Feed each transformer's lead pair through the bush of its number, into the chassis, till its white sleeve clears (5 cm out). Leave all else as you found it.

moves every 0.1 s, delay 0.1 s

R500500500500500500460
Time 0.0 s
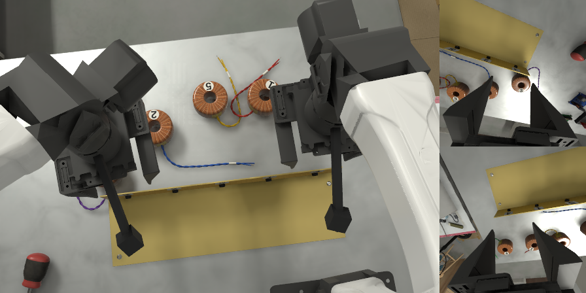C578 R533657274500600498401499487075 L463657265500600498401500489075

R495502502500494500460 L491500505501502498500
R487506504499484500460 L478501513503507496500
R475512505498471500469 L460503522505512492500
R465516506497458499500 L445504528506518489500
R458518507498450499500 L436504532506521486500
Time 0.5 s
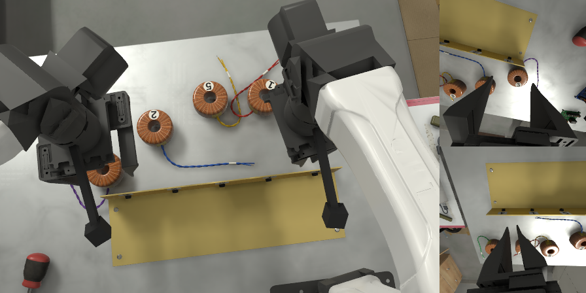C578 R525660275501600494410498457016 L450659272507600501400507502075

R456519507498447498500 L434505532505523486500
R457520506498447498500 L438508530503521487500
R459521505498449497500 L446510526501518489500
R464525502498453497500 L458511521499514491500
R470529500498457496500 L470510516498510493500
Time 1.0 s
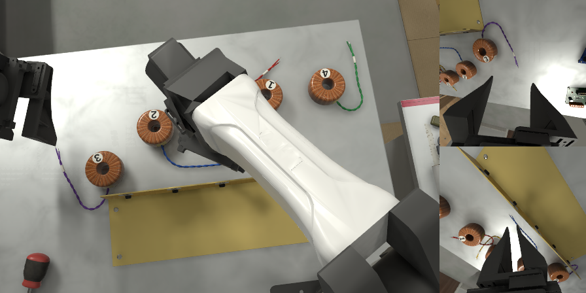C578 R508669276509599494464497407016 L425663285525597502408523532075

R477527499499465496500 L482506510499506495500
R484523498499474496500
R491516498499483497500
hold
R500505499
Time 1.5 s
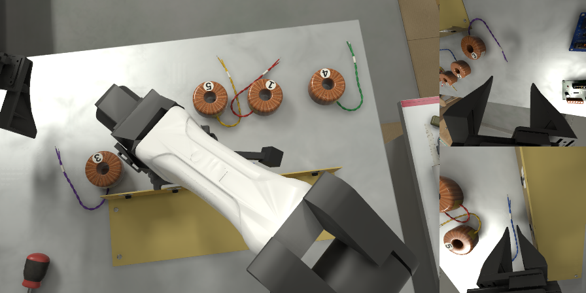C578 R499678276514599498508497400016 L419665288529596499411527538075

hold
hold
R503506500499500499500
R506508500499503499500
R507512500499504499500
R506515500499504499500
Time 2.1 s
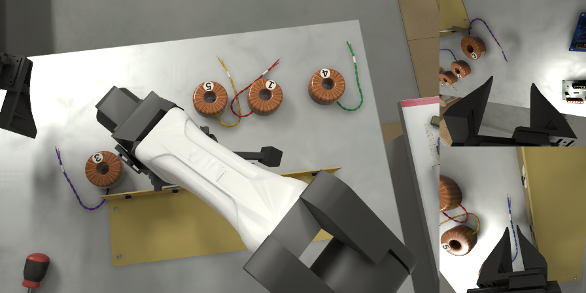C578 R499679276514599497507496400016 L419665288529596499411527538075

R505515499
R503512499
R502509499499501499484
hold
hold
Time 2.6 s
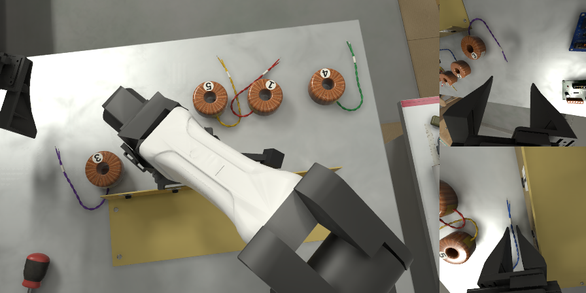C578 R500682276514599496505496400002 L419665288529596499411527538075

hold
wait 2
R498498502499507499500
R493488504499514499500
R484480509500527499500
R476479513501538499500
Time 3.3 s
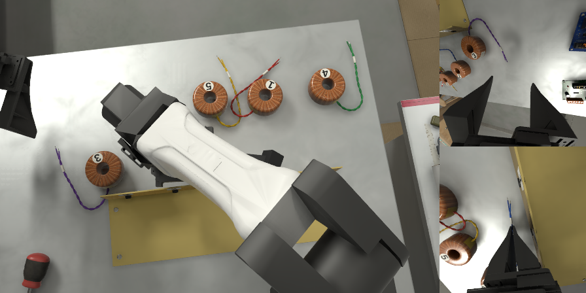C578 R499679276515599494494494400002 L419665288529596499411527538075

R471485517501549499500
R470493518500554499500
R470498519499557498500
R471500517499556498500
R475501510500550499500
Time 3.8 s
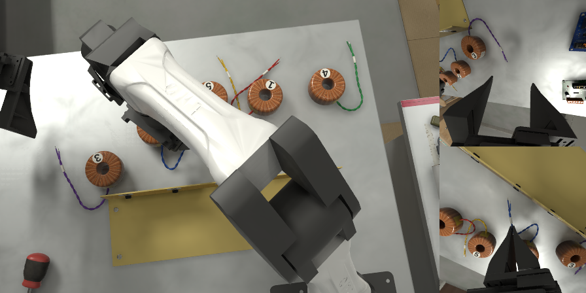C578 R488673283510599486430497429002 L419665288529596499411527538075

R480501501500542500500
R484503494500529500500
R487504491500517501500
R493502493501509501500
hold
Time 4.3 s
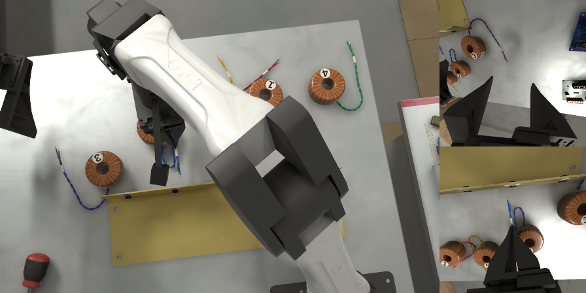C578 R479675283502598482402499482002 L419665288529596499411527538075

R495495497501501502500
hold
hold
R496492499
R495489498
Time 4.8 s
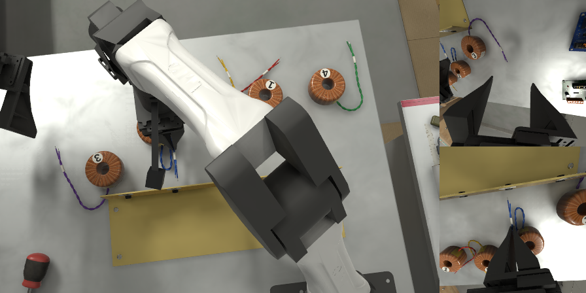C578 R479675283502598482401499484002 L419665288529596499411527538075

R493487497
R492487496
R493489496500501502500
R495490497
hold
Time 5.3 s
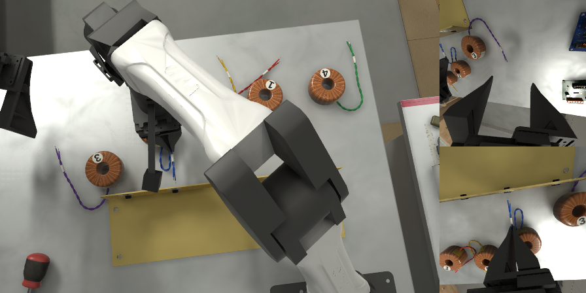C578 R478674282502598482401499484002 L419665288529596499411527538075

R496492498
hold
hold
R496494496
R497496494
R498497492
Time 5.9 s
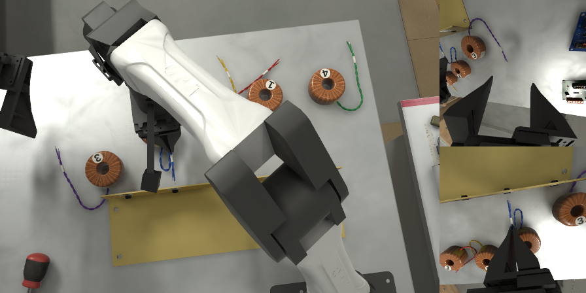C578 R478673282502598481401499484002 L419664288529596499411527538075

R499497490
R500497489
R500497489
R500497487499500501500
R499498484
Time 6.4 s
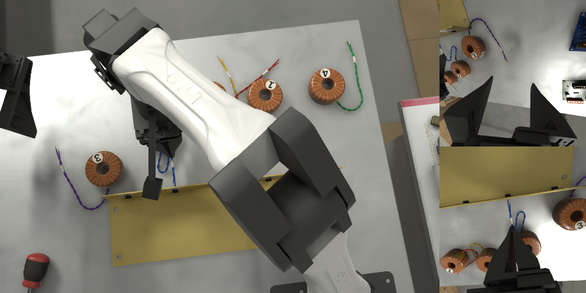C578 R478674279502598482401499484002 L419664288529596499411527538075

R499499481498500501500
R499499479497500501500
R499499478497501501500
R500499478497501502500
R500499482
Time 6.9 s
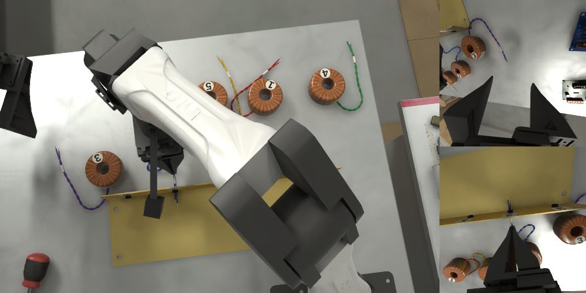C578 R479675271503598479401500484002 L419664288529596499411527538075

R499499486499500501500
hold
R498498494
hold
hold
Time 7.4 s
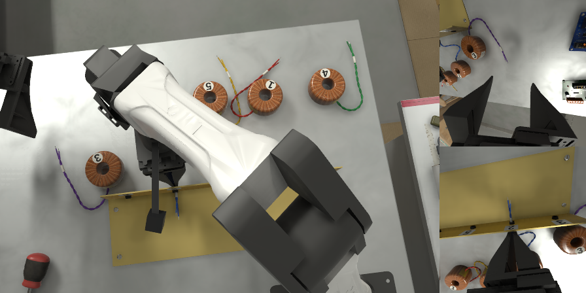C578 R480675267503597478401499484002 L419664288529596499411527538075

R498498495499501501515
hold
R495497494
hold
hold
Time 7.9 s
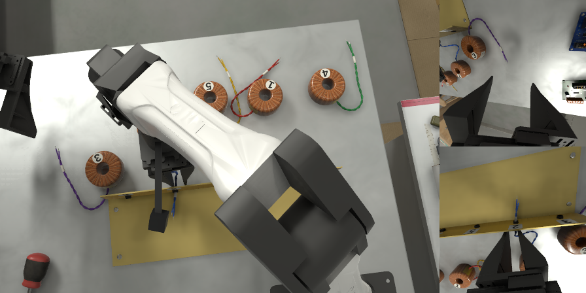C578 R481675268505597478401502484017 L419664288529596499411527538075

hold
R496485501501501503500
R499472508504502503500
R500461505508502503500
R499458496514501504509
R500470481524502506500
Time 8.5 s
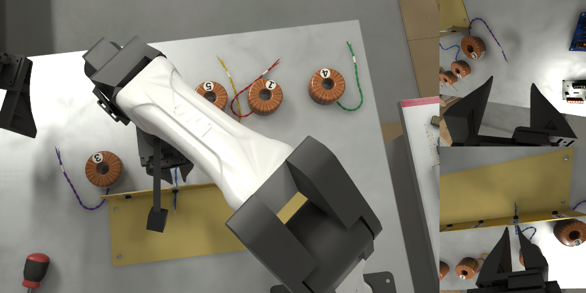C578 R482667269504599483401501485017 L419664288529596499411527538075

R499488467532502508500
R500511463529503506500
R500527471522503504500
R503542489511503499500
R506547500504502497500 L500501501
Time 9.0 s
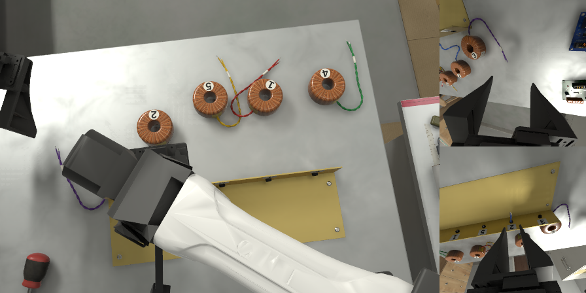C578 R480667257493597524401496487026 L419664288529596499411527538075

R506537505
R504524503
R503513502
hold
hold
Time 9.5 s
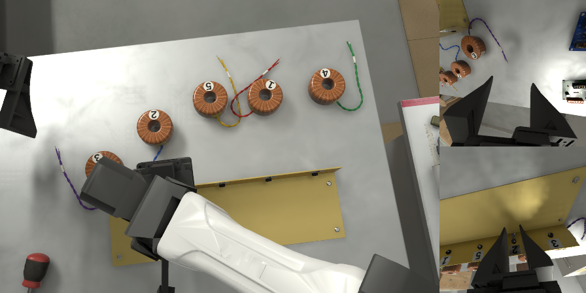C578 R481679258494596526401497489026 L419665288529596499411527538075

hold
R504505501500500498473
R504504500499500498500
R502503497498500499500
R501500493495500500500
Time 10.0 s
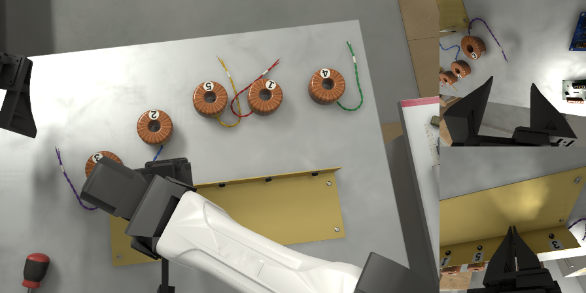C578 R481679257495597525401497489004 L419665288529596499411527538075

R502500489493500499500
R503500485491500499500
R502499484490501499500
R500499484490501499500
R500499487492501499500
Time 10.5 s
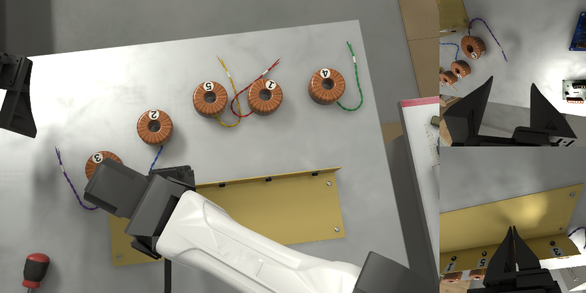C578 R482679251496599513401497489004 L419664288529596500411527538075

R500499491494501499500
hold
hold
hold
R499500498499500500532
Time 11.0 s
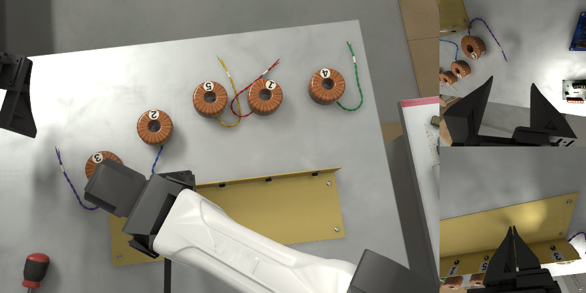C578 R482679249497600509401498489004 L419664288529596500411527538075

hold
hold
hold
R499497498
R500486500498496502500
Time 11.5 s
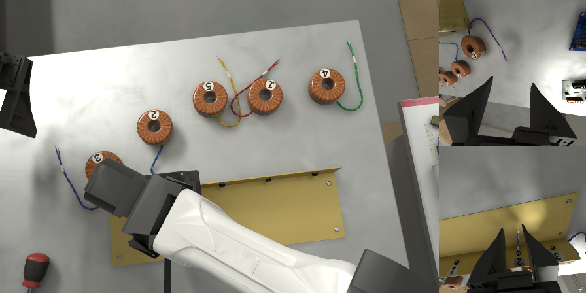C578 R482679249497600509401498489036 L419664288529596500411527538075

R500471502497491505500
R500455503496484508500
R503448507496479508478
R509459519495473506500
R516475534494467503500
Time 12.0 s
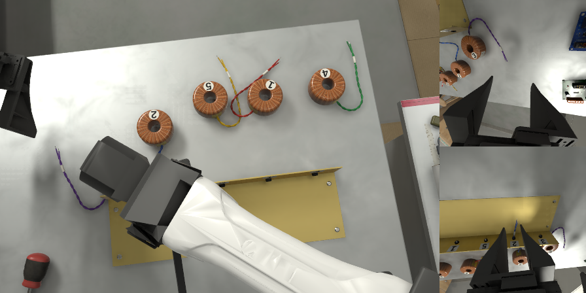C578 R484663252489599500408489463014 L419664288529596500411527538075

R522490550494463502500
R527499561495459502500
R530501566496458503500
R531501567496457503500
R532500569496457502500
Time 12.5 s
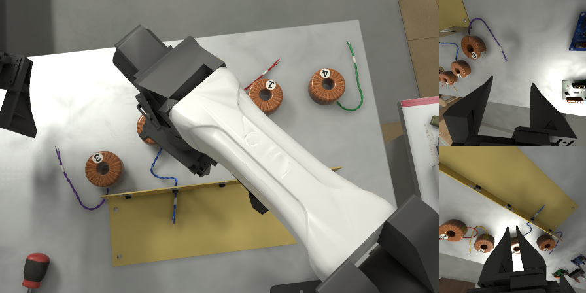C578 R496661275490599487443484419014 L419664288529596500411527538075

R533501570497457501500
R534503569501457500500
R535505567504458499500
R531509558504463498500
R525514548501470497500
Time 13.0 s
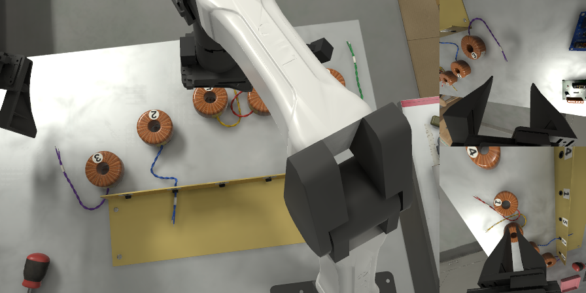C578 R511661307500599485509485401014 L419664288529596500411527538075

R515526530496481497500
R507536516493491498500
R503537505493497498500
R501530501
R502519499
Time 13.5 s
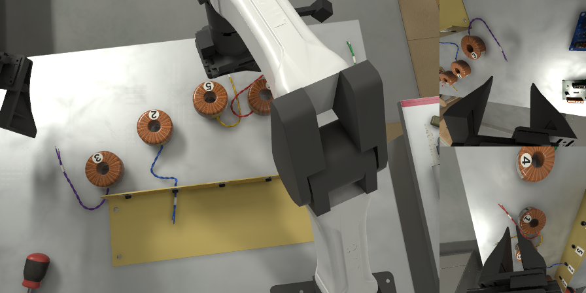C578 R515674317507598481530480407014 L419664288529596500411527538075

hold
R502507498498500500500
hold
R501505499499500500500
R502504499500499500500
R503505498501499501500
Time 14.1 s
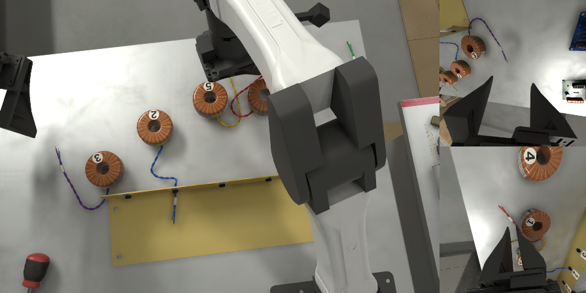C578 R515676317507598480530479407014 L419664288529596500411527538075

R504509497502499501500
R504511498
R503512499501499501500
R503512499499500500500
R503512498499500500486
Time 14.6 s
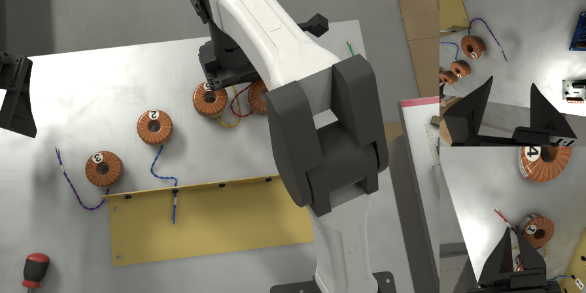C578 R516681315507598480531479407013 L419664288529596500411527538075

hold
hold
hold
hold
hold
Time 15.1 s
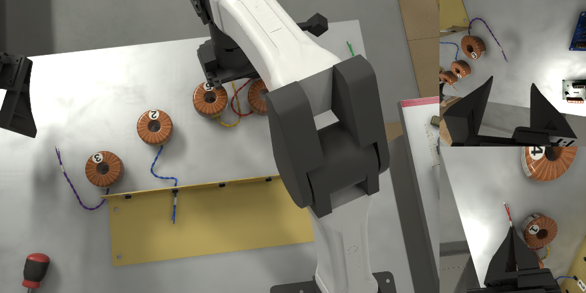C578 R516682316506598482531481407001 L419664288529596500411527538075

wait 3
R502495498499501500500
R499479499501502501500
R496466499502503501500
R491458500504506501500
R485459495506518502500
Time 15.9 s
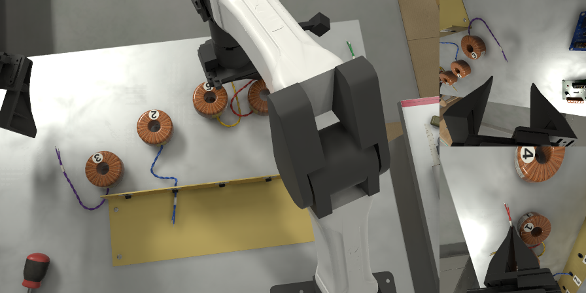C578 R516677314507598480529479407001 L419664288529596500411527538075

R480467486506531502500
R479480477505543501500
R482491472504549500500
R493496470504553499500
R506498469503553498500
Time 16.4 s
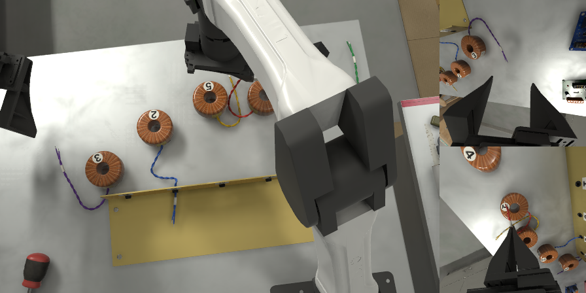C578 R509668308498599485479485403002 L419664288529596500411527538075

R511498467503553497500
R515499466502554496500
R515502469502550496500 L501501500
R514506473501544496500
R509511480501534497500
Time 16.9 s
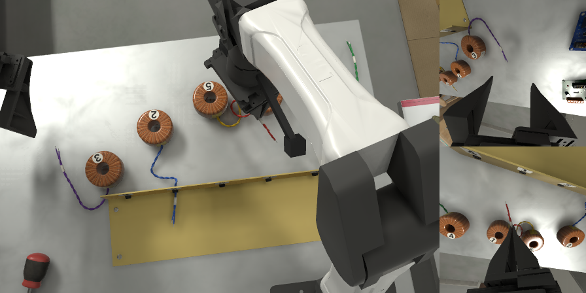C578 R514669292495600493409493459002 L419664288529596500412527538075

R505514487501526497500
R502513492501517498500
R502509495500512499500
R502504497
hold
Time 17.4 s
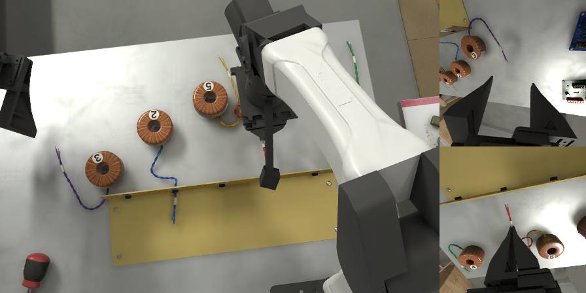C578 R515675287496600494401495491002 L419664288529596500411527538075

R502500499
R502499499501501499500
hold
R502499499
hold
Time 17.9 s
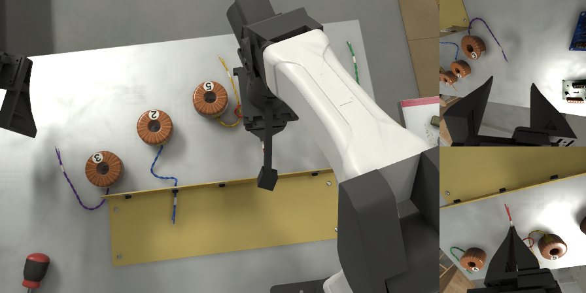C578 R515675287496600495400496491002 L419664288529596500412527538075

hold
hold
hold
hold
hold
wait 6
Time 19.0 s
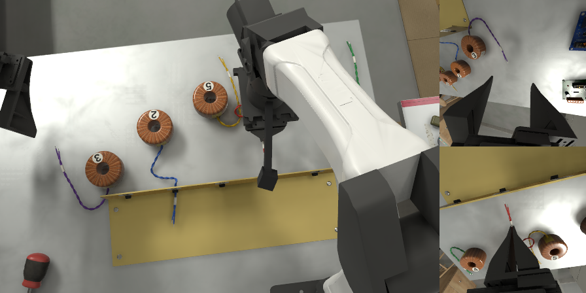C578 R515675287496600495400496491001 L419664288529596500412527538075

R499499497501500500500
R498499495501499500500
R499499493
R499499493
R499499495
R499499497
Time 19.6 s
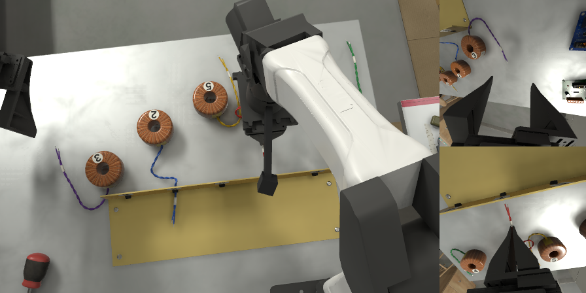C578 R515675285496600495401496490002 L419664288529596500412527538075

hold
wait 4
R500499498
hold
hold
hold
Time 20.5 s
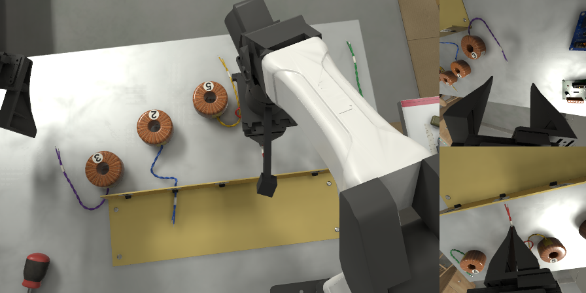C578 R515676285496600495401496490001 L419664288529596500412527538075

hold
hold
hold
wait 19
R501499498
R502499497
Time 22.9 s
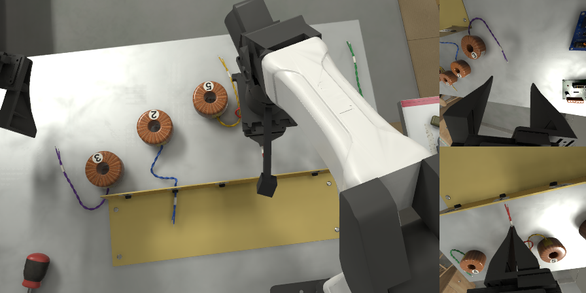C578 R515676285496600495401496490001 L419664288529596500412527538075

R502499495
R503499494
R504499493
R503498492
R501498488499500500500
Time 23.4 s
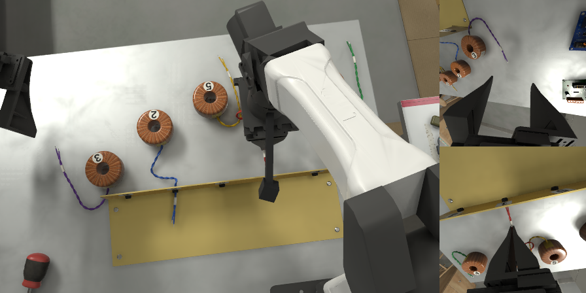C578 R516676283496600495401496490001 L419664288529596500412527538075

R500498485497500500500
R501499481496501500500
R501499479495501500500
R502499477494501500500
R501500477494501500500
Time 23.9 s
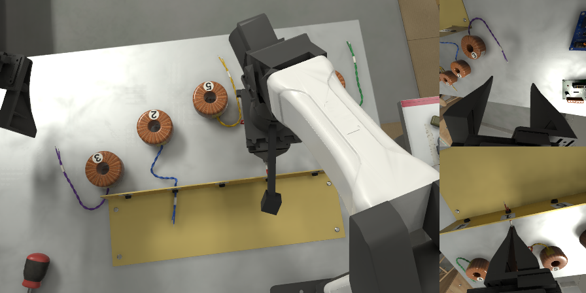C578 R516676277496600491400496491001 L419664288529596500412527538075

R501500480495501500500
R501499484495501500500
R501498489
R500498491
hold
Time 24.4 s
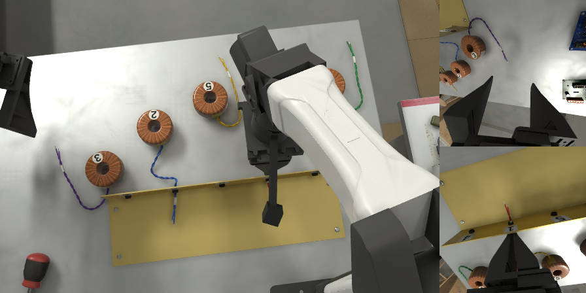C578 R517676272496599486400495492001 L419664288529596500412527538075

hold
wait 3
R500498493498500500515
hold
R500499493
hold
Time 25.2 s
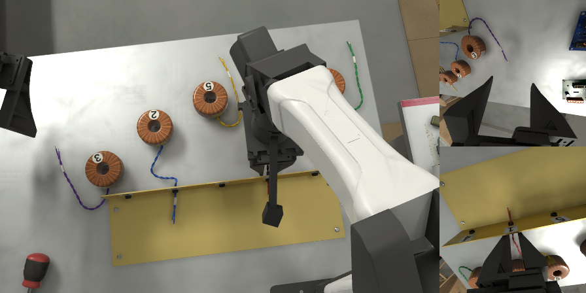C578 R517676272497599486400495492016 L419664288529596500412527538075

hold
hold
R499489499501500500500
R499479503504500501500
R498466504508500501500
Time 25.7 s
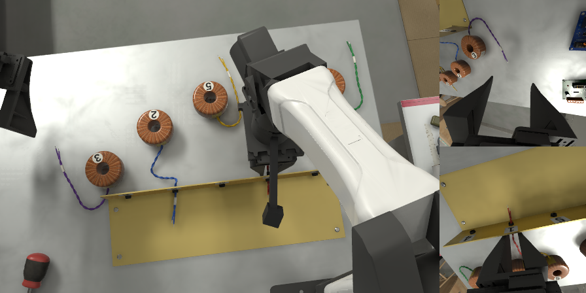C578 R517674272496599487400495492016 L419664288529596500412527538075

R498460501513500501507
R500469489524499501500
R503486477533499502500
R505510471532499502500
R506528475524500501500
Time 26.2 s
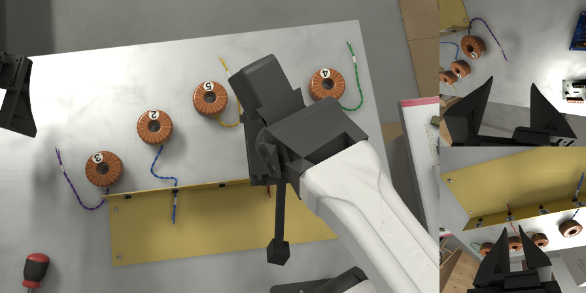C578 R516663268493597521401495489023 L419664288529596500411527538075

R506540486512500499500
R506540494
R504530499500501498500
R502519500
hold
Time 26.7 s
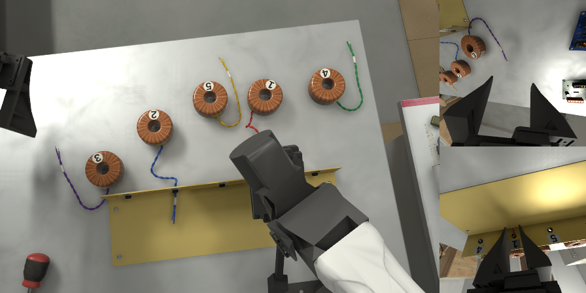C578 R518678264493593536401497487023 L419664288529596500412527538075

hold
hold
R501502501499500500500
R499500503
R498499505
R497498508501500501500
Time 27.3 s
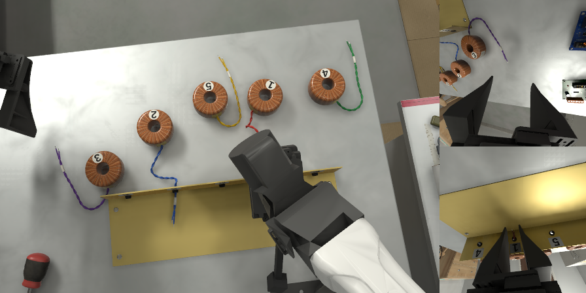C578 R518679264493594534401497487023 L419664288529596500412527538075

hold
hold
hold
R497497505501499501476
hold
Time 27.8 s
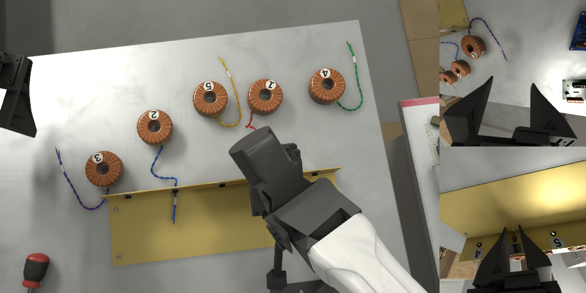C578 R518679264493594534401497487015 L419664288529596500412527538075

hold
hold
R497496502
R496494498500499502500
R497493493498499502500
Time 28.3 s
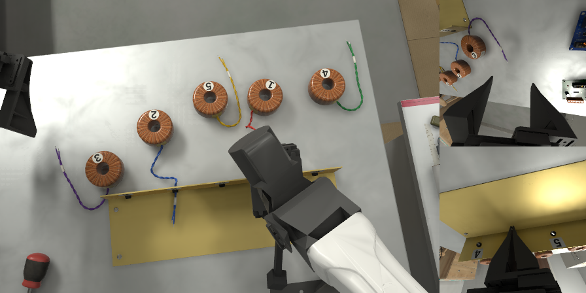C578 R518679264493594534401498487001 L419664288529596500412527538075

R498493487495500501500
R499495483493500501500
R500497480491500500500
R501498480491500500500
R501498483493500500500
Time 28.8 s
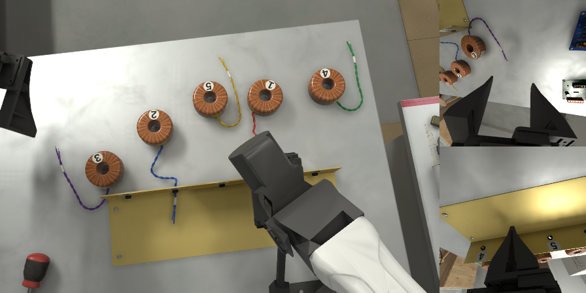C578 R518678257493597524401496487001 L419664288529596500412527538075

R501498487494500500500
hold
hold
hold
R500498494497500500535
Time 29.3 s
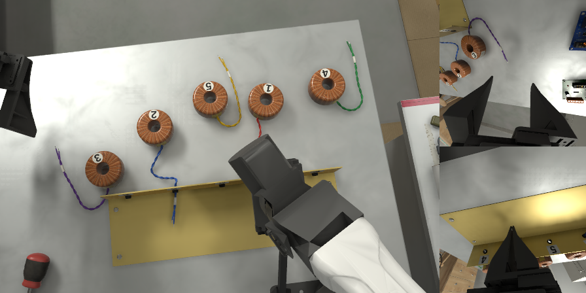C578 R518678256493597522401496487001 L419664288529596500412527538075

hold
hold
R498498497499500501500
R497496498499499501500
R497488500498493501500
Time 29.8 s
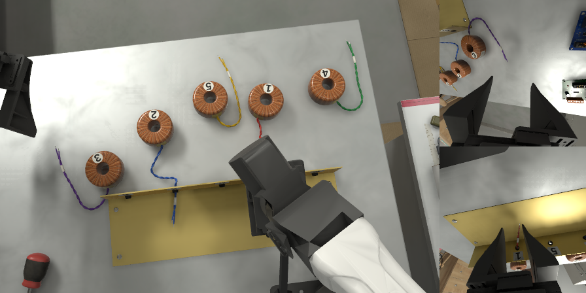C578 R519678254494598520401497487036 L419664288529596500412527538075

R497478504498484501500
R494465510497472501500
R491460516496461500500
R486471534497451500500
R483488552499445500500
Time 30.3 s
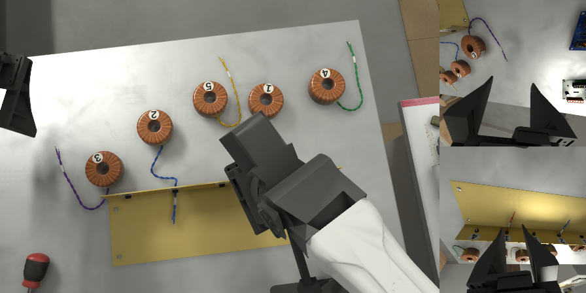C578 R516665260486599511419495442036 L419664288529596500412527538075

R483502563499442500500
R483506566500439501500
R483507565500439501500
R483507563501440501500
R484509560501443500500
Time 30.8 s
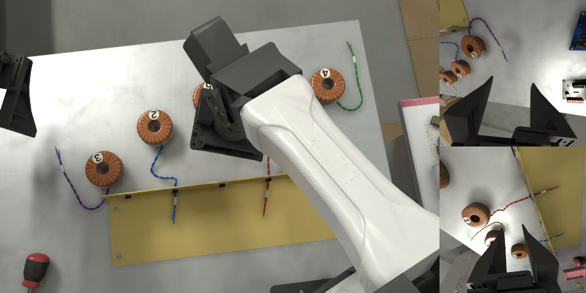C578 R508667289484599496502496400036 L419664288529596500412527538075

R487512557502446499500
R489517549503452499500
R491521543503456499500
R494520532502466499500
R497516525502475499500
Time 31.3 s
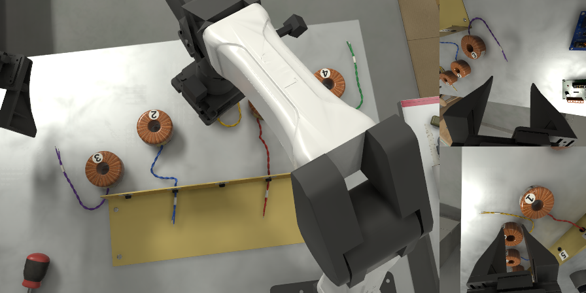C578 R503674311491599490571499429036 L419664288529596500412527538075

R499510516502486500500
hold
hold
hold
R502509501500500499500
R504516499499500499500
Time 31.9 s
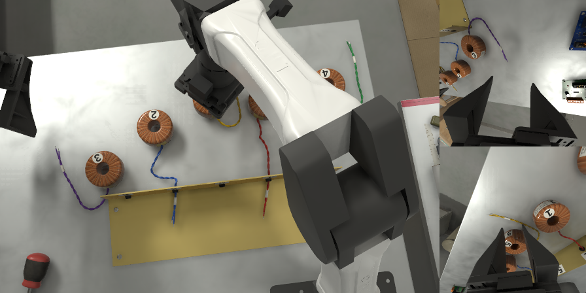C578 R502676314492599491579500438036 L419664288529596500412527538075

R506522497
R506524496
R505521497
R504517499
hold
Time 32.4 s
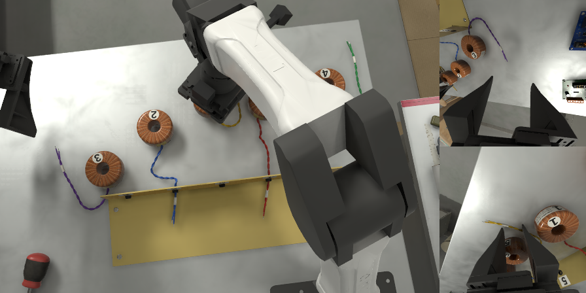C578 R503682314492599491578501438036 L419664288529596500412527538075

R504512497498499499464
hold
hold
hold
hold
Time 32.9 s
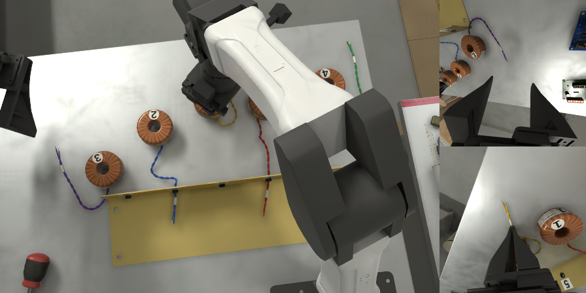C578 R503682315491599493579503438002 L419664288529596500412527538075

hold
R503495498499500500500
R501478502501500501500
R498463501
R493454501503503502500
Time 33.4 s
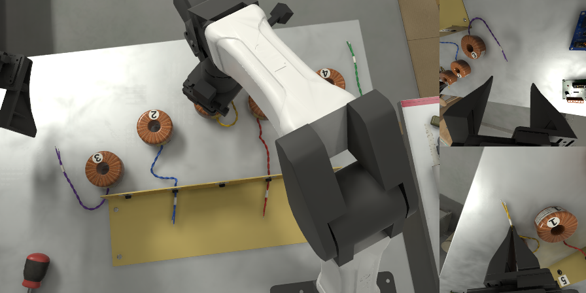C578 R503680313492599491579501438002 L419664288529596500412527538075

R491458495504516501500
R490469487503532500500
R491484477501545499500
R493493473499554499500
R494497471499558498500
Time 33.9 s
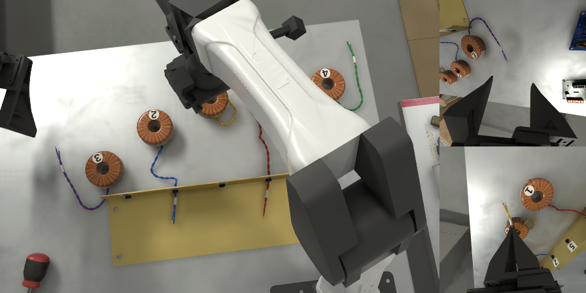C578 R500668306490599496536500407002 L419664288529596500412527538075

R494497470498560498500
R494496469498561498500
R494496469499562499500
R495497469499561499500
R496498471499560499500
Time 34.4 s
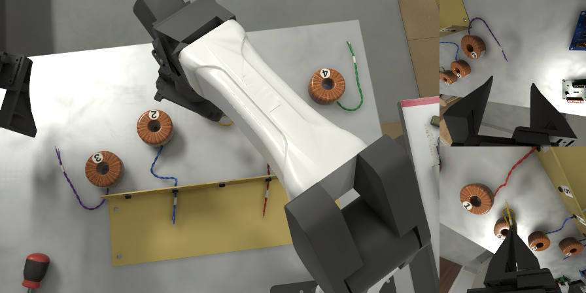C578 R498668294492600501449496414002 L419664288529596500412527538075

R498501476499556499500
R500505481499551499500
R502515487499541498500
R503523494498531498500
R503522499499522498500
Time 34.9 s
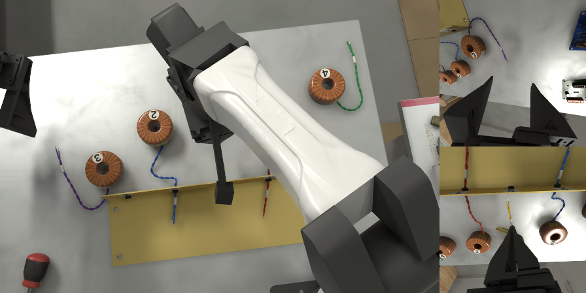C578 R497672284496600502403496477002 L419664288529596500412527538075

R502517501499516498500
R502513501499510498500
R504510499
hold
hold
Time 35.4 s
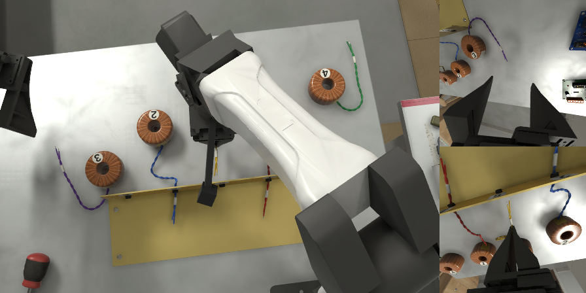C578 R497676285496600503400496495002 L419664288529596500412527538075

hold
R503500500500498500500
R503495501501495501500
R503493501501493502500
R503492501501493502500
R502493502502495501500
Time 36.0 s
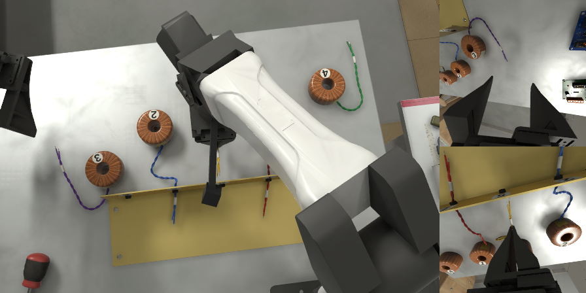C578 R497676285495600502401496490002 L419664289529596500412527538075

hold
hold
R501495498501499501500
R501497495
R501498493500500500500
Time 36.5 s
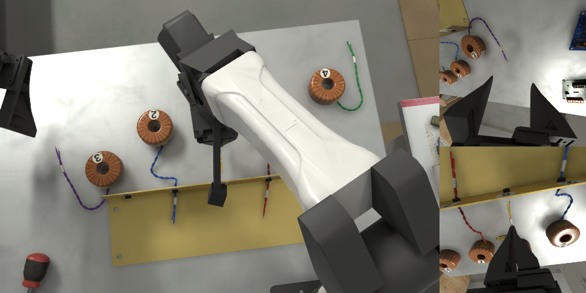C578 R497675284495600503401495486002 L419664288529596500412527538075

R500500492500500500500
R499499491
R499499489
R500498487498500499500
R501498484495499499500
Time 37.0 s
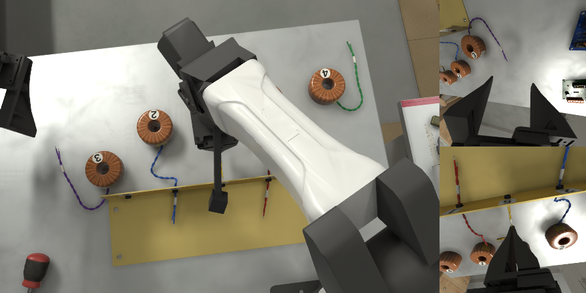C578 R497675282495600502401495485002 L419664289529596500412527538075

R503501480492499498500
R504505477489498497500
R504506475488498497500
R504506475488498497500
R504505477490498498500
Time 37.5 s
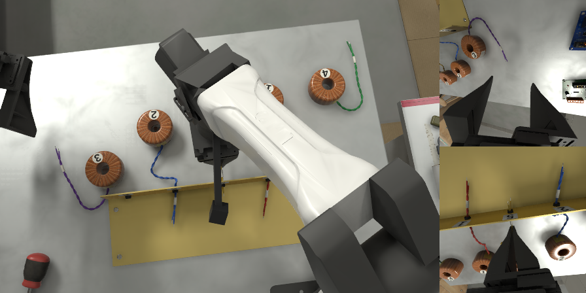C578 R498676274498600491401496484002 L419664289529596500412527538075

R503504482492498498500
R503503487
R503503490495499498500
hold
hold
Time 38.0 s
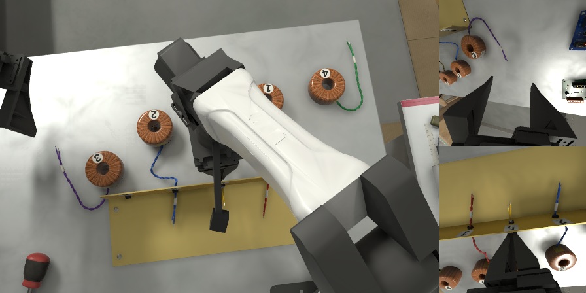C578 R498676270498599486402496483002 L419664289529596500412527538075

hold
R503503490495499498515
hold
hold
hold
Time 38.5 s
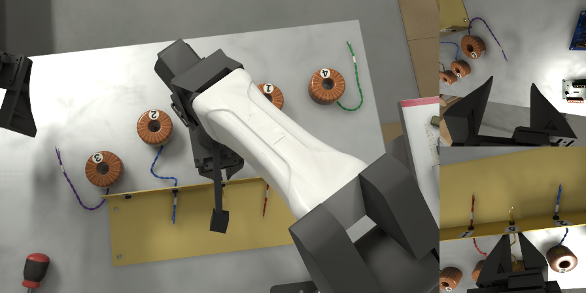C578 R499676270499599485401497483017 L419664289529596500412527538075

hold
hold
hold
hold
R501491498500500500500
R501479503504501501500
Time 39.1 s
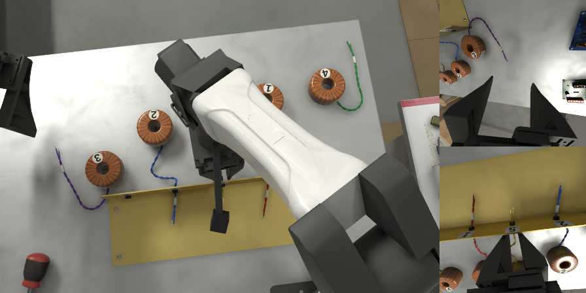C578 R499676270499599485401497483017 L419664289529596500412527538075

R499466505509501502500
R499459503516501503504
R500467494528502505500
R501483482538503505500
R504506474538504504500
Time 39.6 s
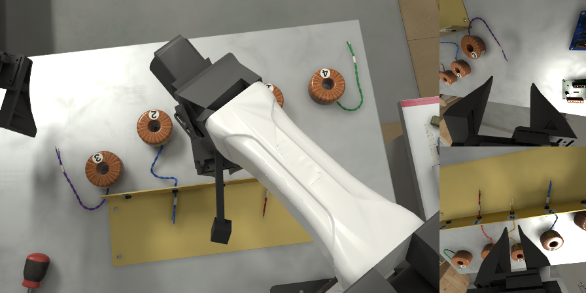C578 R498665271496600505401496484021 L419664288529596500412527538075

R505525479531505502500
R507538490518504500500
R506541498507502497500
R505531502
R502520502
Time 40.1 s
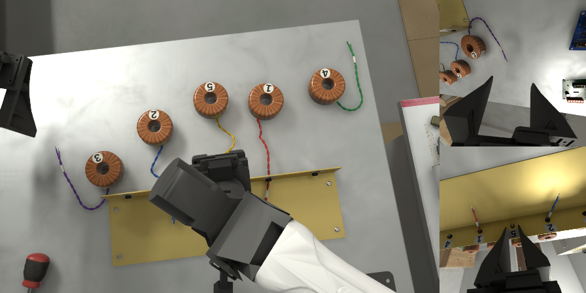C578 R500676264494589545401499487021 L419664289529596500412527538075

R503511501
hold
hold
hold
R503504500500501499479
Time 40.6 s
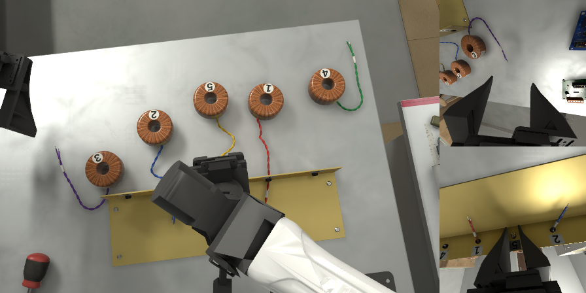C578 R499679264493589545401499487021 L419664289529596500412527538075

hold
R503503500
hold
R501501498499500499500
R498497494498500501500
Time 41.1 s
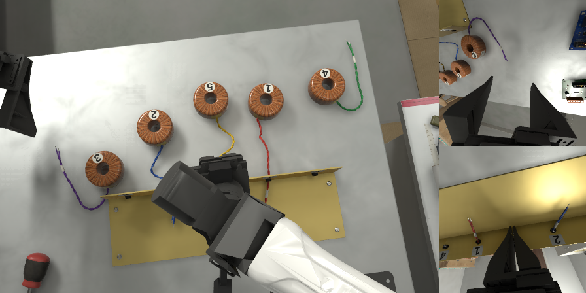C578 R499679264493589545401499487004 L419664289529596500412527538075

R498495488496500501500
R498494483494500501500
R498494480492499501500
R499495479491500501500
R500496479492500501500
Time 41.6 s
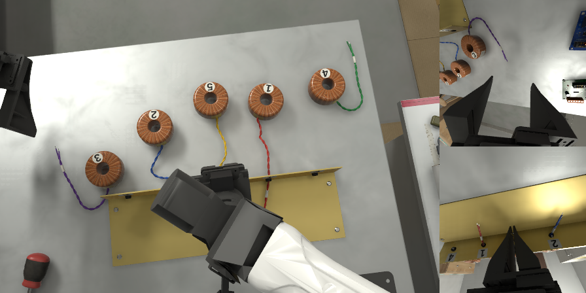C578 R500678257494593536401499487004 L419664289529596500412527538075

R499496482493500500500
R499497485494500500500
hold
hold
hold
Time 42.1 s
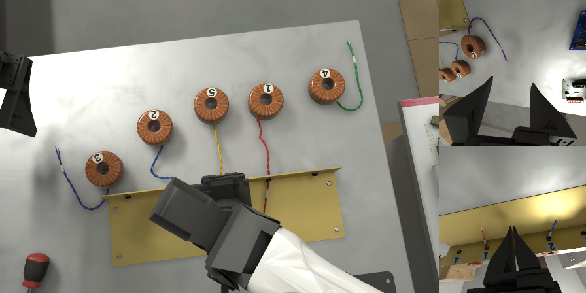C578 R500678253495595532401498488004 L419664289529596500412527538075

R499499493497499500532
hold
hold
hold
R500497497497501501500 L502501500
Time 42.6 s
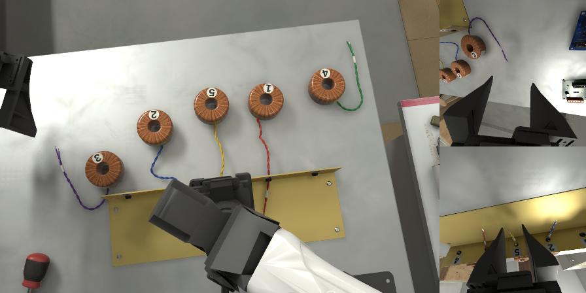C578 R500678252495595531401499487036 L419664289529596500412527538075

R502491501496507500500 L513502501
R504481505493515499500 L525502504500500500500
R507468509489526500500 L542502504501500500500
R512462511484535501496 L551501504
R522469522485542503500 L544501503
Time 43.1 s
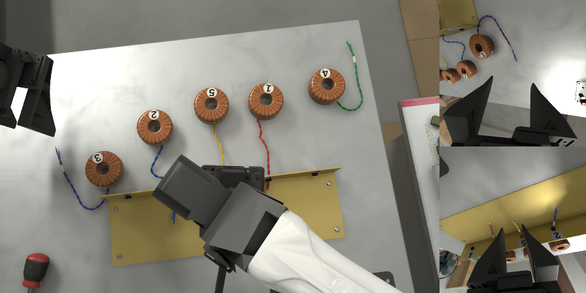C578 R504668255502598519401499517032 L431665289530596500412528538075

R532483536488546504500 L529501504501500501500
R539494548491548505500 L515502503
R541499553494548506500
R542501554495548506500
R544502553496547506500
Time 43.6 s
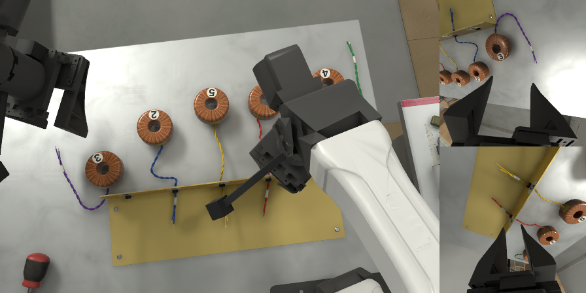C578 R521665276502600502441500580032 L439664289529596500412527539075

R545503553497548507500
R545504555498550507500
R545504556498550508500
R546503557499550508500
R545504556501549507500
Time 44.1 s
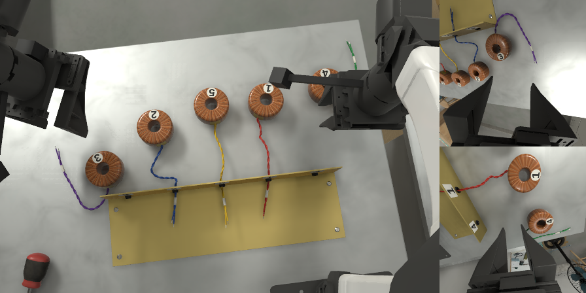C578 R542667300491600500516501599032 L439664289529596500412527539075

R542507552501546506500
R534516541501538506500
R525524530501529505500
R516525519500519503500
R510522511500512502500
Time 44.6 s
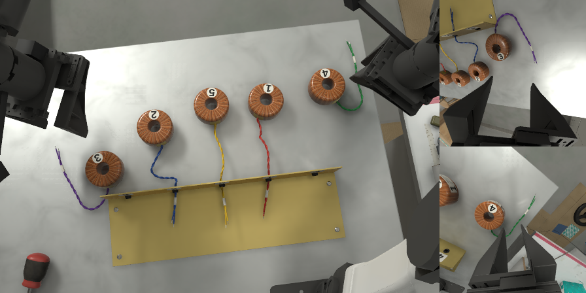C578 R556673317487599508566503575032 L439664289529596500412527539075

R504516503
R502511499499503502500
R500507498
hold
R500506499
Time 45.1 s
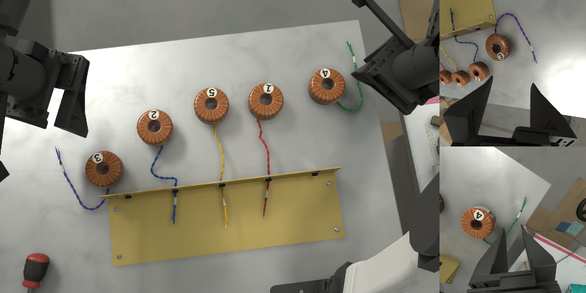C578 R558676318486599509569503572032 L439664289529596500412527539075

R498509501499500501500
R496514503
R497518503499500501500
R496521502
R496519500
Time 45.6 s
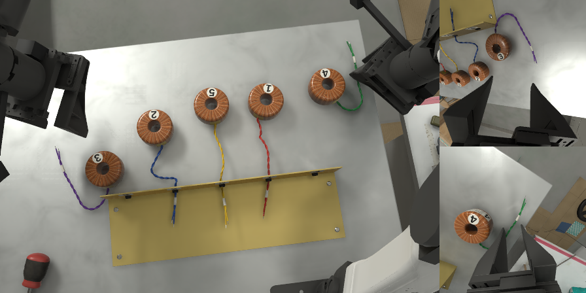C578 R557681320486599509568503573032 L439664289529596500412527539075

R497515499
R497514499499500501468
hold
hold
R498514498498500501500
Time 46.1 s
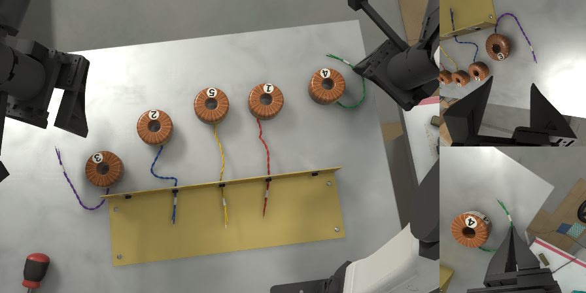C578 R557681320486598510568503573002 L439664289529596500412527539075

hold
hold
R500496498500497500500
R502480497502493500500
R500468494503486500500
R498462494505478499500
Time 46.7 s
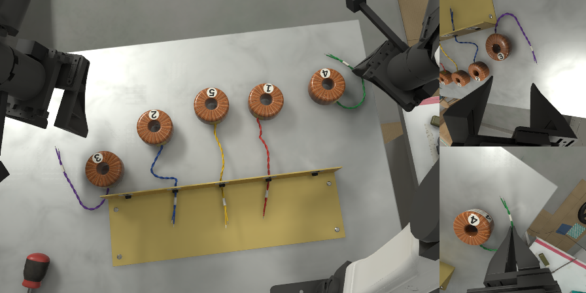C578 R557679318484598507564505577002 L439664289529596500412527539075

R493470489505465500500
R488484483503453501500
R487493477502447501500
R486498476502444501500
R481501475501441500500
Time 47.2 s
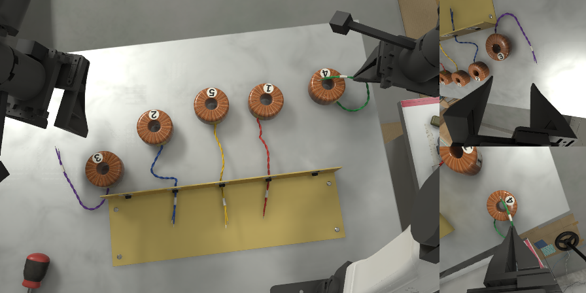C578 R552670310481598500503500600002 L439664289529596500412527539075

R476502476501440500500
R474501476501441500500
R474499476501443500500
R475500479502445500500
R476501481503448500500
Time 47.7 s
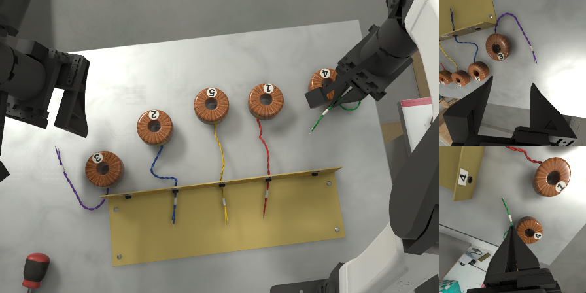C578 R541671299487598488420498560002 L439664289529596500412527539075

R481505481502456500500
R486508482501465499500
R491509487501475499500
R494507490502482500500
R496503494502489500500
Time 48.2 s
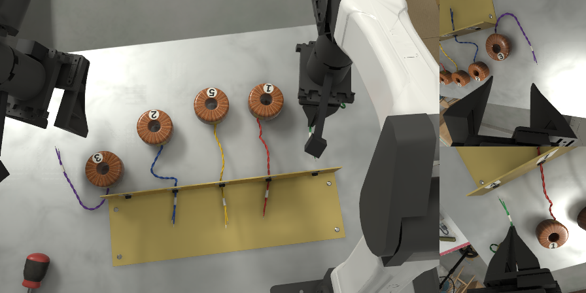C578 R534675292496599484400497505002 L439664289529596500412527539075

R498500497501495500500
hold
hold
hold
R501498499501503500500
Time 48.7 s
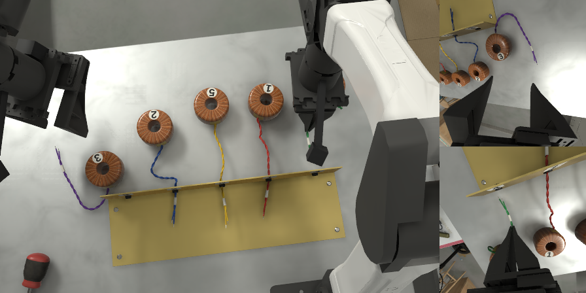C578 R533676291497599484400497500002 L439664289529596500412527539075

R502497498501506500500
R501496497501507500500
R501496496501507501500
R501497497501505501500
hold
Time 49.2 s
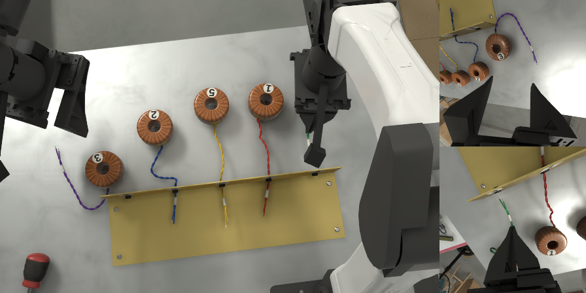C578 R534675290496599485400497508002 L439664289529596500412527539075

hold
R497498498
R495498497501500501500
R499498496
R502498494
R503499493
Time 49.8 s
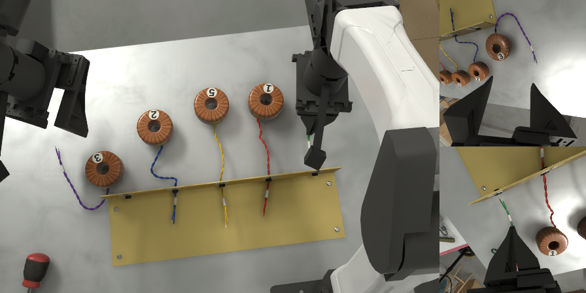C578 R534675289496599485400497508002 L439664289529596500412527539075

R503499491
R502499489500499501500
R500499485499498501500
R499499481498497501500
R499500478497497501500
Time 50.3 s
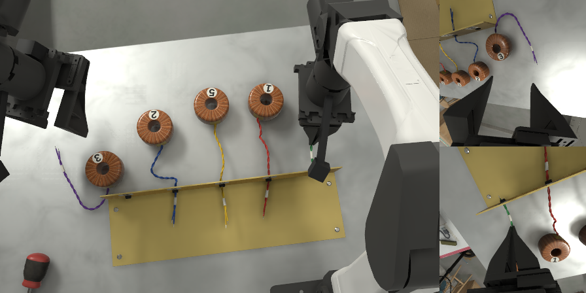C578 R535675283496598483400497506002 L439664289529596500412527539075

R499500478497496501500
R499500478497496501500
R499499480497497501500
R499499483497498501500
hold
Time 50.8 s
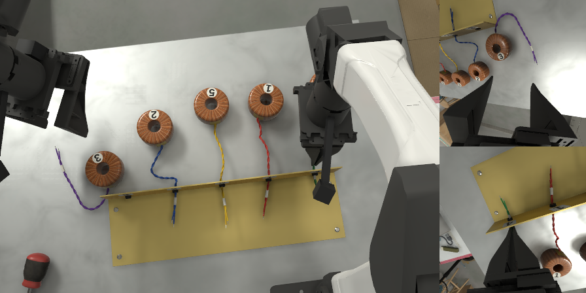C578 R535676276496598479400497503002 L439664289529596500412527539075

R498499492
hold
hold
hold
R499499493498499500515
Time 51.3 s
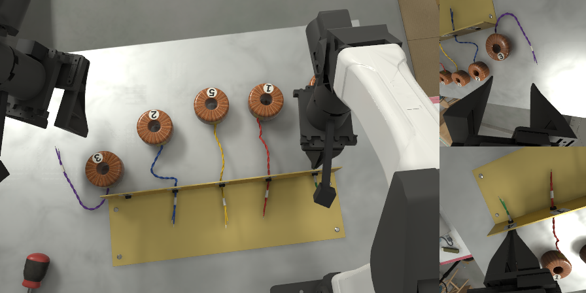C578 R535676275497598479400497503002 L439664289529596500412527539075

hold
hold
R499499494499499501500
hold
hold
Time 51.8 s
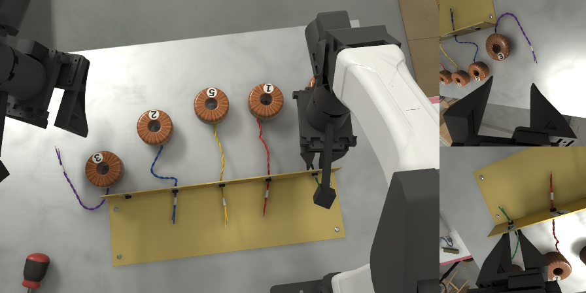C578 R535676275497598478400497502017 L439664289529596500412527539075

hold
R499487501502500500500
R499476505505501499500
R499462506510503496500
R500458502517505493509
R503469487527508488500
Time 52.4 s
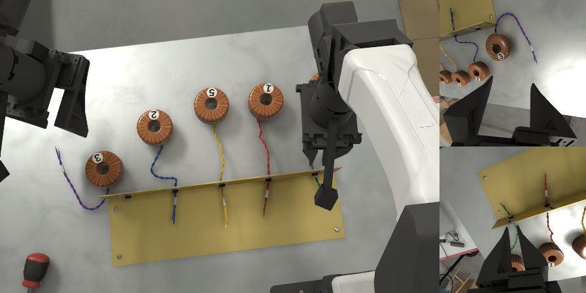C578 R535666276501599489400501505026 L439664289529596500412527539075

R507487472535510484500
R510511462532509483500
R512528467525507485500
R510541481512505490500
R506546493503503494500
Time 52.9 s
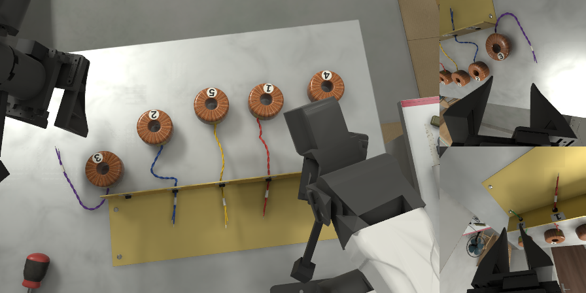C578 R539670264523592532404517521026 L439664289529596500412527539075

R502538499
R502524500
R501511500
R502506499
R502504498
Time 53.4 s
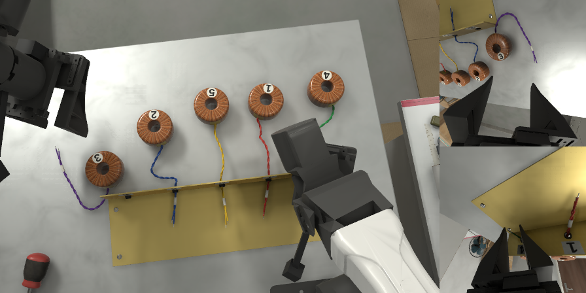C578 R539680265525592532404518522026 L439664289529596500412527539075

hold
R502503498500500499474
L501502504
hold
hold
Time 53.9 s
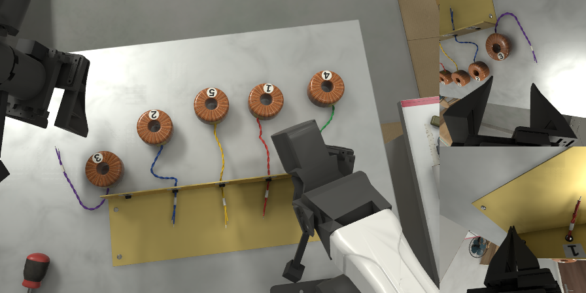C578 R539680264525592531404519522001 L439664289529596500412527539075

hold
R500499498499501500500
R499498496497502501500
R498498490494502502500
R499497487492502502500
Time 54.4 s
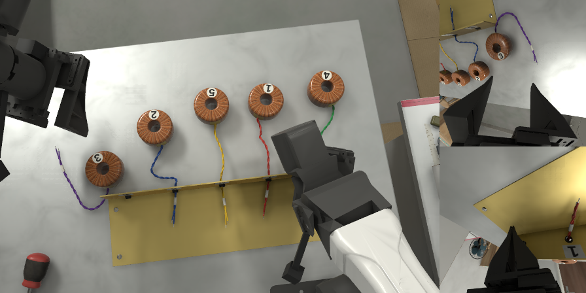C578 R539680263524593528404518522001 L439664289529596500412527539075

R500498483490503502500
R502499480489503502500
R503500480489502501500
R503500482491502501500
R502499486493501500500
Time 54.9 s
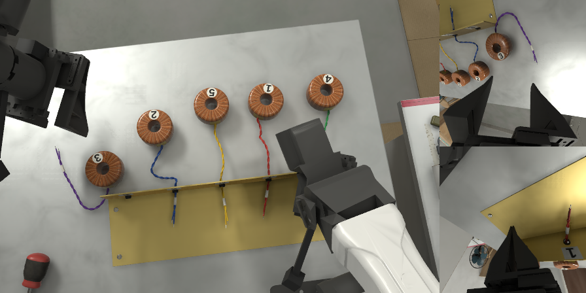C578 R538680258522596519404517524001 L439664289529596500412527539075

hold
hold
hold
hold
hold
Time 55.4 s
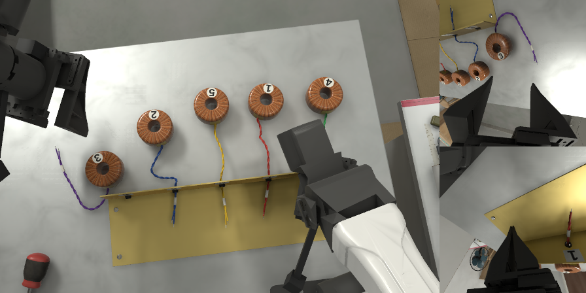C578 R539680257522596517404518523001 L439664289529596500412527539075

hold
hold
hold
hold
hold
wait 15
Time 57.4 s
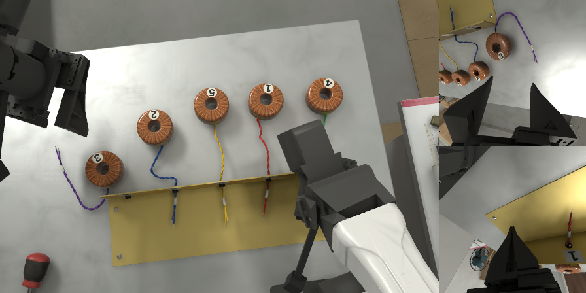C578 R539680257522596516404518523001 L439664289529596500412527539075

hold
hold
hold
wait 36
R500500496497501500535
hold
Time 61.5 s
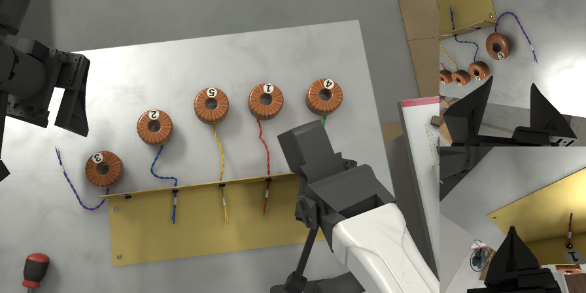C578 R539680257522596516404518523001 L439664289529596500412527539075

R500499496
R500498497499500501500
R497493501501499504500 L500503501500506501460
R496482507503497507500 L500503498499517503460
R496468510503495512500 L500504494499532506460
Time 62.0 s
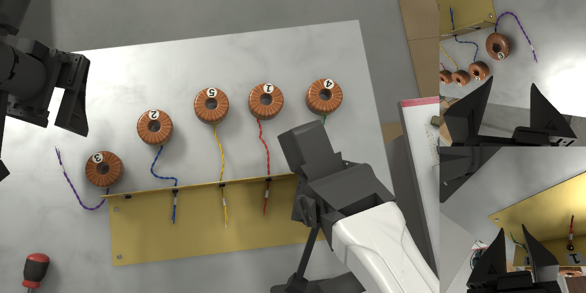C578 R539679256521597515404517522036 L439664289529596499414527543062

R496457511502492516500 L501505490499547509465
R495459518499487518482 L500504487501556510500
R491473534497480518500 L499501485503560510500
R487488552495475517500 L499501485505561509500
R484499563494472515500 L500503486507562509500
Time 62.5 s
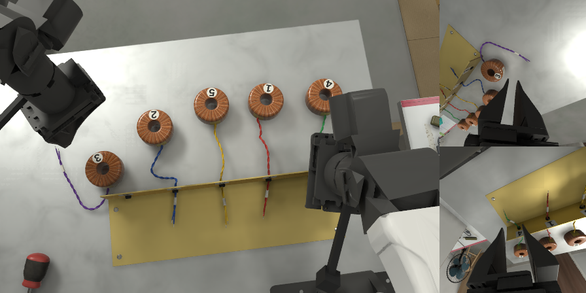C578 R536665263496599516400495506036 L438665284511598486459518589016

R482502569494470514500 L500502485509562507500
R480502570494469513500 L500499485510561505500
R481502560494473512500 L499502484511560503500
R485502543494480509500 L497509483511560502500
R489502525495487506500 L495515483510554502500
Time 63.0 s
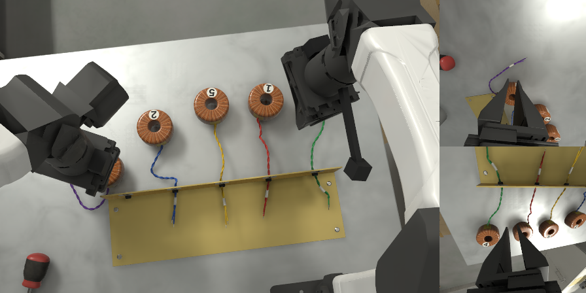C578 R528664295470595496413471461018 L438669276491600501560505580016

R493501513497493503500 L495516486508543501500
R496501505 L496512491506529500500
L498506496503515500500
hold
hold
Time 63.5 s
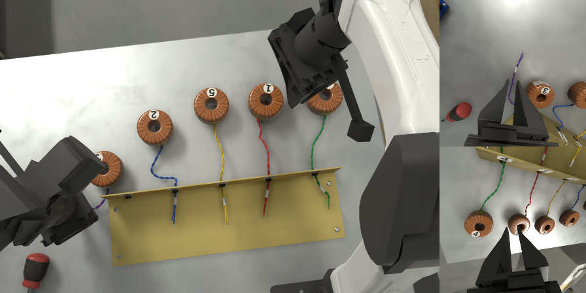C578 R527664299468594490417467456018 L437675272494599514592500540016

L499507500500502501500
L499515500499502502500
L499520501499503503500
L499521502
L499518501
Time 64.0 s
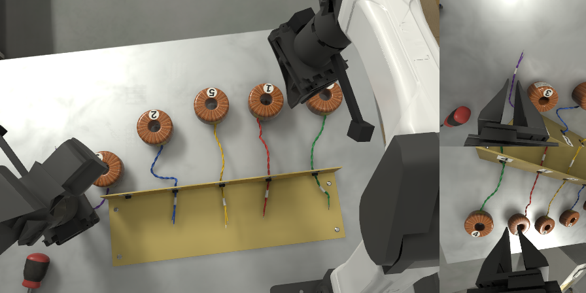C578 R527664299468594490417467456018 L437678272493599514592501538016

L499514500
hold
L497510500500501502484
hold
hold
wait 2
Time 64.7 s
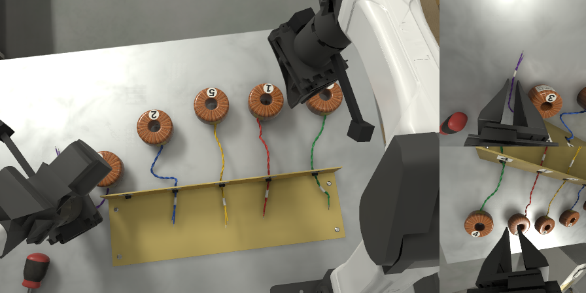C578 R527664299468594490417467456018 L437680273493599514593502537010

hold
hold
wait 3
L501497501500495501500
L505485501500489501500
L511474502500480500500
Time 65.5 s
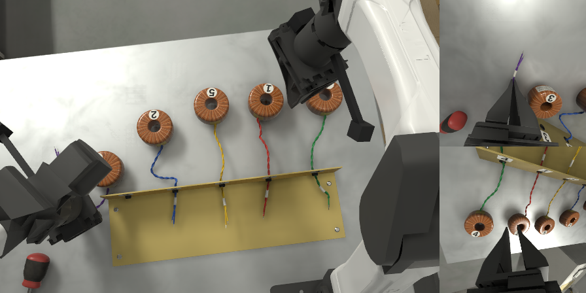C578 R527664299468594490417467456018 L437679272491599513590503543002

L519470502501472499500
L524476500501461499500
L526486498501452499500
L528494497500445499500
L529497497500442499500
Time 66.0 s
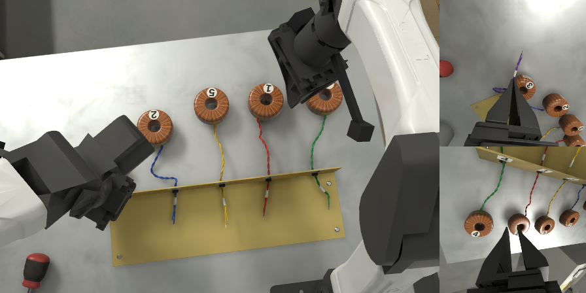C578 R526664299468594490417467456018 L447669272487599506545500589002

L526499500499439499500
L521502505499439499500
L515504510499440499500
L510506517500440499500
L508507521501442497500
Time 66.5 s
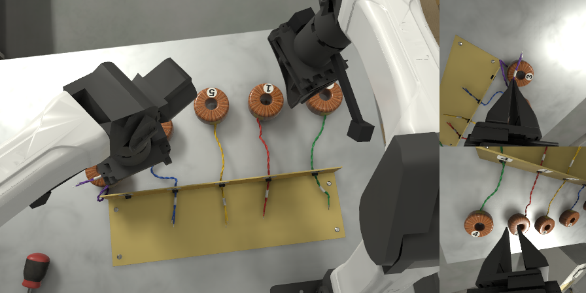C578 R526664299468594490417467456018 L456669275489599494451500587002

L509507523502443495500
L507506520500443498500
L505507516498444500500
L504509509498453500500
L502511504500462498500
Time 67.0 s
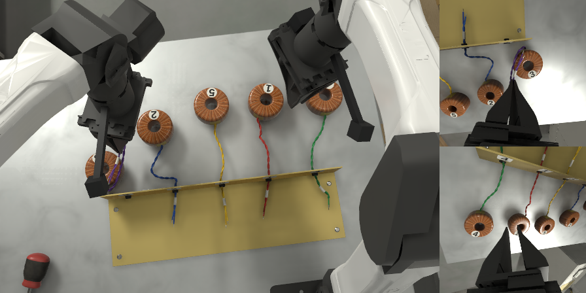C578 R526664299468594490417467456018 L458671282499599489402501518002

L501512500500473498500
L500507498501482498500
L500500500502490498500
L500495501
hold
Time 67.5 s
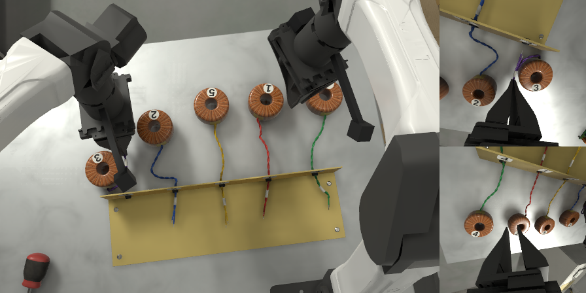C578 R526664299468594490417467456018 L458677282502599488400501491002

hold
hold
L502493500505500499500
L503493498509500500500
L502492497511499501500
L503492496510500501500
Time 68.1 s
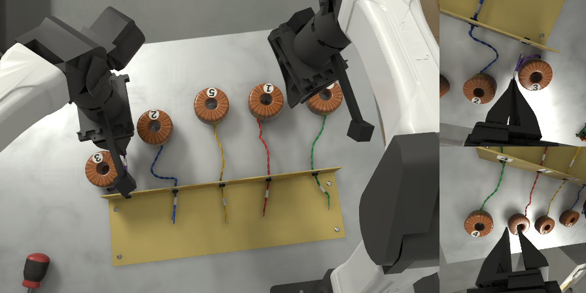C578 R526664299468594490417467456018 L459676281501600496400501491002

L503493497506500501500
hold
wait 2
L500496499
L500495498502501500500
L500494498503504500500
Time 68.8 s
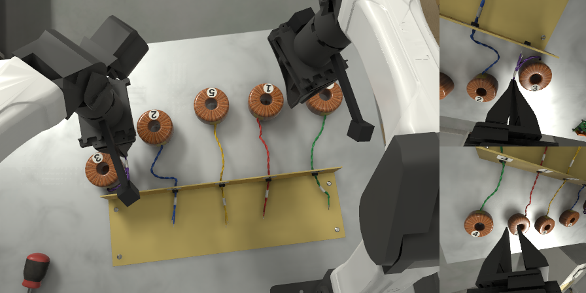C578 R526664299468594490417467456018 L459675281501600500400501492002

L501493497504507501500
L501492497505508501500
L501493496504506500500
hold
hold
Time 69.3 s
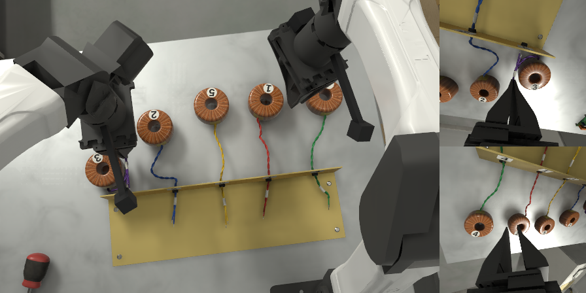C578 R526664299468594490417467456018 L460674280500600505400500499002

hold
L500496498
L500496497502500500500
L500497495
L501498494501500500500
L503498492
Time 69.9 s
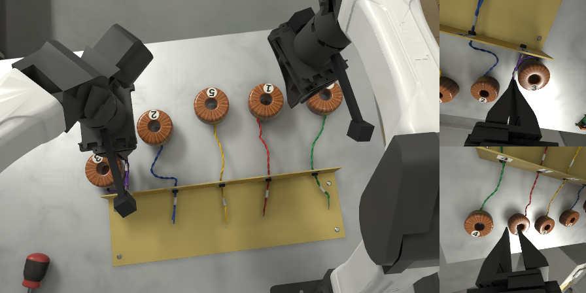C578 R526664299468594490417467456018 L460674279500600505400500499002

L503497491500500499500
L501497486498500499500
L499498481495500499500
L500498478494500499500
L501498478493500499500
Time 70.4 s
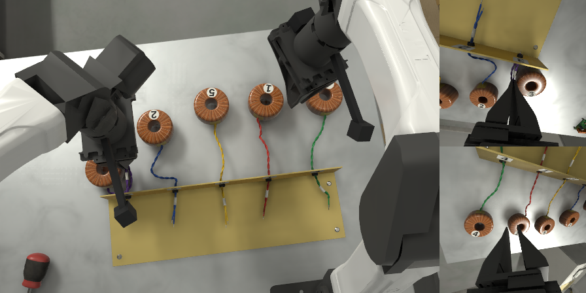C578 R526664299468594490417467456018 L460675274500600501400500499002

L502497477493500499500
L502497476492501499500
L501497479493501499500
L500497483494500499500
L500497487
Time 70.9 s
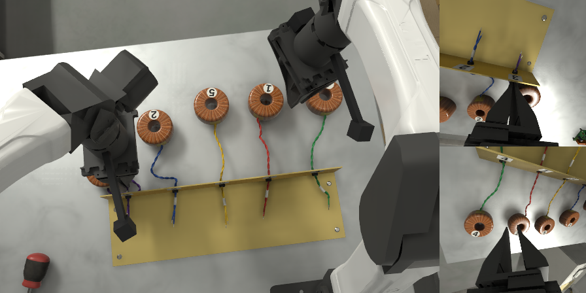C578 R526664299468594490417467456018 L461675267501600493400501500002

hold
hold
hold
hold
L499497491498500500515
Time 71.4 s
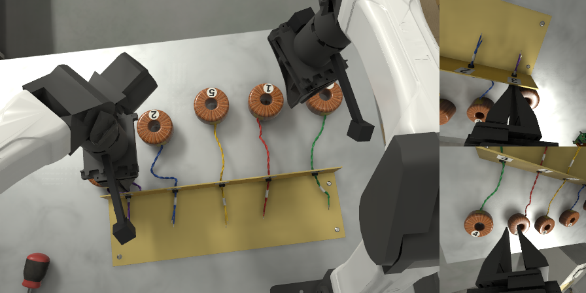C578 R526664299468594490417467456018 L461675266502600491400502500002

hold
hold
L501496494
hold
hold
L499483502501500499500
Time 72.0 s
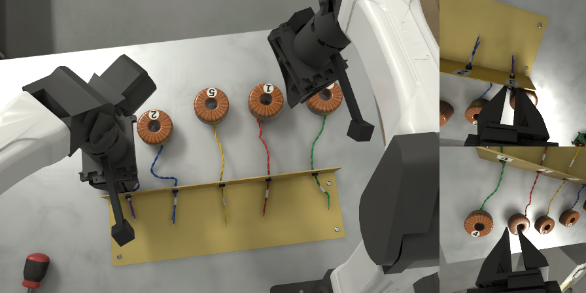C578 R526664299468594490417467456018 L460676265501600491400501500017

L496469508504500500500
L499456507508501500500
L502454500513501500510
L504466485521500501500
L508484470528501502500
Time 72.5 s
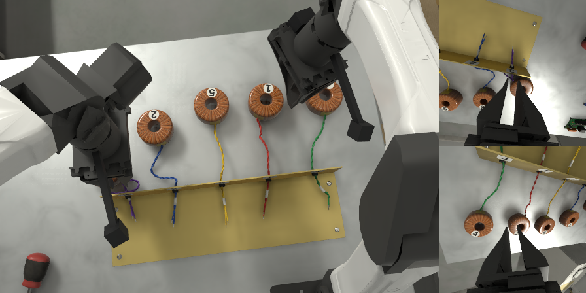C578 R526664299468594490417467456018 L460663267500600501400500500027

L508506463526502503500
L506523471520501503500
L499539488511499503500
L495546499503500503500
L495537504
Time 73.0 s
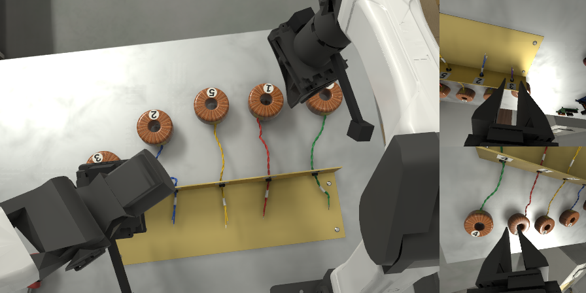C578 R526664299468594490417467456018 L462671255497595532400496501027

L498524504500500502500
L498514502
hold
hold
hold
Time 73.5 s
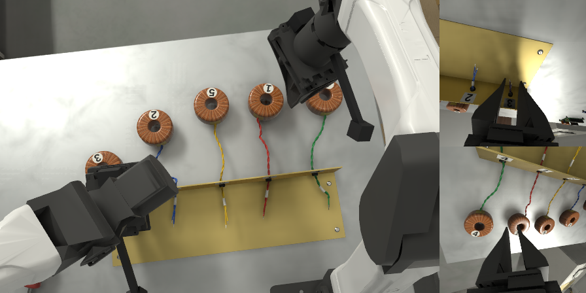C578 R526664299468594490417467456018 L463677257497595532400496502027

L496506500499500502473
hold
R497500501
hold
L496505499
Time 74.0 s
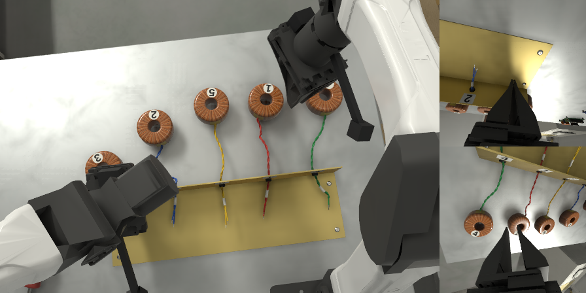C578 R526664299468594490417467456018 L463678257496595532400496502001

R498501501 L498504495498500501500
L500502490496501501500
L501501485493500501500
L502501481491500501500
L502502479490500500500
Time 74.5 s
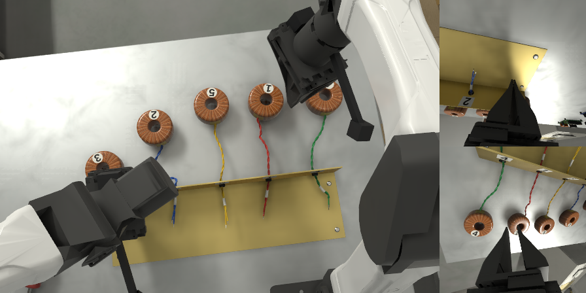C578 R526664299468594490417467455018 L463678252496597526400495502001

L501503478490500500500
L499504479490500500500
L497505481491500501500
hold
hold
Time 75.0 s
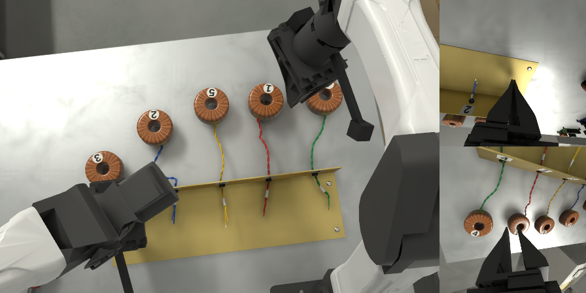C578 R526664299468594490417467455018 L463678247498599516400497502001

L496505490
hold
hold
hold
L497504491497500502535
hold
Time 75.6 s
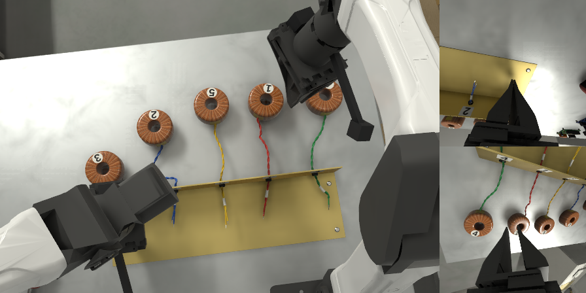C578 R526664299468594490417467455018 L463678247498599516400497502003

hold
hold
R498500501499499501540 L497502493497500502539
R498500501499499501540 L500490496498500500500
R497501501500499501540 L503475500500500497500
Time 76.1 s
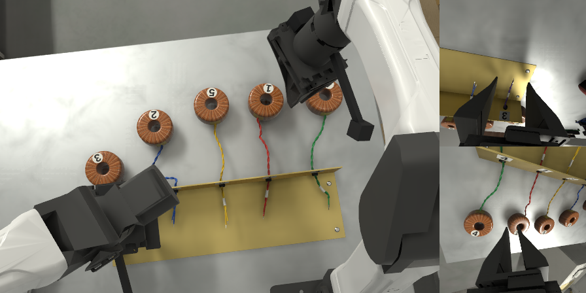C578 R526664299468594490417467455039 L463678246496599515400496503075

R497501501500499501535 L498460508500500496500
L489450514499500496500
L476445521496499496500
L468448524493499497500
L470461521491500498500
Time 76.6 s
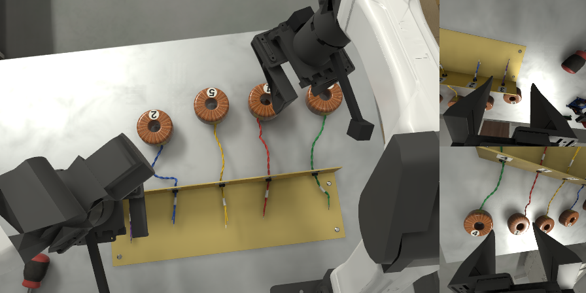C578 R526664299468594490417467455074 L455659253499600510400499502075

L478474516491500500500
L488488509493500500500
hold
L498500501
L500500501
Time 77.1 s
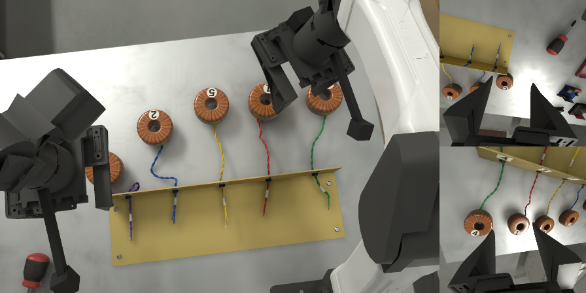C578 R526664299468594490417467455074 L449653257499600502400499501075

hold
hold
hold
hold
hold
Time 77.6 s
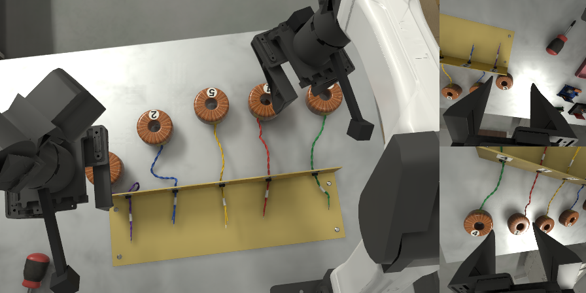C578 R526664299468594490417467455074 L449653257499600502400499501075

hold
hold
hold
hold
hold
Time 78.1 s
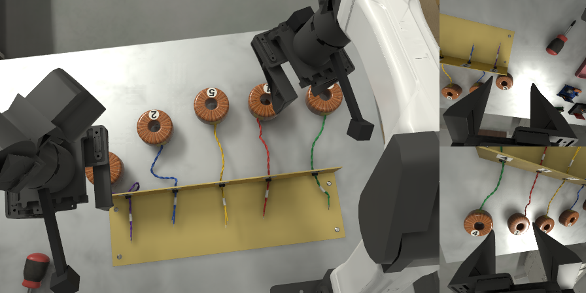C578 R526664299468594490417467455074 L449653257499600502400499501075

done
